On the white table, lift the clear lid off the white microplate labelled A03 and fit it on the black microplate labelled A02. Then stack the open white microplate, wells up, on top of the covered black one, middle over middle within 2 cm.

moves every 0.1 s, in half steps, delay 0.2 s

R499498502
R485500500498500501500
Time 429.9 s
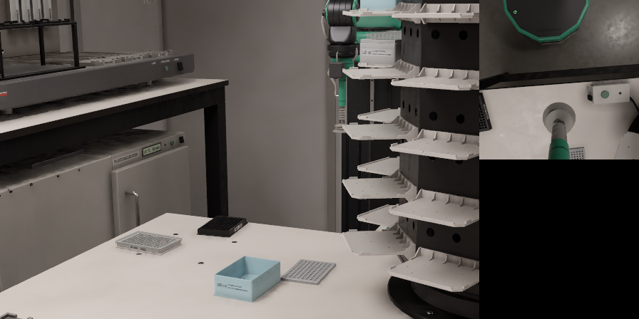C512 R556580707500600500589500455040e573451755

R461500498497500503500
R435502497497502505500
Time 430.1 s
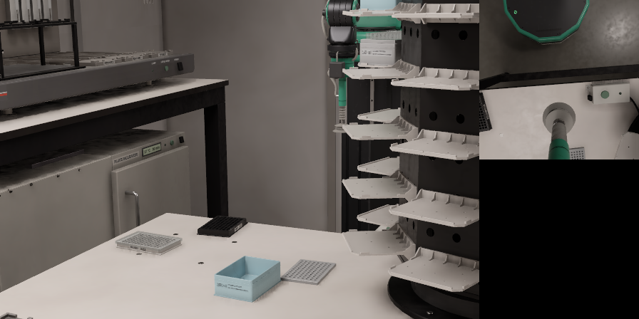C512 R556580707500600500589500455040e573451755

R415502494494502507500
R403504492491502510500
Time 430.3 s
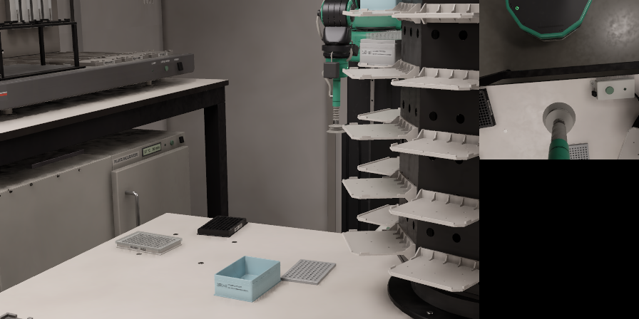C512 R552580706499600499589501455040e572451755

R395506490493502511500
R393506490493502511500
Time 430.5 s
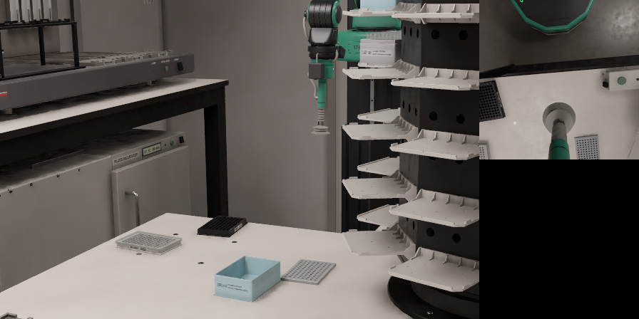C512 R540581705496600496589502454040e568452755

R393506490491502512500
R392506492491502512500
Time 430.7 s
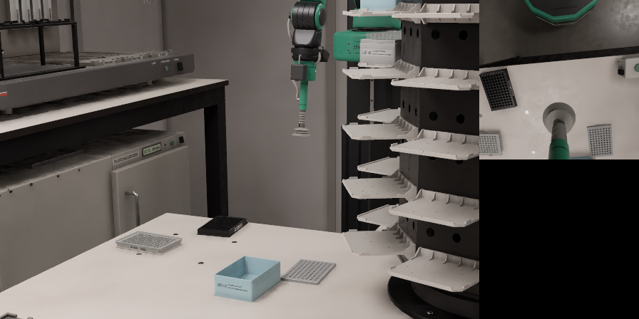C512 R529582704492599494588504453040e563455755

R392508492492502512500
R392508492491502512500
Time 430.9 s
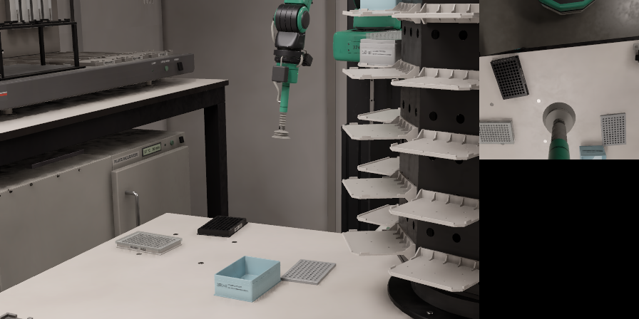C512 R517582703488599490588506452040e558457755

R393508490491502512500
R391508489491502512500
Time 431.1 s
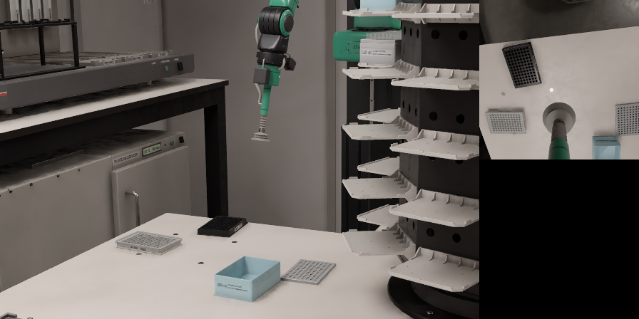C512 R505584702484598488587508451040e553461755

R392510492491502512500
R392510492491502512500
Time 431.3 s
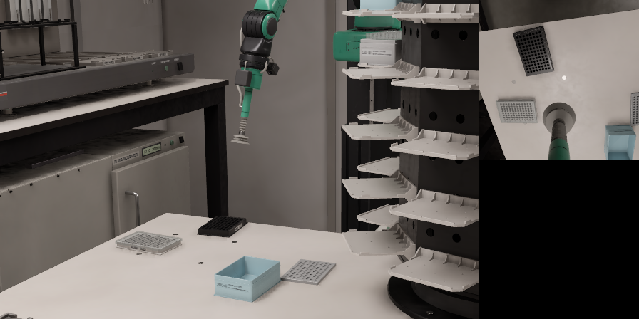C512 R493584700480597485586510450040e548465755

R393510490491502512500
R395510490491502512500
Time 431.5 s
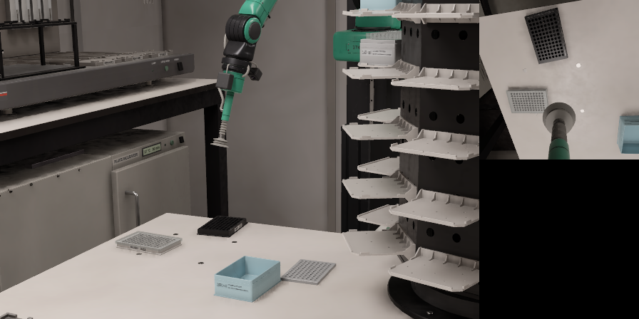C512 R481586699476595482585511449040e543470756

R395510490491502512500
R401510490493500511500
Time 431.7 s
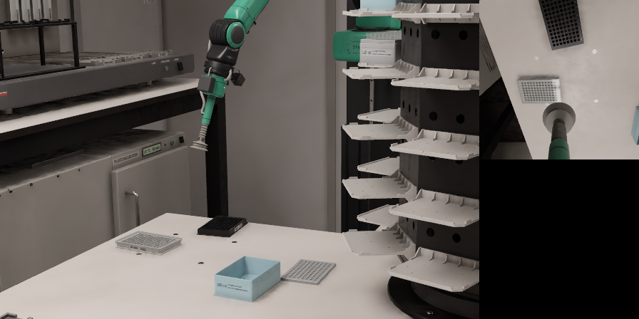C512 R469587698473594479585513448040e538476756

R411508491493502511500
R431506494494502509500
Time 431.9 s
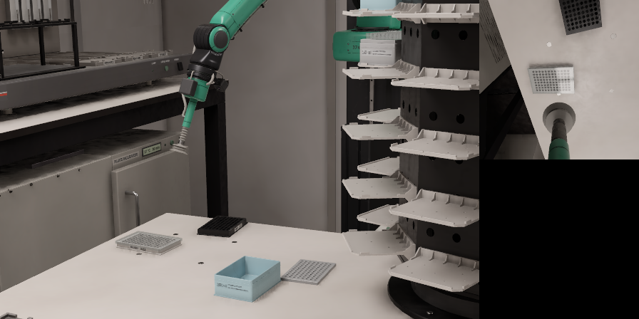C512 R458588697469592477584515448040e534484757

R455504496494500507500
R475500500
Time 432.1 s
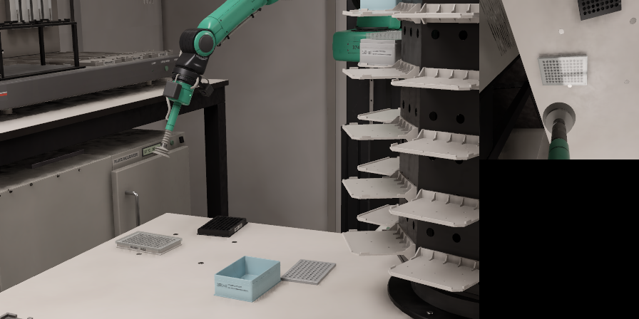C512 R448589696466591475583516447040e530493757

hold
R500498500
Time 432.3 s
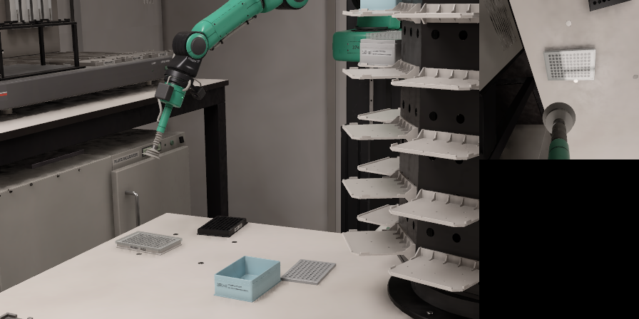C512 R444590695465590473583517447040e528499758

hold
hold
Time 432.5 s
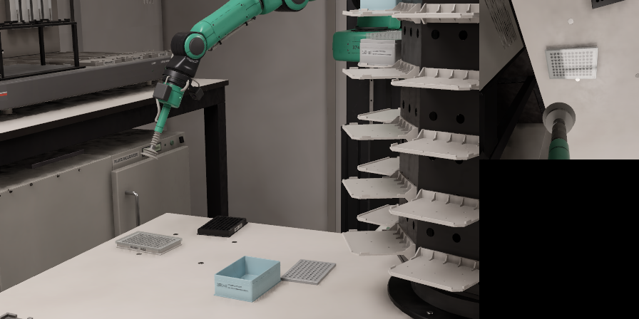C512 R443590695465590473583517447040e528500758

hold
hold
R501496502
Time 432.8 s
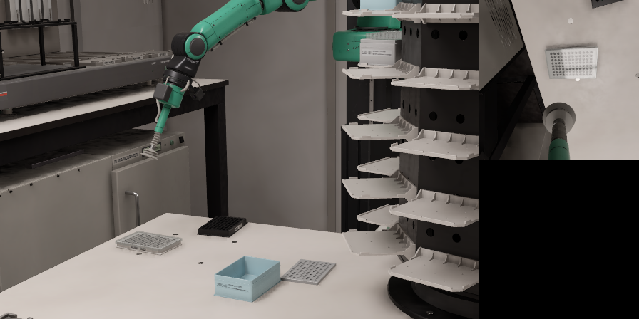C512 R443590695464589473583517447040e528500758

hold
hold
hold
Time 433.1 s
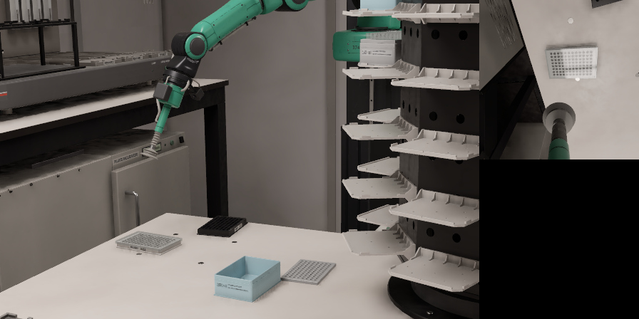C512 R443590695464589473583517447040e528500758

R503502503
R503512503e500514500
R501524502e500530500
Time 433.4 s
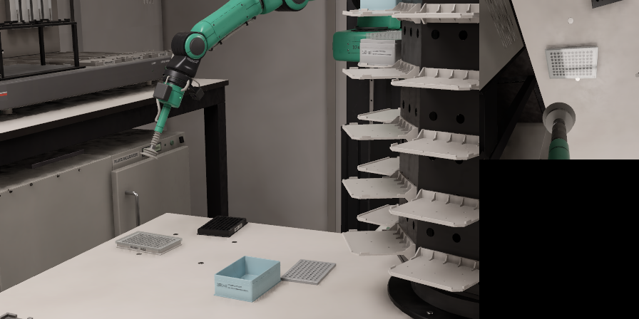C512 R443590695464589473583517447040e528500758

R502538501e500542500
R500546500e501550498
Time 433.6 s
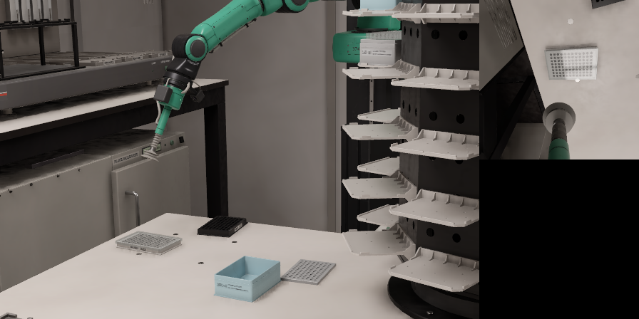C512 R444592695464589473583517447040e528501758

R501552502e500554500
R501548502e500550500
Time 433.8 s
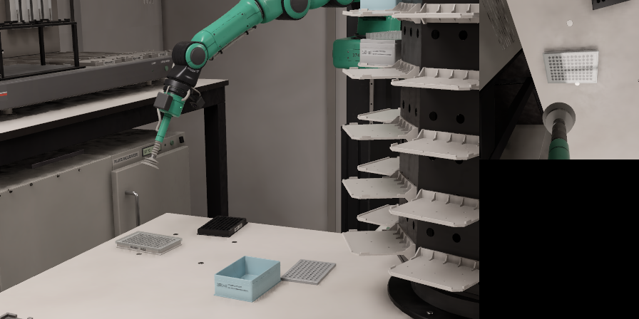C512 R444597695464589473583517447040e528506758

R499540502e500544500
R500538500e500542500
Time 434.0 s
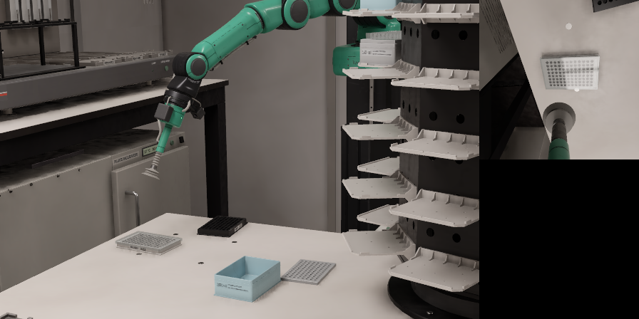C512 R444603695464590473583517447040e528512758

R501538502e500542500
R503536503e502540501
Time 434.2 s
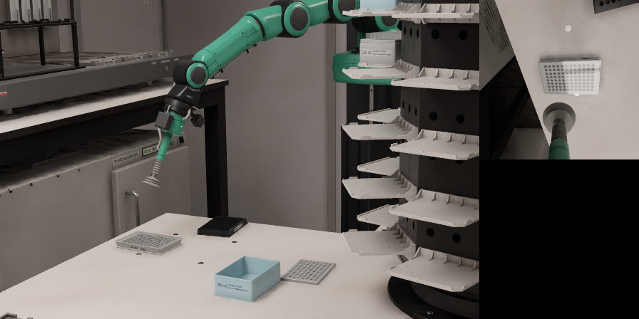C512 R443607695464589473583517447040e528516758

R502532501e500538500
R502534501e501538498
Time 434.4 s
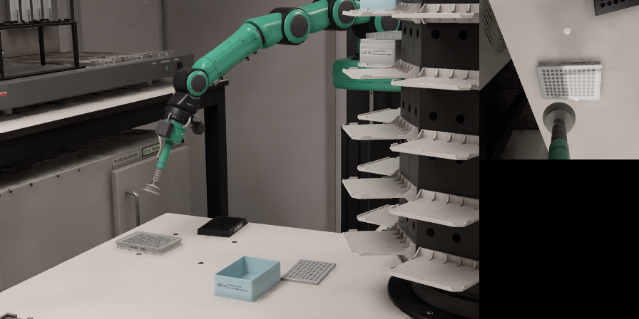C512 R444612695464589473583517447040e528521758

R501532502e500536500
R499530502e500534500
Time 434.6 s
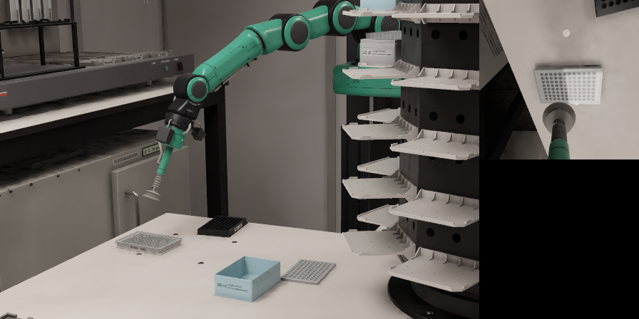C512 R444616695464589473583517447040e528525758

R501528502e500534500
R501530502e500532500
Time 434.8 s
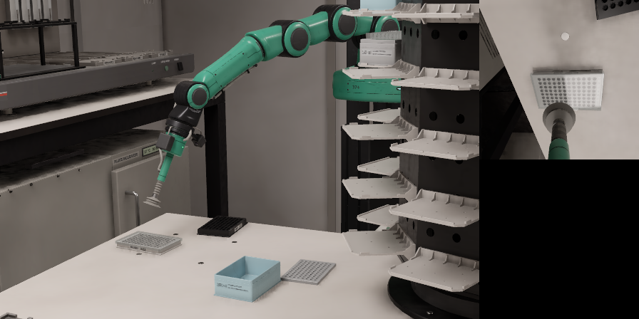C512 R444619695464589473583517447040e528529758

R500524500e499528498
R501518502e502522501
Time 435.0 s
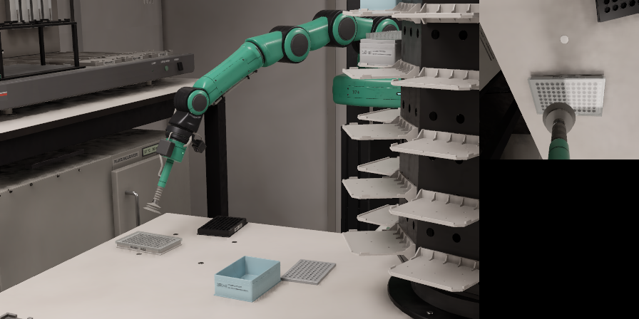C512 R444623695464589473583517447040e528532758

hold
hold
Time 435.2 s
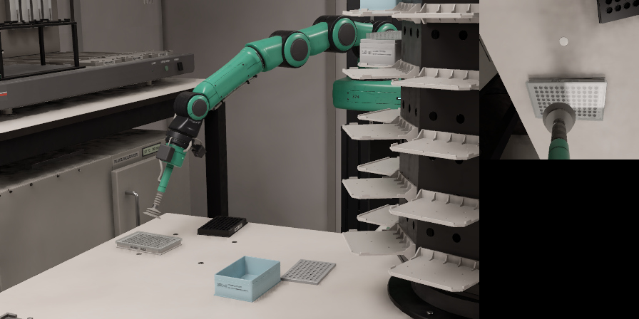C512 R444625695464589473583517447040e528535758

hold
hold
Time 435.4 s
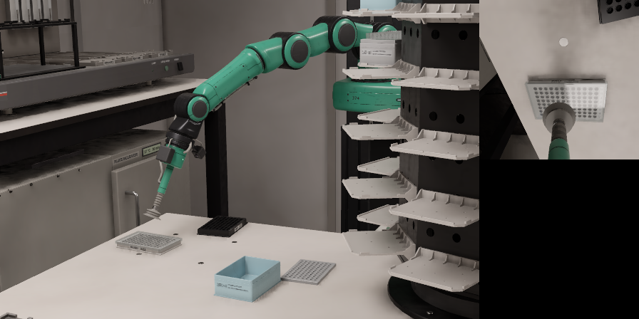C512 R443626695464589473583517447040e528536758

R502498501
R502502499
R502512492498500501500
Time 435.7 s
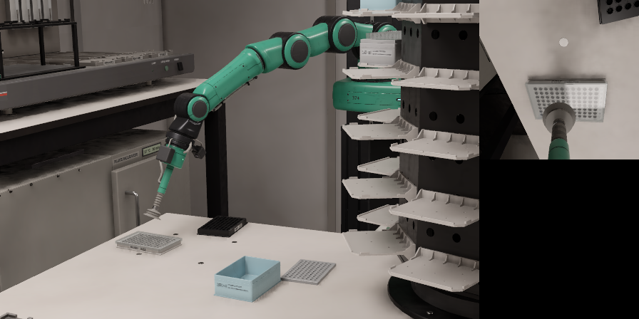C512 R444626695464589473583517447040e528536758

R503524488497500503500
R501530488497500503500
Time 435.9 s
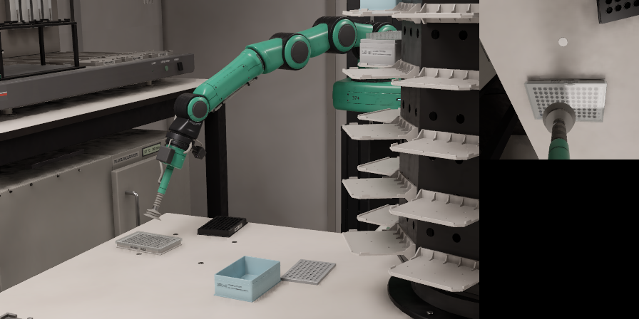C512 R444626695464589473583517447040e528537758

R500532492
R501526498
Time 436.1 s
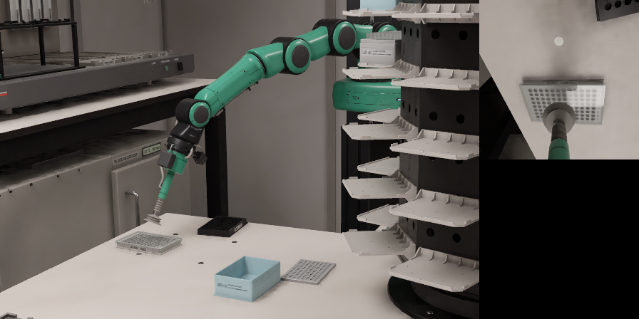C512 R444630693463589472583517447040e529540757

R501520502
R499514502
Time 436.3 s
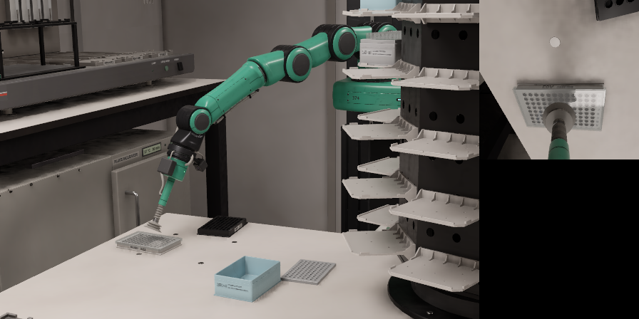C512 R444632692463589472583517446040e529545757

R503512503
R510506509
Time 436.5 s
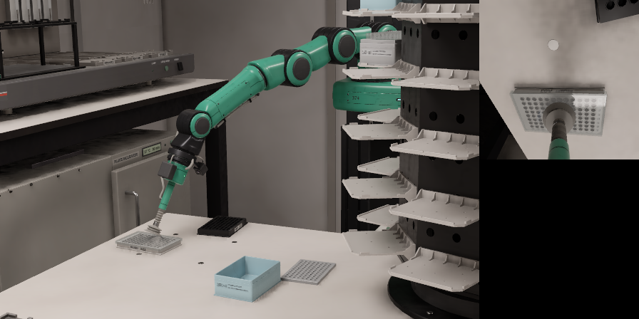C512 R444635692463588472583517446040e529547757

R521504516
R533502525
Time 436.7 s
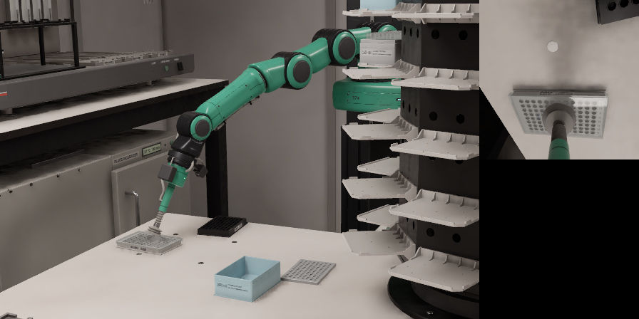C512 R444636693463588471583517446040e529549757

R541500532
R543500534
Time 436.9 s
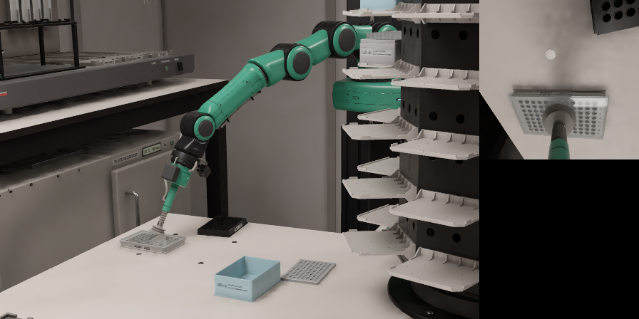C512 R446637694463588471583518446040e529544757

R537500531
R529500522
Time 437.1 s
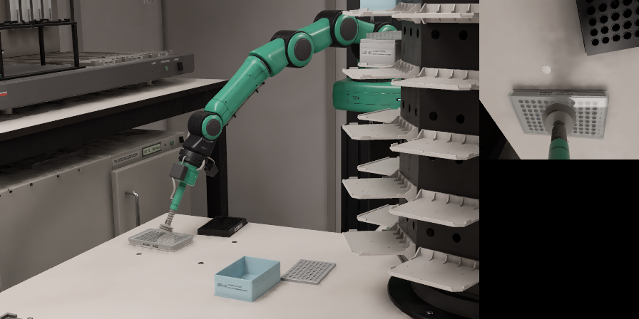C512 R451637698462588471582518446040e530535758

R519496513
R509488506
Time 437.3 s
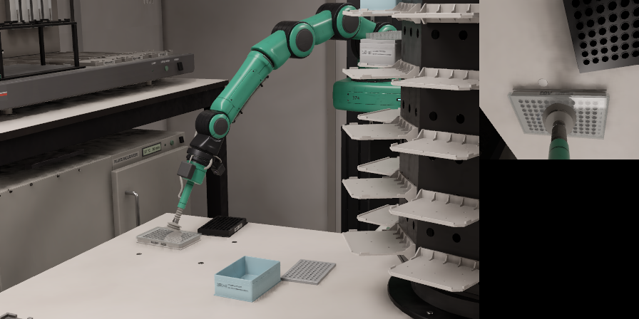C512 R455637701462588471582518446040e531530759

R501476502501500496500
R498466499507500489500
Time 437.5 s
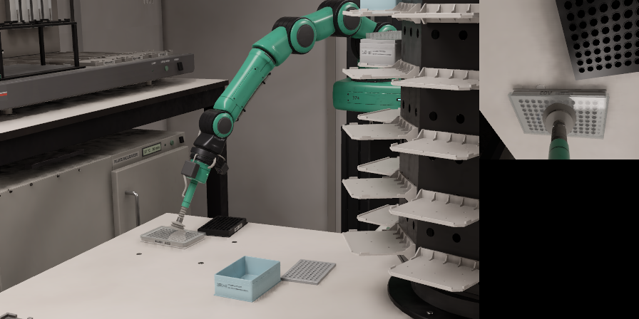C512 R456636702463588471583518446040e532527759

R498458499515500481500
R499458502519500476500
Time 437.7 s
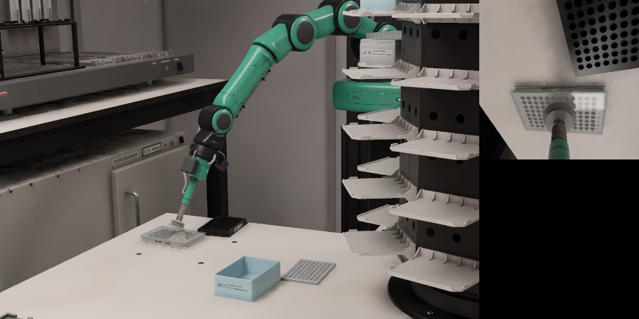C512 R457634702465589472583516447040e532525759

R499464502516500479500
R501480502
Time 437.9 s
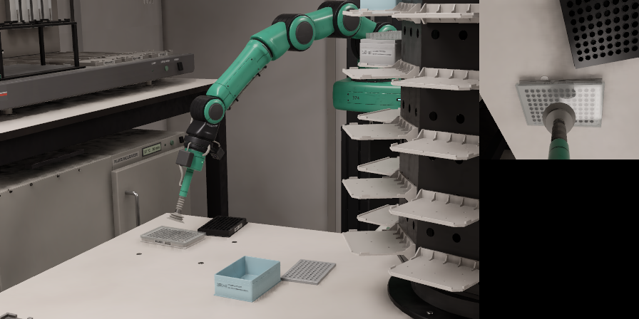C512 R456629702472593478584513448040e531525759

R501492502503500497500
hold
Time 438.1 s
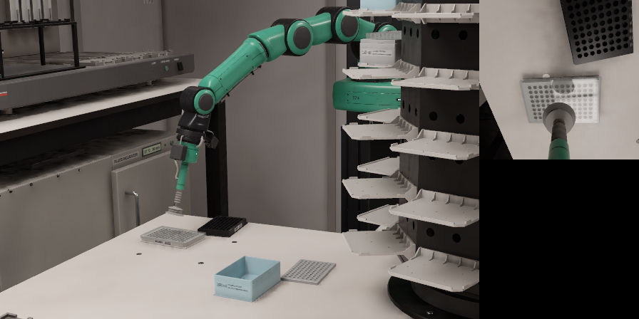C512 R456626702478596483585510448040e530528758

hold
R508512500501500496460
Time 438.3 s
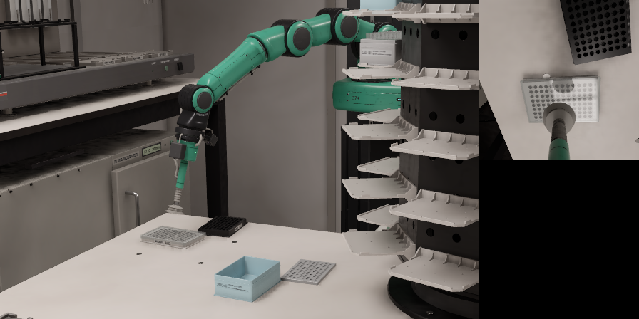C512 R456625702479596484585510448040e530529758

R517528498504500493500
R519538499506500491500
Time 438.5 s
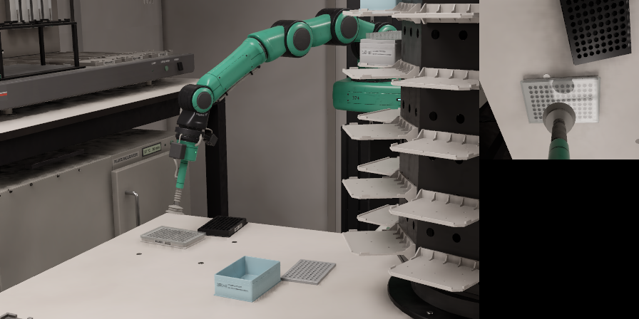C512 R456626702479596484585510448040e529529758

R515538500506500493500
R508534500
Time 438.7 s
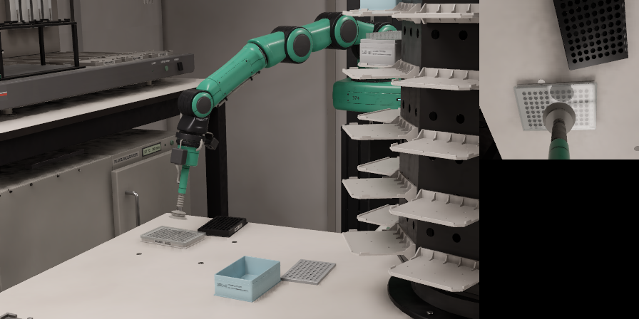C512 R458630702482597486585508448000e529533757

R504526499
R502518501e497518495
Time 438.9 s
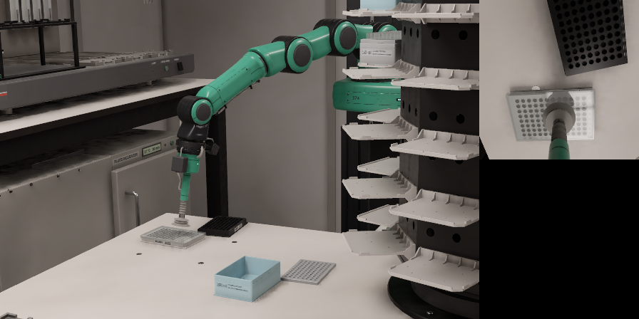C512 R460634702485598488585507449000e529539756

R501512502e496510499
Re498502499
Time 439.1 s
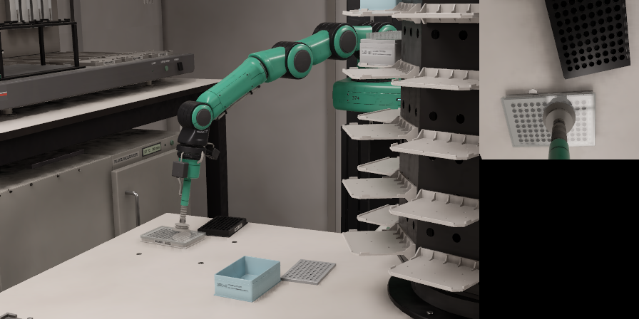C512 R460637701485598488585507449000e529542756

R496500499
R493494494
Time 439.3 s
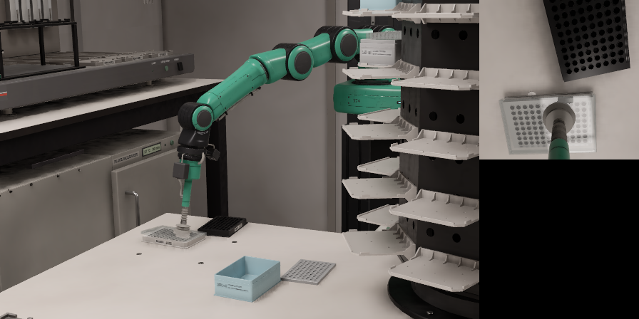C512 R461636702486598488586506449000e529544756

R491482494500500500500
R497472497
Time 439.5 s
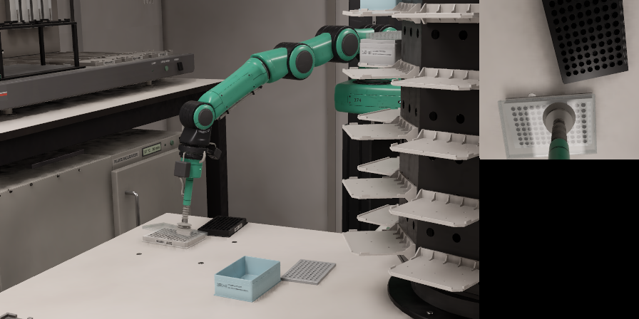C512 R461636702485598488585507449000e529544756

R501470502
R509468506
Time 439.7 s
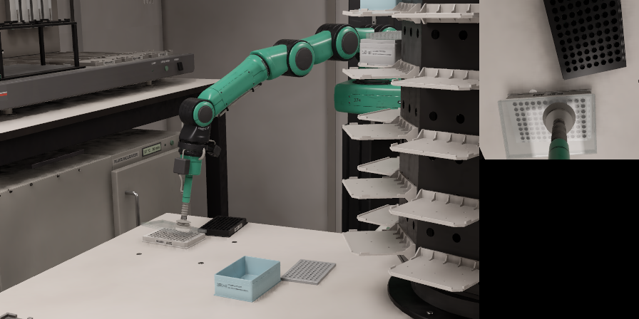C512 R461634702485598488585507449000e529542756

R513472512
R509484506
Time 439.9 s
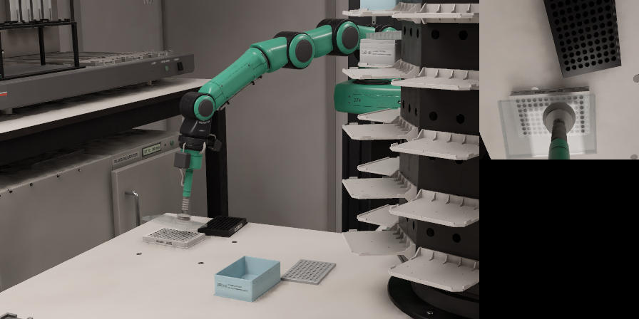C512 R461630703485598488585507449000e529537756

R499496502
hold
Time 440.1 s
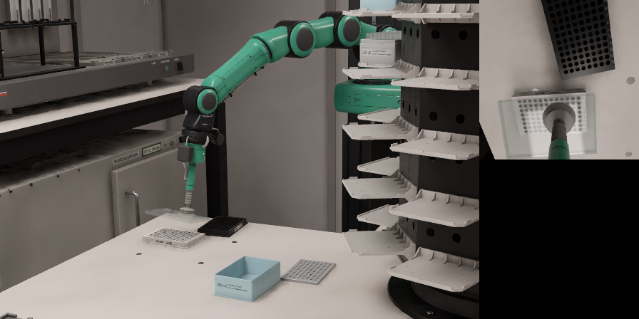C512 R463627704485598487585507449000e530530756

hold
R497502497
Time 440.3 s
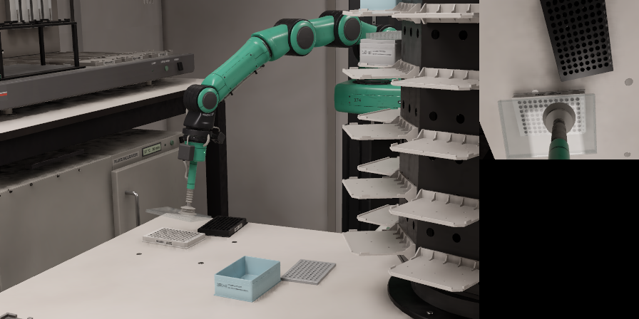C512 R463627704485598488586507449000e530529756

hold
R495502497
R493504494
R493506494
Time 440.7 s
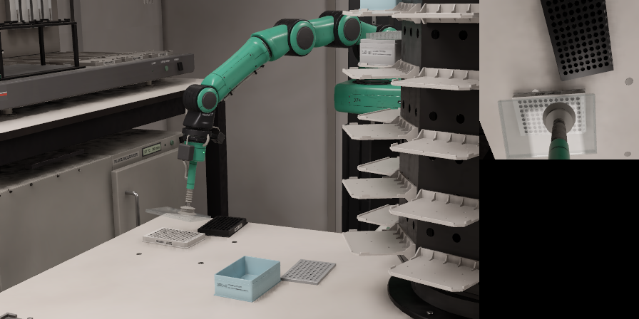C512 R463627704485598488585507449000e530529756

R495506497
hold
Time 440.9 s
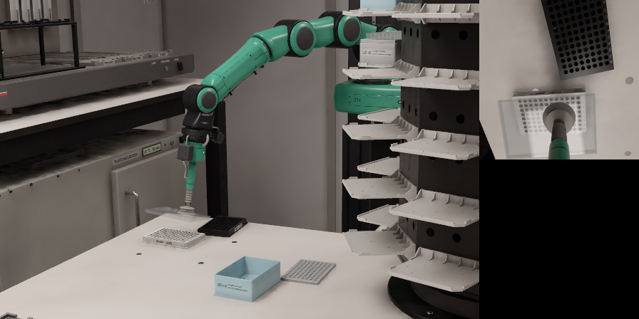C512 R463627704485598488585507449000e530530756

hold
R496500499500502500500
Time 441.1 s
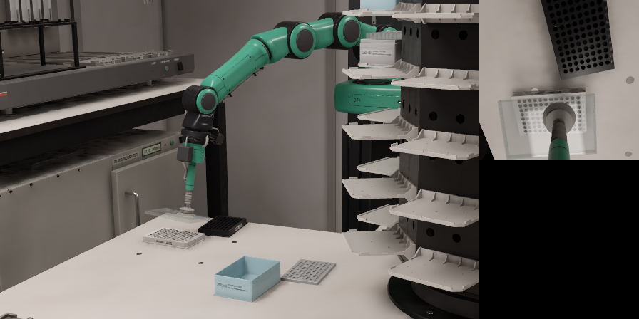C512 R463627703485598488586507449000e530530756

R503498503499512498500
R511498507499524496500
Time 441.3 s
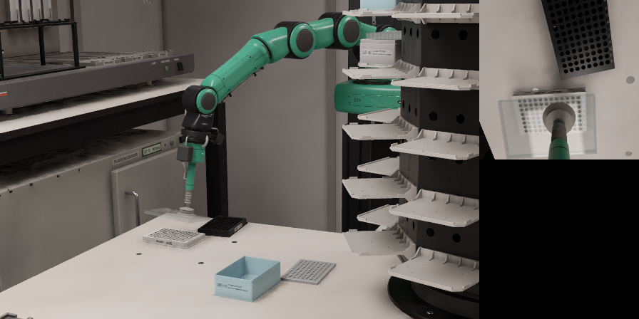C512 R463627703485598488585507448000e530530756

R520496512498538493500
R527496516498548493500
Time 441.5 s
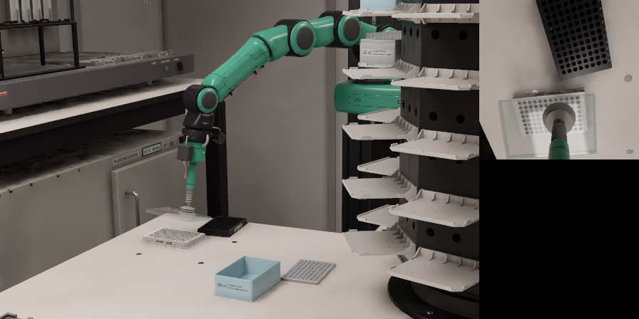C512 R464627704485598488582505443000e530529756

R530498519498552493500
R534502520498554491500
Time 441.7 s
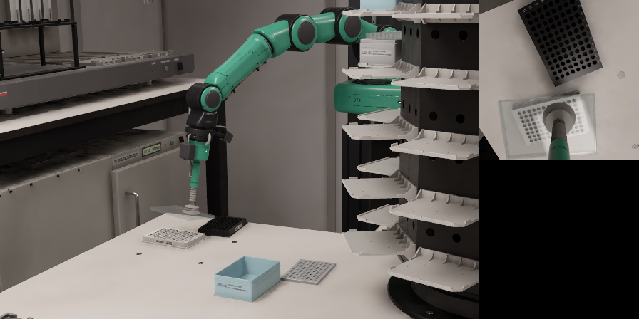C512 R466626706486598489572503431000e531526756

R534504521496556491500
R532506521498558491500
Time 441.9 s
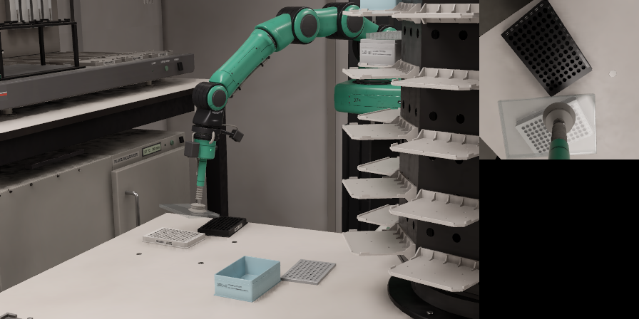C512 R470626708486599491557500418000e532521757

R532508519498558493500
R534510520498556493500
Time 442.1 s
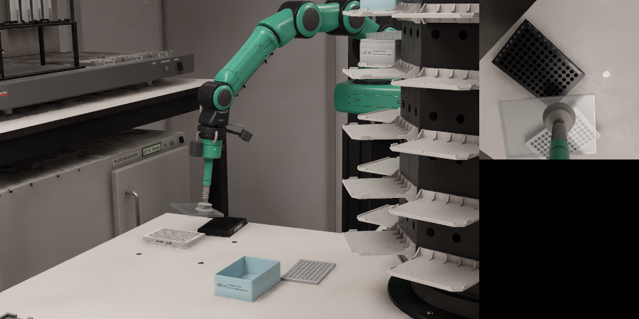C512 R474626710488599492538498407000e534518757

R532514519500556494500
R528518518500554494500
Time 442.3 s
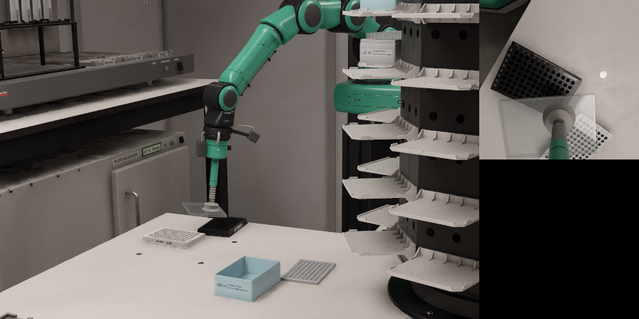C512 R478627713488599494516496401000e535515757

R523520514499550496500
R520520512499544498500
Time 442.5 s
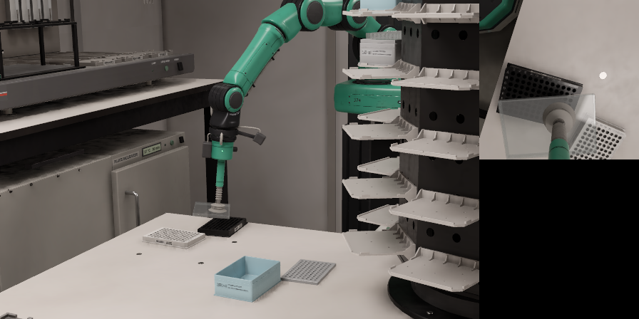C512 R482629715490599496495496400000e536513758

R512518508501532498500
R505514505501522498500
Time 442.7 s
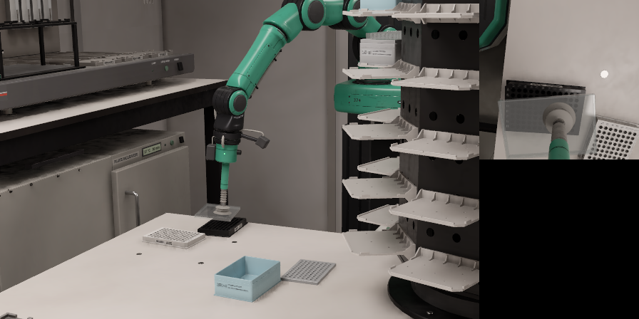C512 R485631716490599497477495403000e537513758

hold
hold
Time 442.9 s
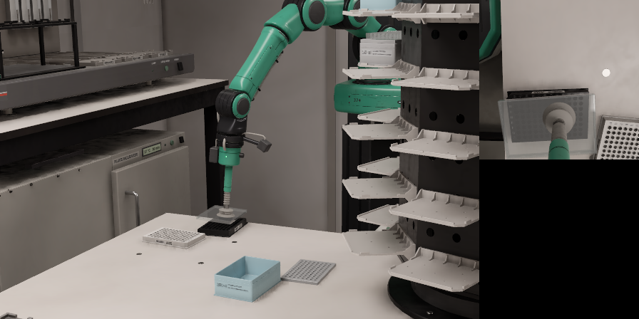C512 R486632717491600498467495406000e537513757

R498502499500500500500
hold
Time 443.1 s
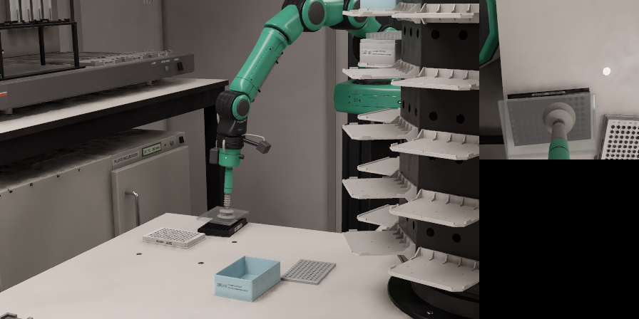C512 R486633717491600498464495407000e537514757

R499502498
R501508498
R502516499
R501518498
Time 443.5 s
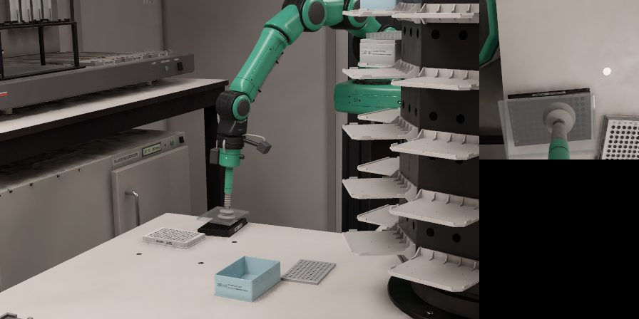C512 R486633717491600498464495407000e537514757

R497512497
R495506495
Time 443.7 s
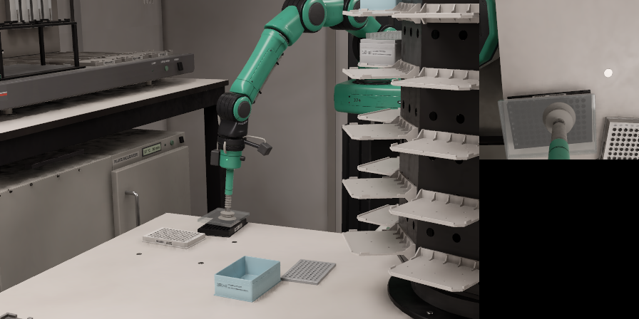C512 R487635717491600499464495407000e537514757

R495504495
R493504496501500496500
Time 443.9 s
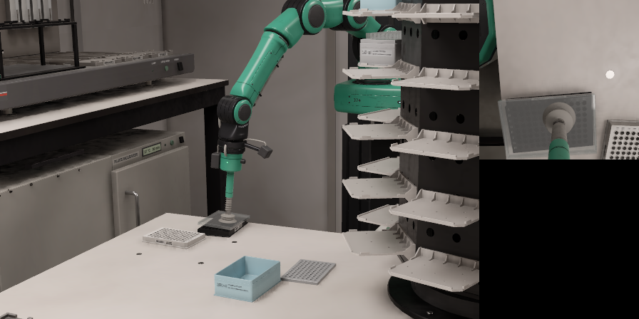C512 R487636717491600499464495407000e537516757

R492506500500500494500
R491512502501500490500
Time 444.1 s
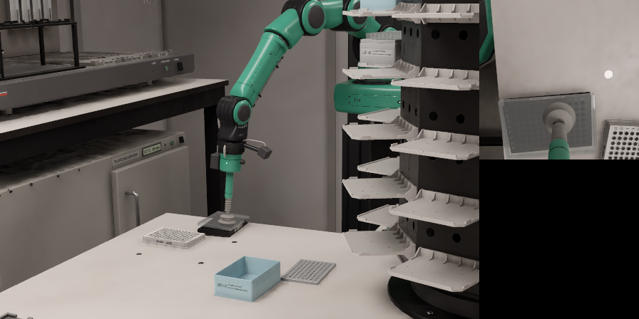C512 R486636717491600498464495407000e537516756

R496516501503500488500
R498510499503500490500
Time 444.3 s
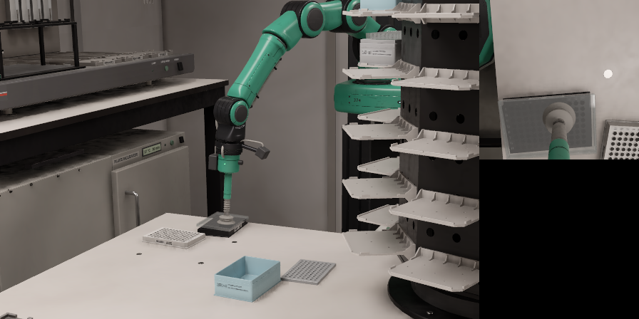C512 R486637717493600499464496407000e536518756

hold
hold
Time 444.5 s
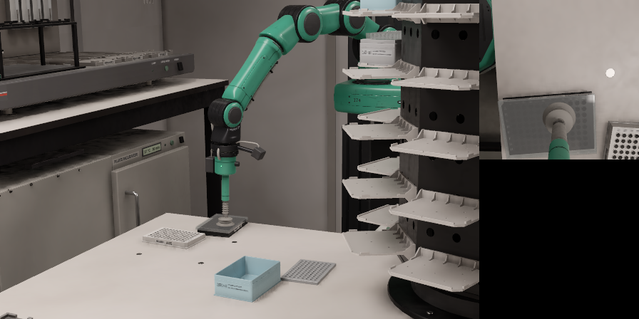C512 R485638717497600499464498407000e534521756

hold
R498502499500500500530
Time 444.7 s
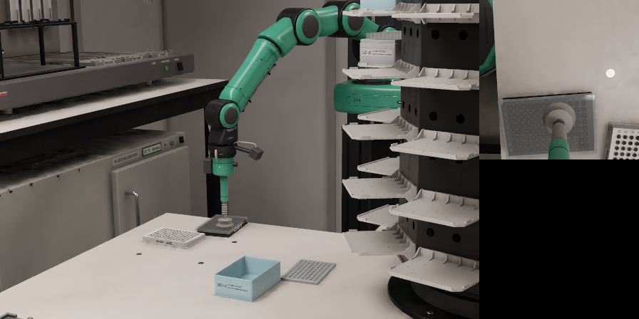C512 R485638717500600500464500407000e534522756

R498500499
hold
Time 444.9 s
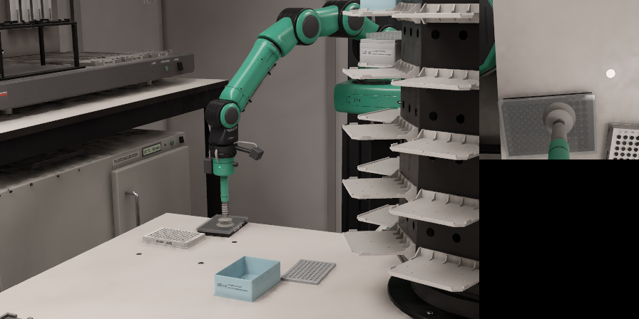C512 R485638717499600500464500407000e534522756

R499496498
R500490500
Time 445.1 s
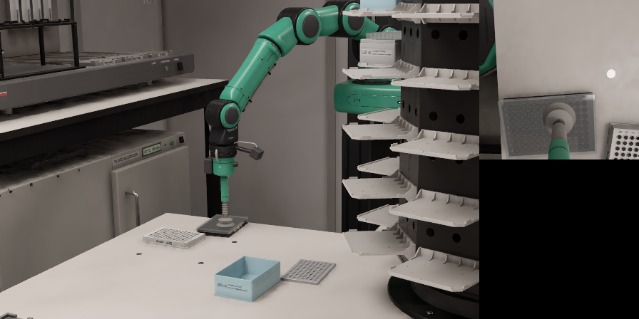C512 R485638717499600500464500407040e534522756

R499486502
R498484501500492500500
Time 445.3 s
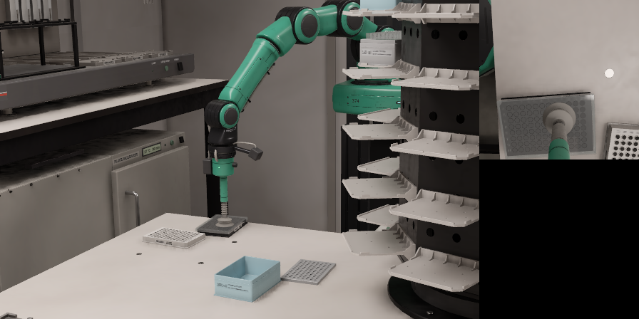C512 R485638716499600500464500407040e534521757

R494482498498482501500
R488478492497472503500
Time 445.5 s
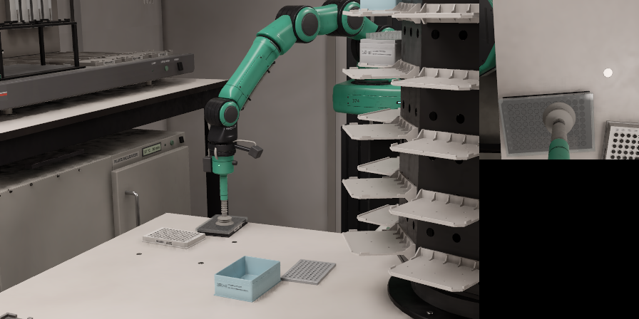C512 R485637716499600500464500407040e534520757

R482472491497464505500
R476468487498456506500
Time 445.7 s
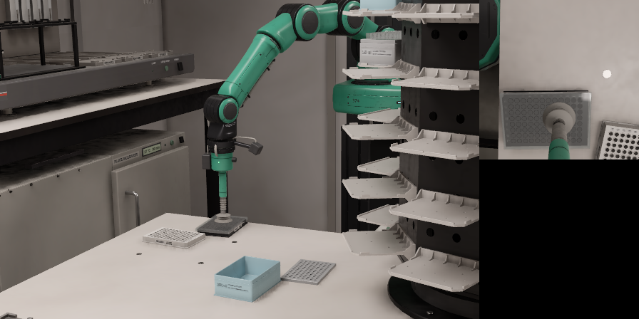C512 R484635716499600499473499404040e534519757

R473470484498450506500
R468474481498448508500
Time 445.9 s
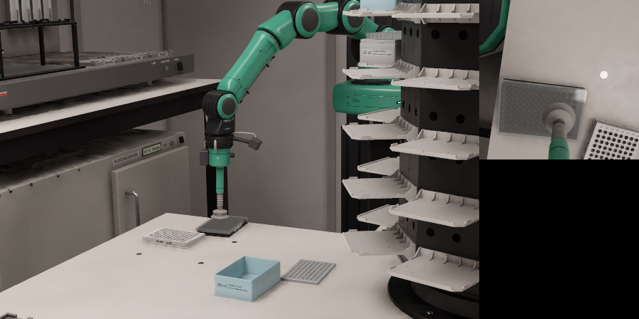C512 R482631715497600498487497401040e534517757

R466480480498450508500
R464484480498450508500
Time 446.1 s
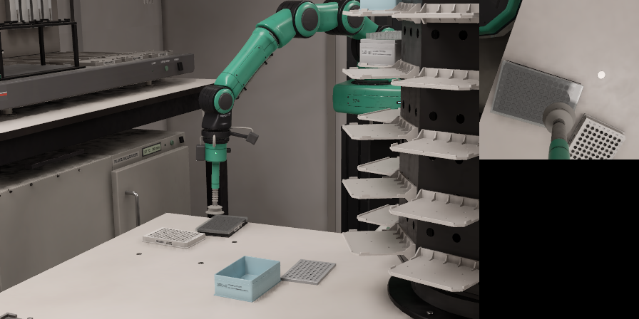C512 R479628712495600496507497400040e534517757

R462488479498450508500
R462496479500450508500
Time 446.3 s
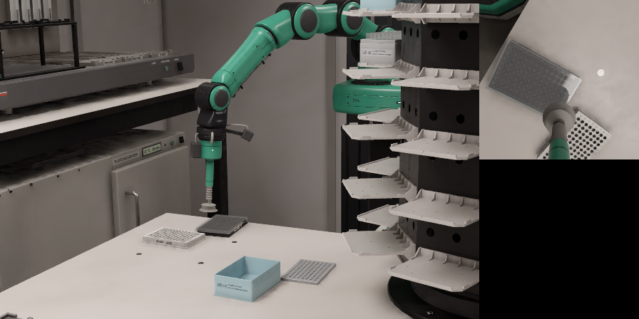C512 R475626710493600495526497403040e533518757

R463500477501450511500
R463506477501450511500
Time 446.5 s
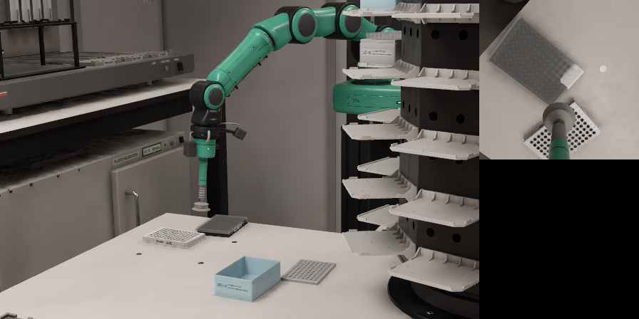C512 R471626708492599493540497408040e532520757

R464512480499452510500
R471518484500456508500
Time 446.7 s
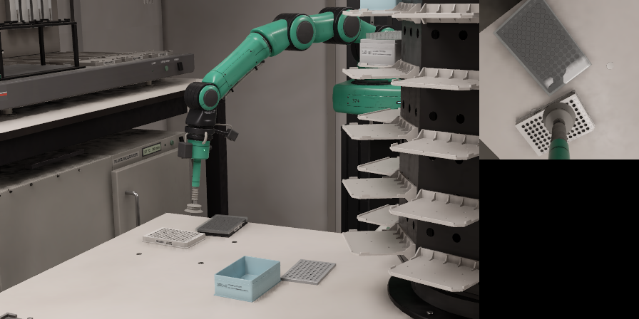C512 R467626706489599492557499418040e531525756

R477518486502462509500
R486516492502472509500
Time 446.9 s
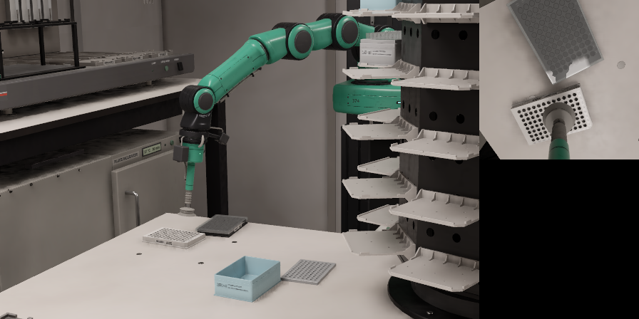C512 R462628703487599490574502433040e530530756

R491512495500480506500
hold
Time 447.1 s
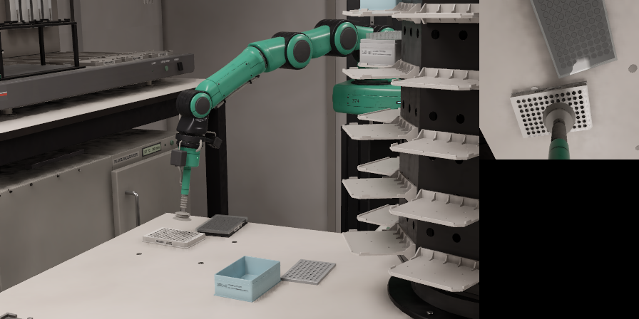C512 R460630701486598489582505443040e529536756

hold
hold
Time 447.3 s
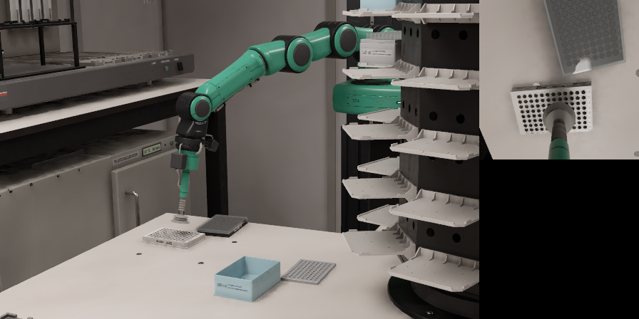C512 R459631701485598488585507448040e529538756

hold
hold
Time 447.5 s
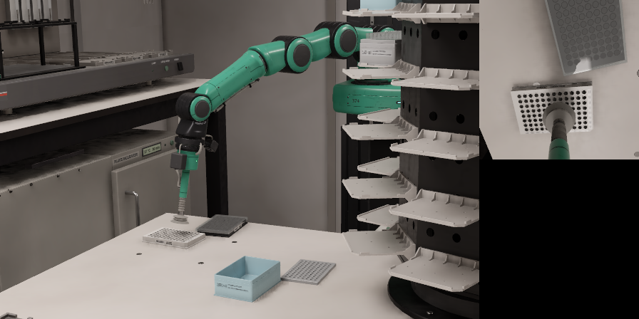C512 R459631701485598488585507448040e529539756

R505498503
R507496506
hold
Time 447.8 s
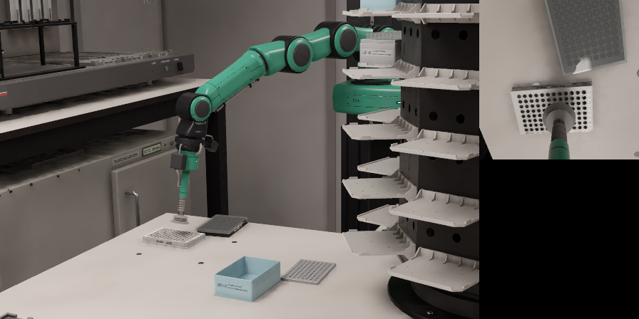C512 R459631701485598488585507448040e529539756

hold
hold
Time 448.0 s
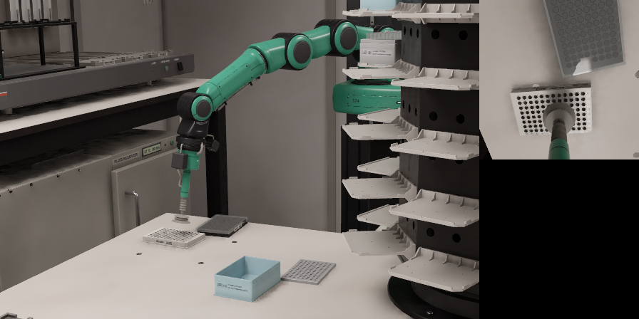C512 R460631701485598488585507448040e529537756

hold
R503512503500498500460
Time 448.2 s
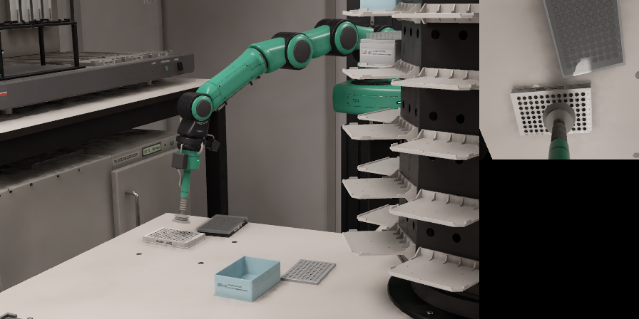C512 R460631701485598488585507448040e529536756

R507526504501496498500
R505532503
R502526501
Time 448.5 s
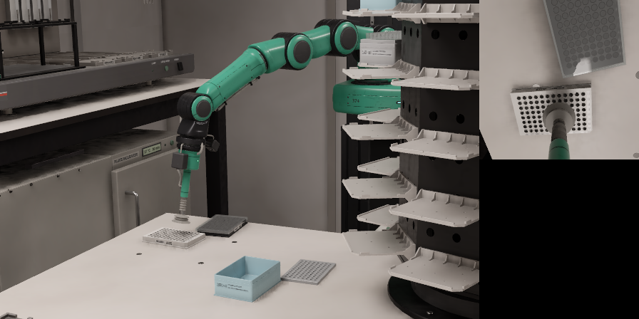C512 R460631701485598488585507448040e529537756

R501518502
R500510500
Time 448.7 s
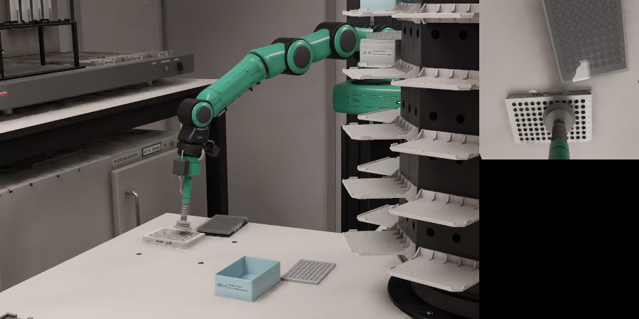C512 R461636702486598488586506450000e529541756

R500506500
R497500497
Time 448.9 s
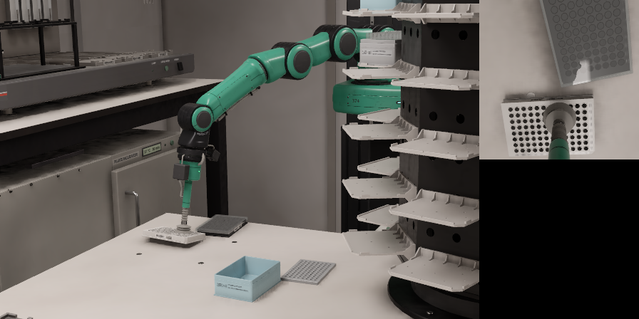C512 R461638702486598488586506450000e529543756

R491490495
R493478496
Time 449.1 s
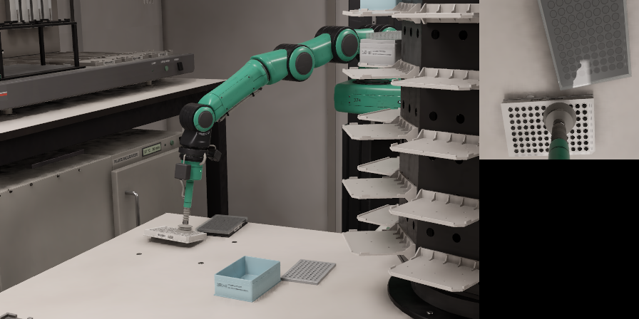C512 R462638703486598488586506450000e529544756

R498464499
R503458503
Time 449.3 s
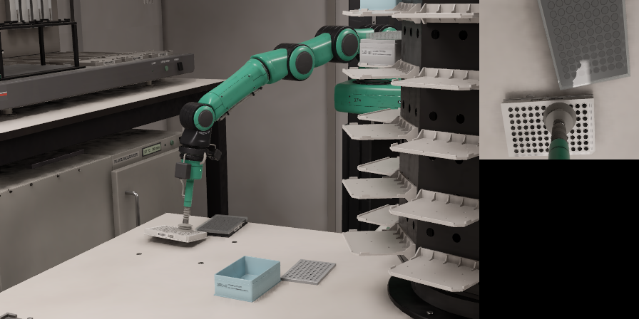C512 R461637702486598488586506450000e529544756

R507456506
R512464509
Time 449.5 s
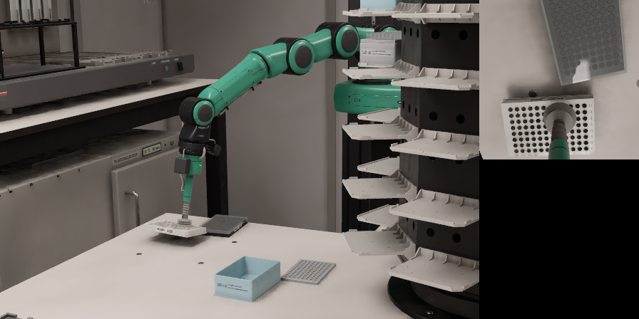C512 R461633702486598488586506450000e529539756

R507480506
hold
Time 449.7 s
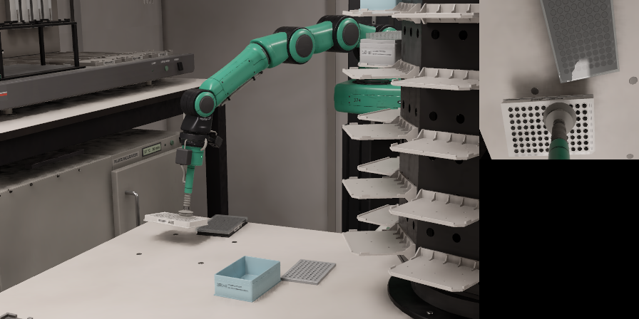C512 R463628703485598488586506449000e530532756

R496502499
hold
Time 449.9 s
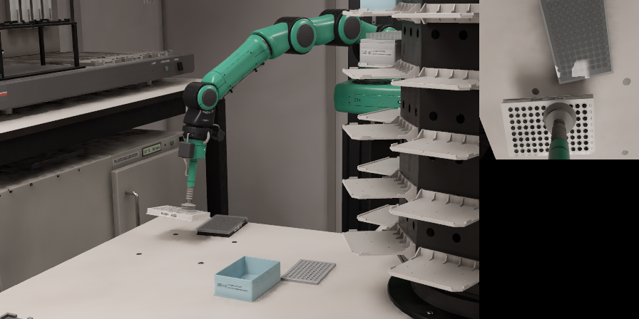C512 R464625704485598488586506449000e530527757

hold
hold
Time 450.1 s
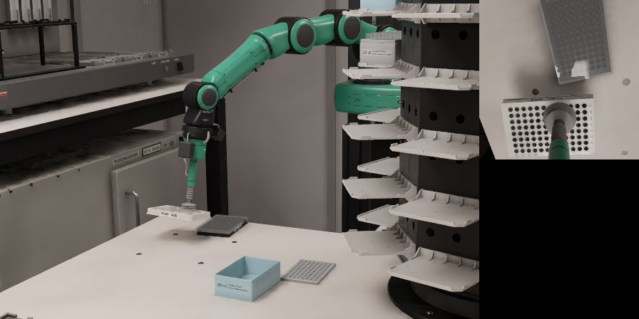C512 R464625704486598488586506450000e530527757

R495502497
R493504494
R493504494
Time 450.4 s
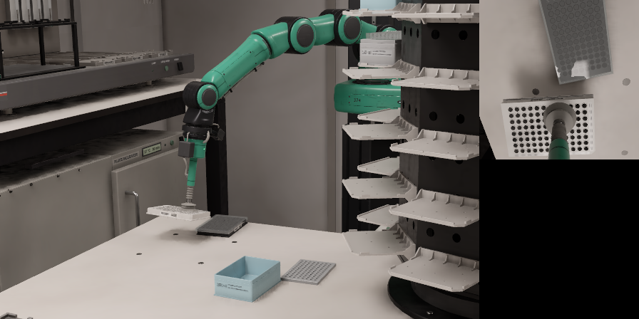C512 R464625704486598488586506450000e530527757

hold
hold
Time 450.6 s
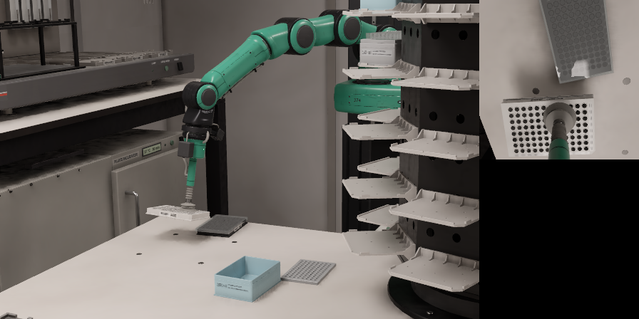C512 R464625704486598488586506450000e530528757

R494502498
hold
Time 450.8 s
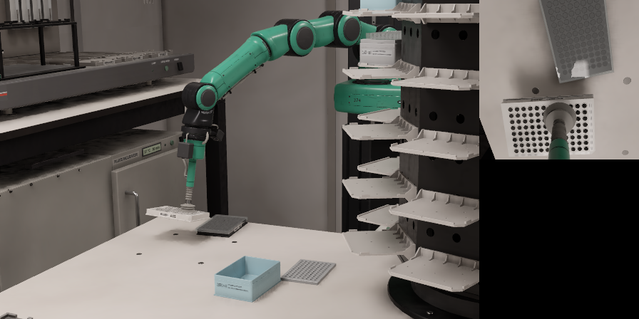C512 R463625704486598488586506450000e530529756

R500500500500508500500
R505496503501518498500
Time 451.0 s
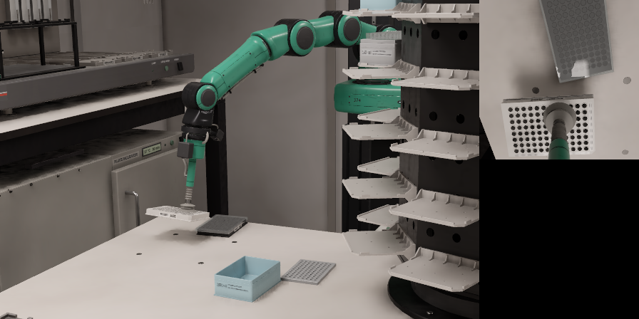C512 R463625704486598488586506450000e530529756

R512494508500528494500
R520494512500538492500
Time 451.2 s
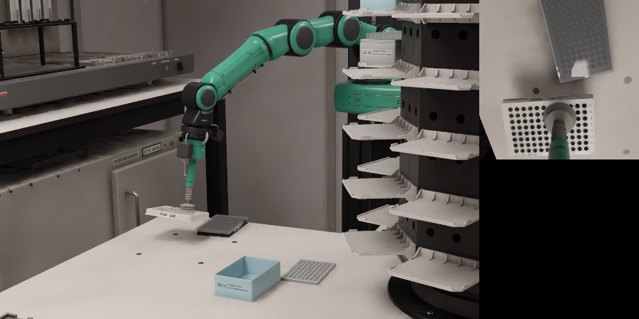C512 R463625704486598488585506447000e530528756

R521494514500546492500
R525496515501548490500
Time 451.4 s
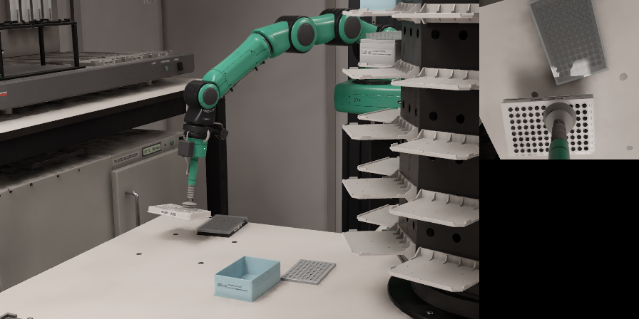C512 R464624704486598489581505442000e531526756

R526498517503548490500
R524498517502550492500
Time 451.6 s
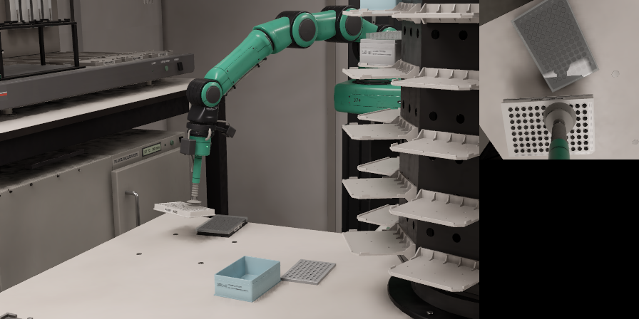C512 R468623706488599491567502426000e532523757

R525500515502550492500
R527504516502550492500
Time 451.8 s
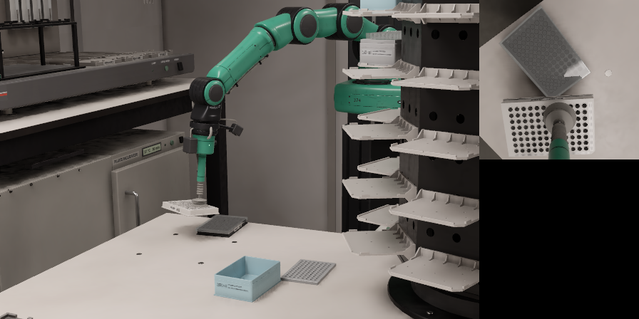C512 R471623708490599494553500415000e532521757

R525506515504548493500
R523504514503548495500
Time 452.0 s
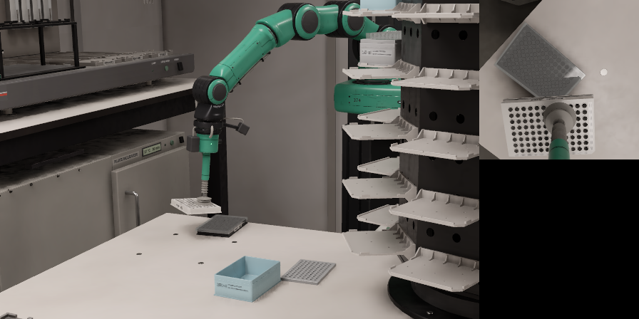C512 R474623710492600496536499407000e533518757

R525510515503550495500
R525512515503550495500
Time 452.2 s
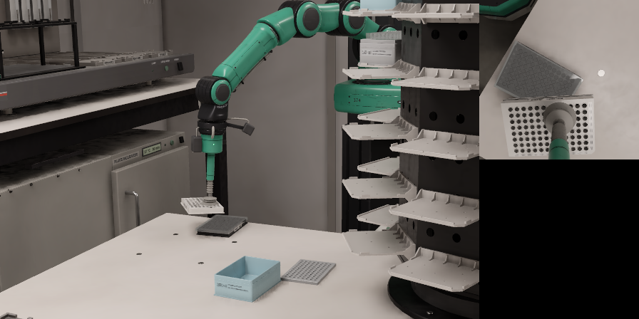C512 R477623712494600498518499402000e534517757

R521516514505546497500
R516518510505540497500
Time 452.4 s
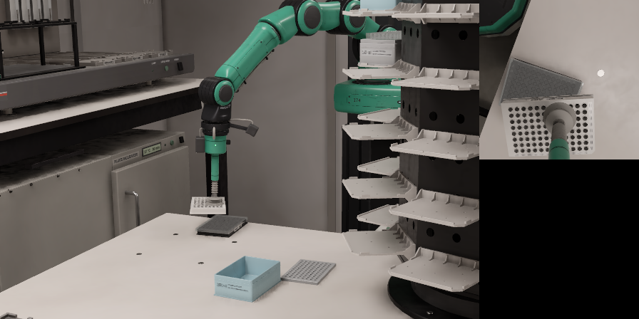C512 R480624714495600500499500400000e535516757

R511516507503532497500
R505512503502522499500
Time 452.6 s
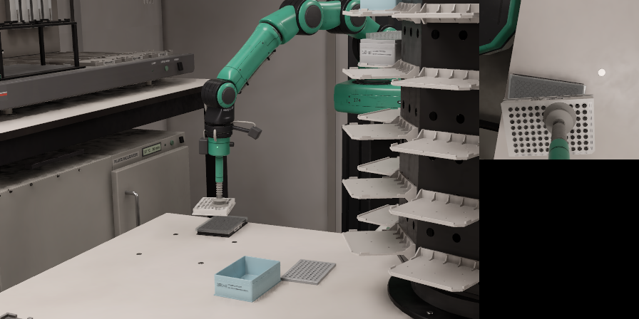C512 R483626715497600502481502402000e535516757

R499506502502510501500
hold
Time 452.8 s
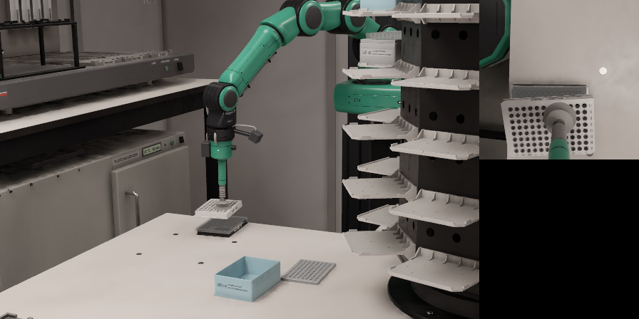C512 R484628716499600504469503405000e535516756

hold
R502516499
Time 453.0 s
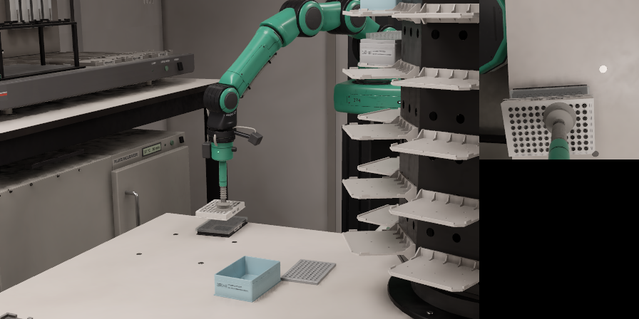C512 R485628717499600505464504407000e535517756

R506528500500502500500
R504530499
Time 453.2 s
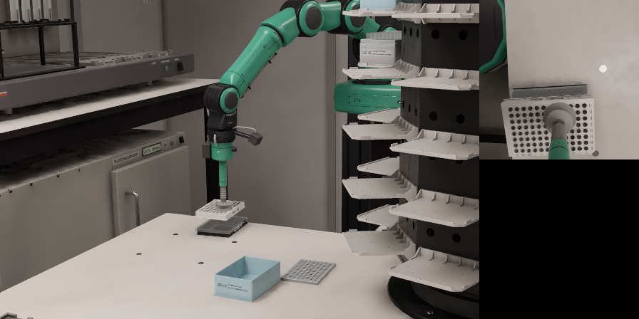C512 R485628717499600505464504407000e535517756

R499522498
R498518499
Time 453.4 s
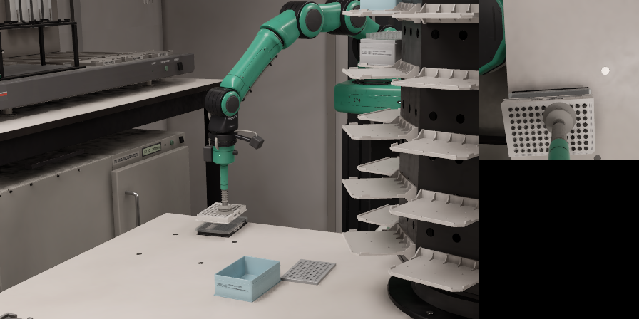C512 R486631717499600505464504407000e535518756

R498514499
R498508499
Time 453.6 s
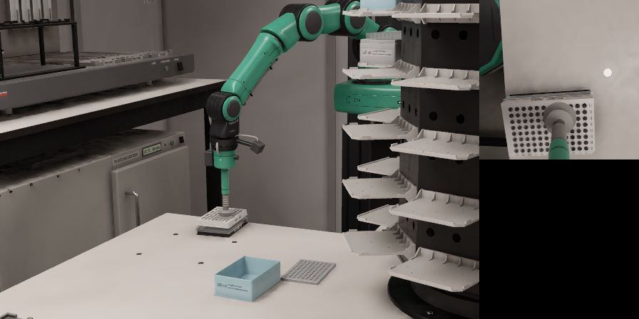C512 R486634717499600505463504407000e535520755

hold
hold
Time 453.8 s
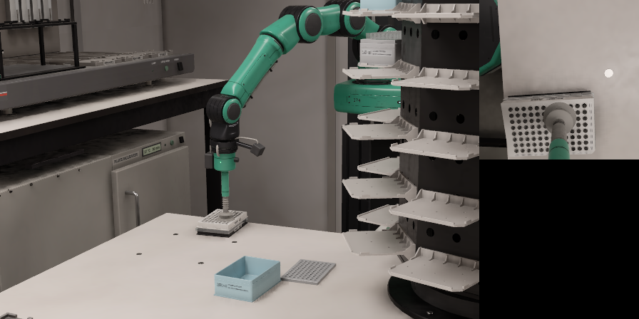C512 R486635717499600504463504407000e535521755

R498504499500500500530
R498502499
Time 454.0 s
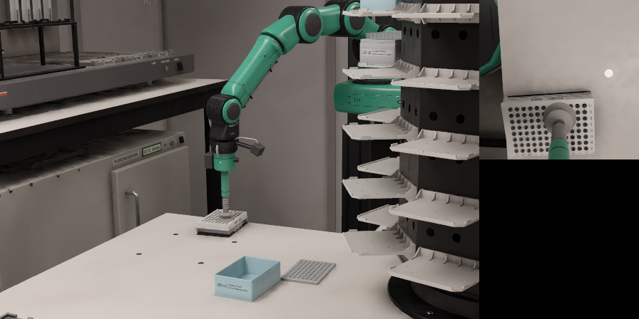C512 R486635717499600504463504407000e535521755

R498500499
hold
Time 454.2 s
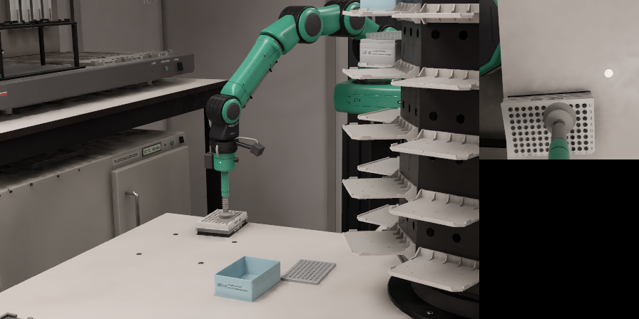C512 R486635717499600504464503407000e535521755

R499492502
R501484502
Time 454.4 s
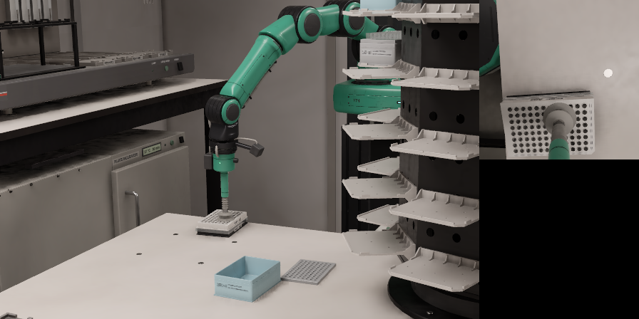C512 R486635716499600504464504407040e535520755

R501464502
R501444502
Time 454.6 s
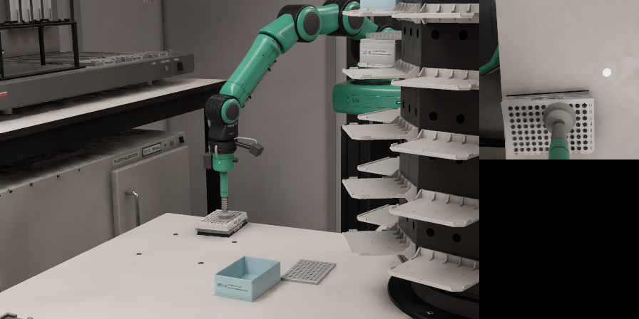C512 R485634716499600504464504407040e535519756

R499426502
R499418502
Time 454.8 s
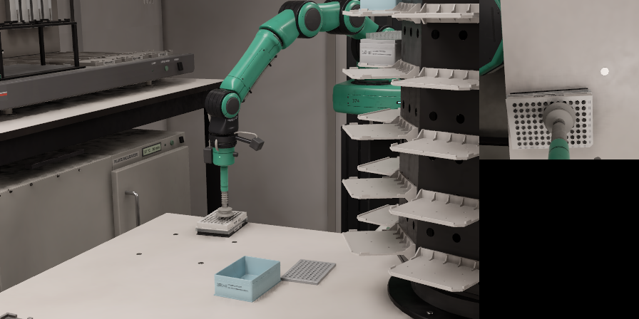C512 R485630716499600504464503407040e536517756

R499422502
R501438502
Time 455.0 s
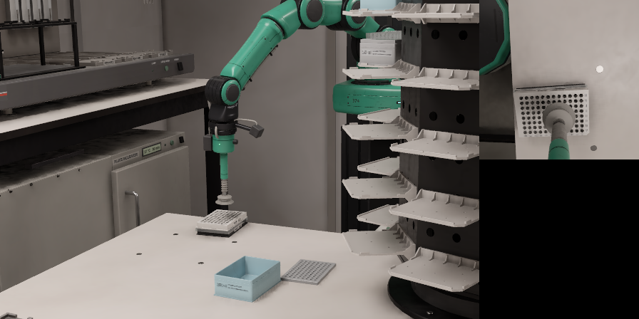C512 R485621716498600504464503407040e537511757

R501466502
Re495492497
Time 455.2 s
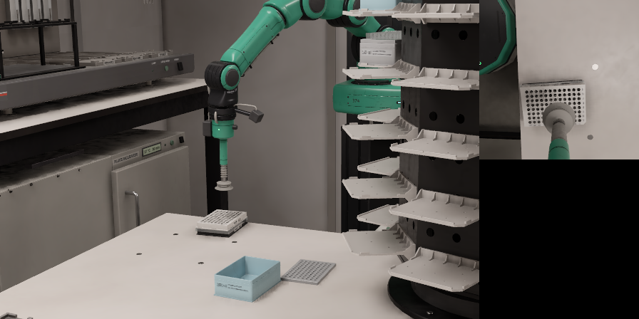C512 R485613716498600504463503407040e538506759

hold
hold
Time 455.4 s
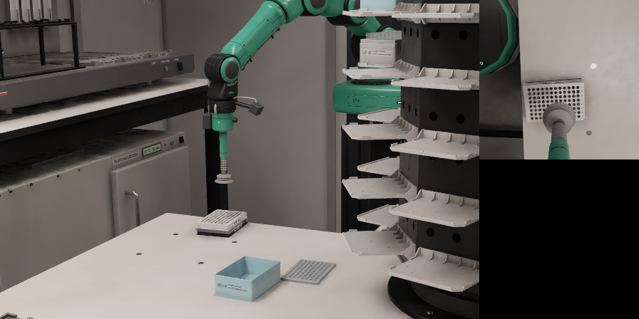C512 R486610716499600504463503407040e539504759

hold
hold
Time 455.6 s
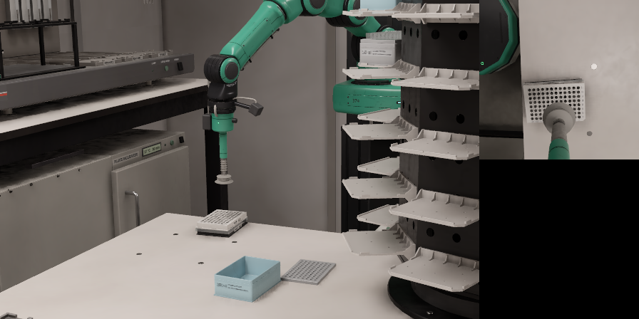C512 R486611716499600504463504407040e539503759

hold
hold
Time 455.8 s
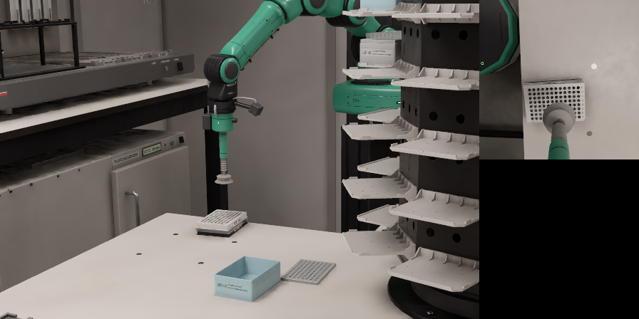C512 R486611716499600504463504407040e539503759

hold
hold
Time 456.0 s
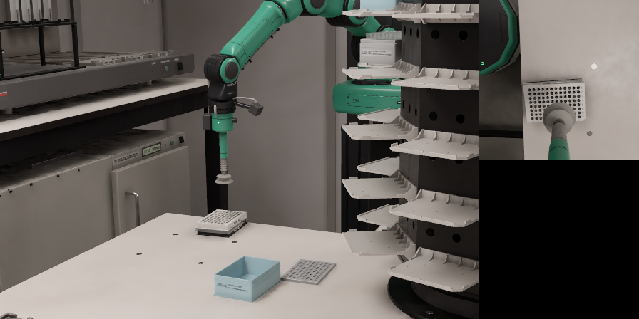C512 R486611716499600504463504407040e539503759

hold
hold
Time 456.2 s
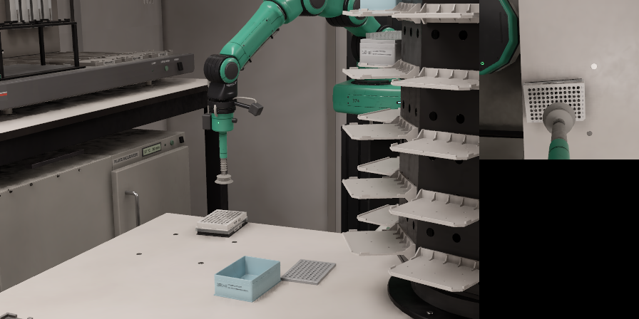C512 R486611716499600504463504407040e539503759

done
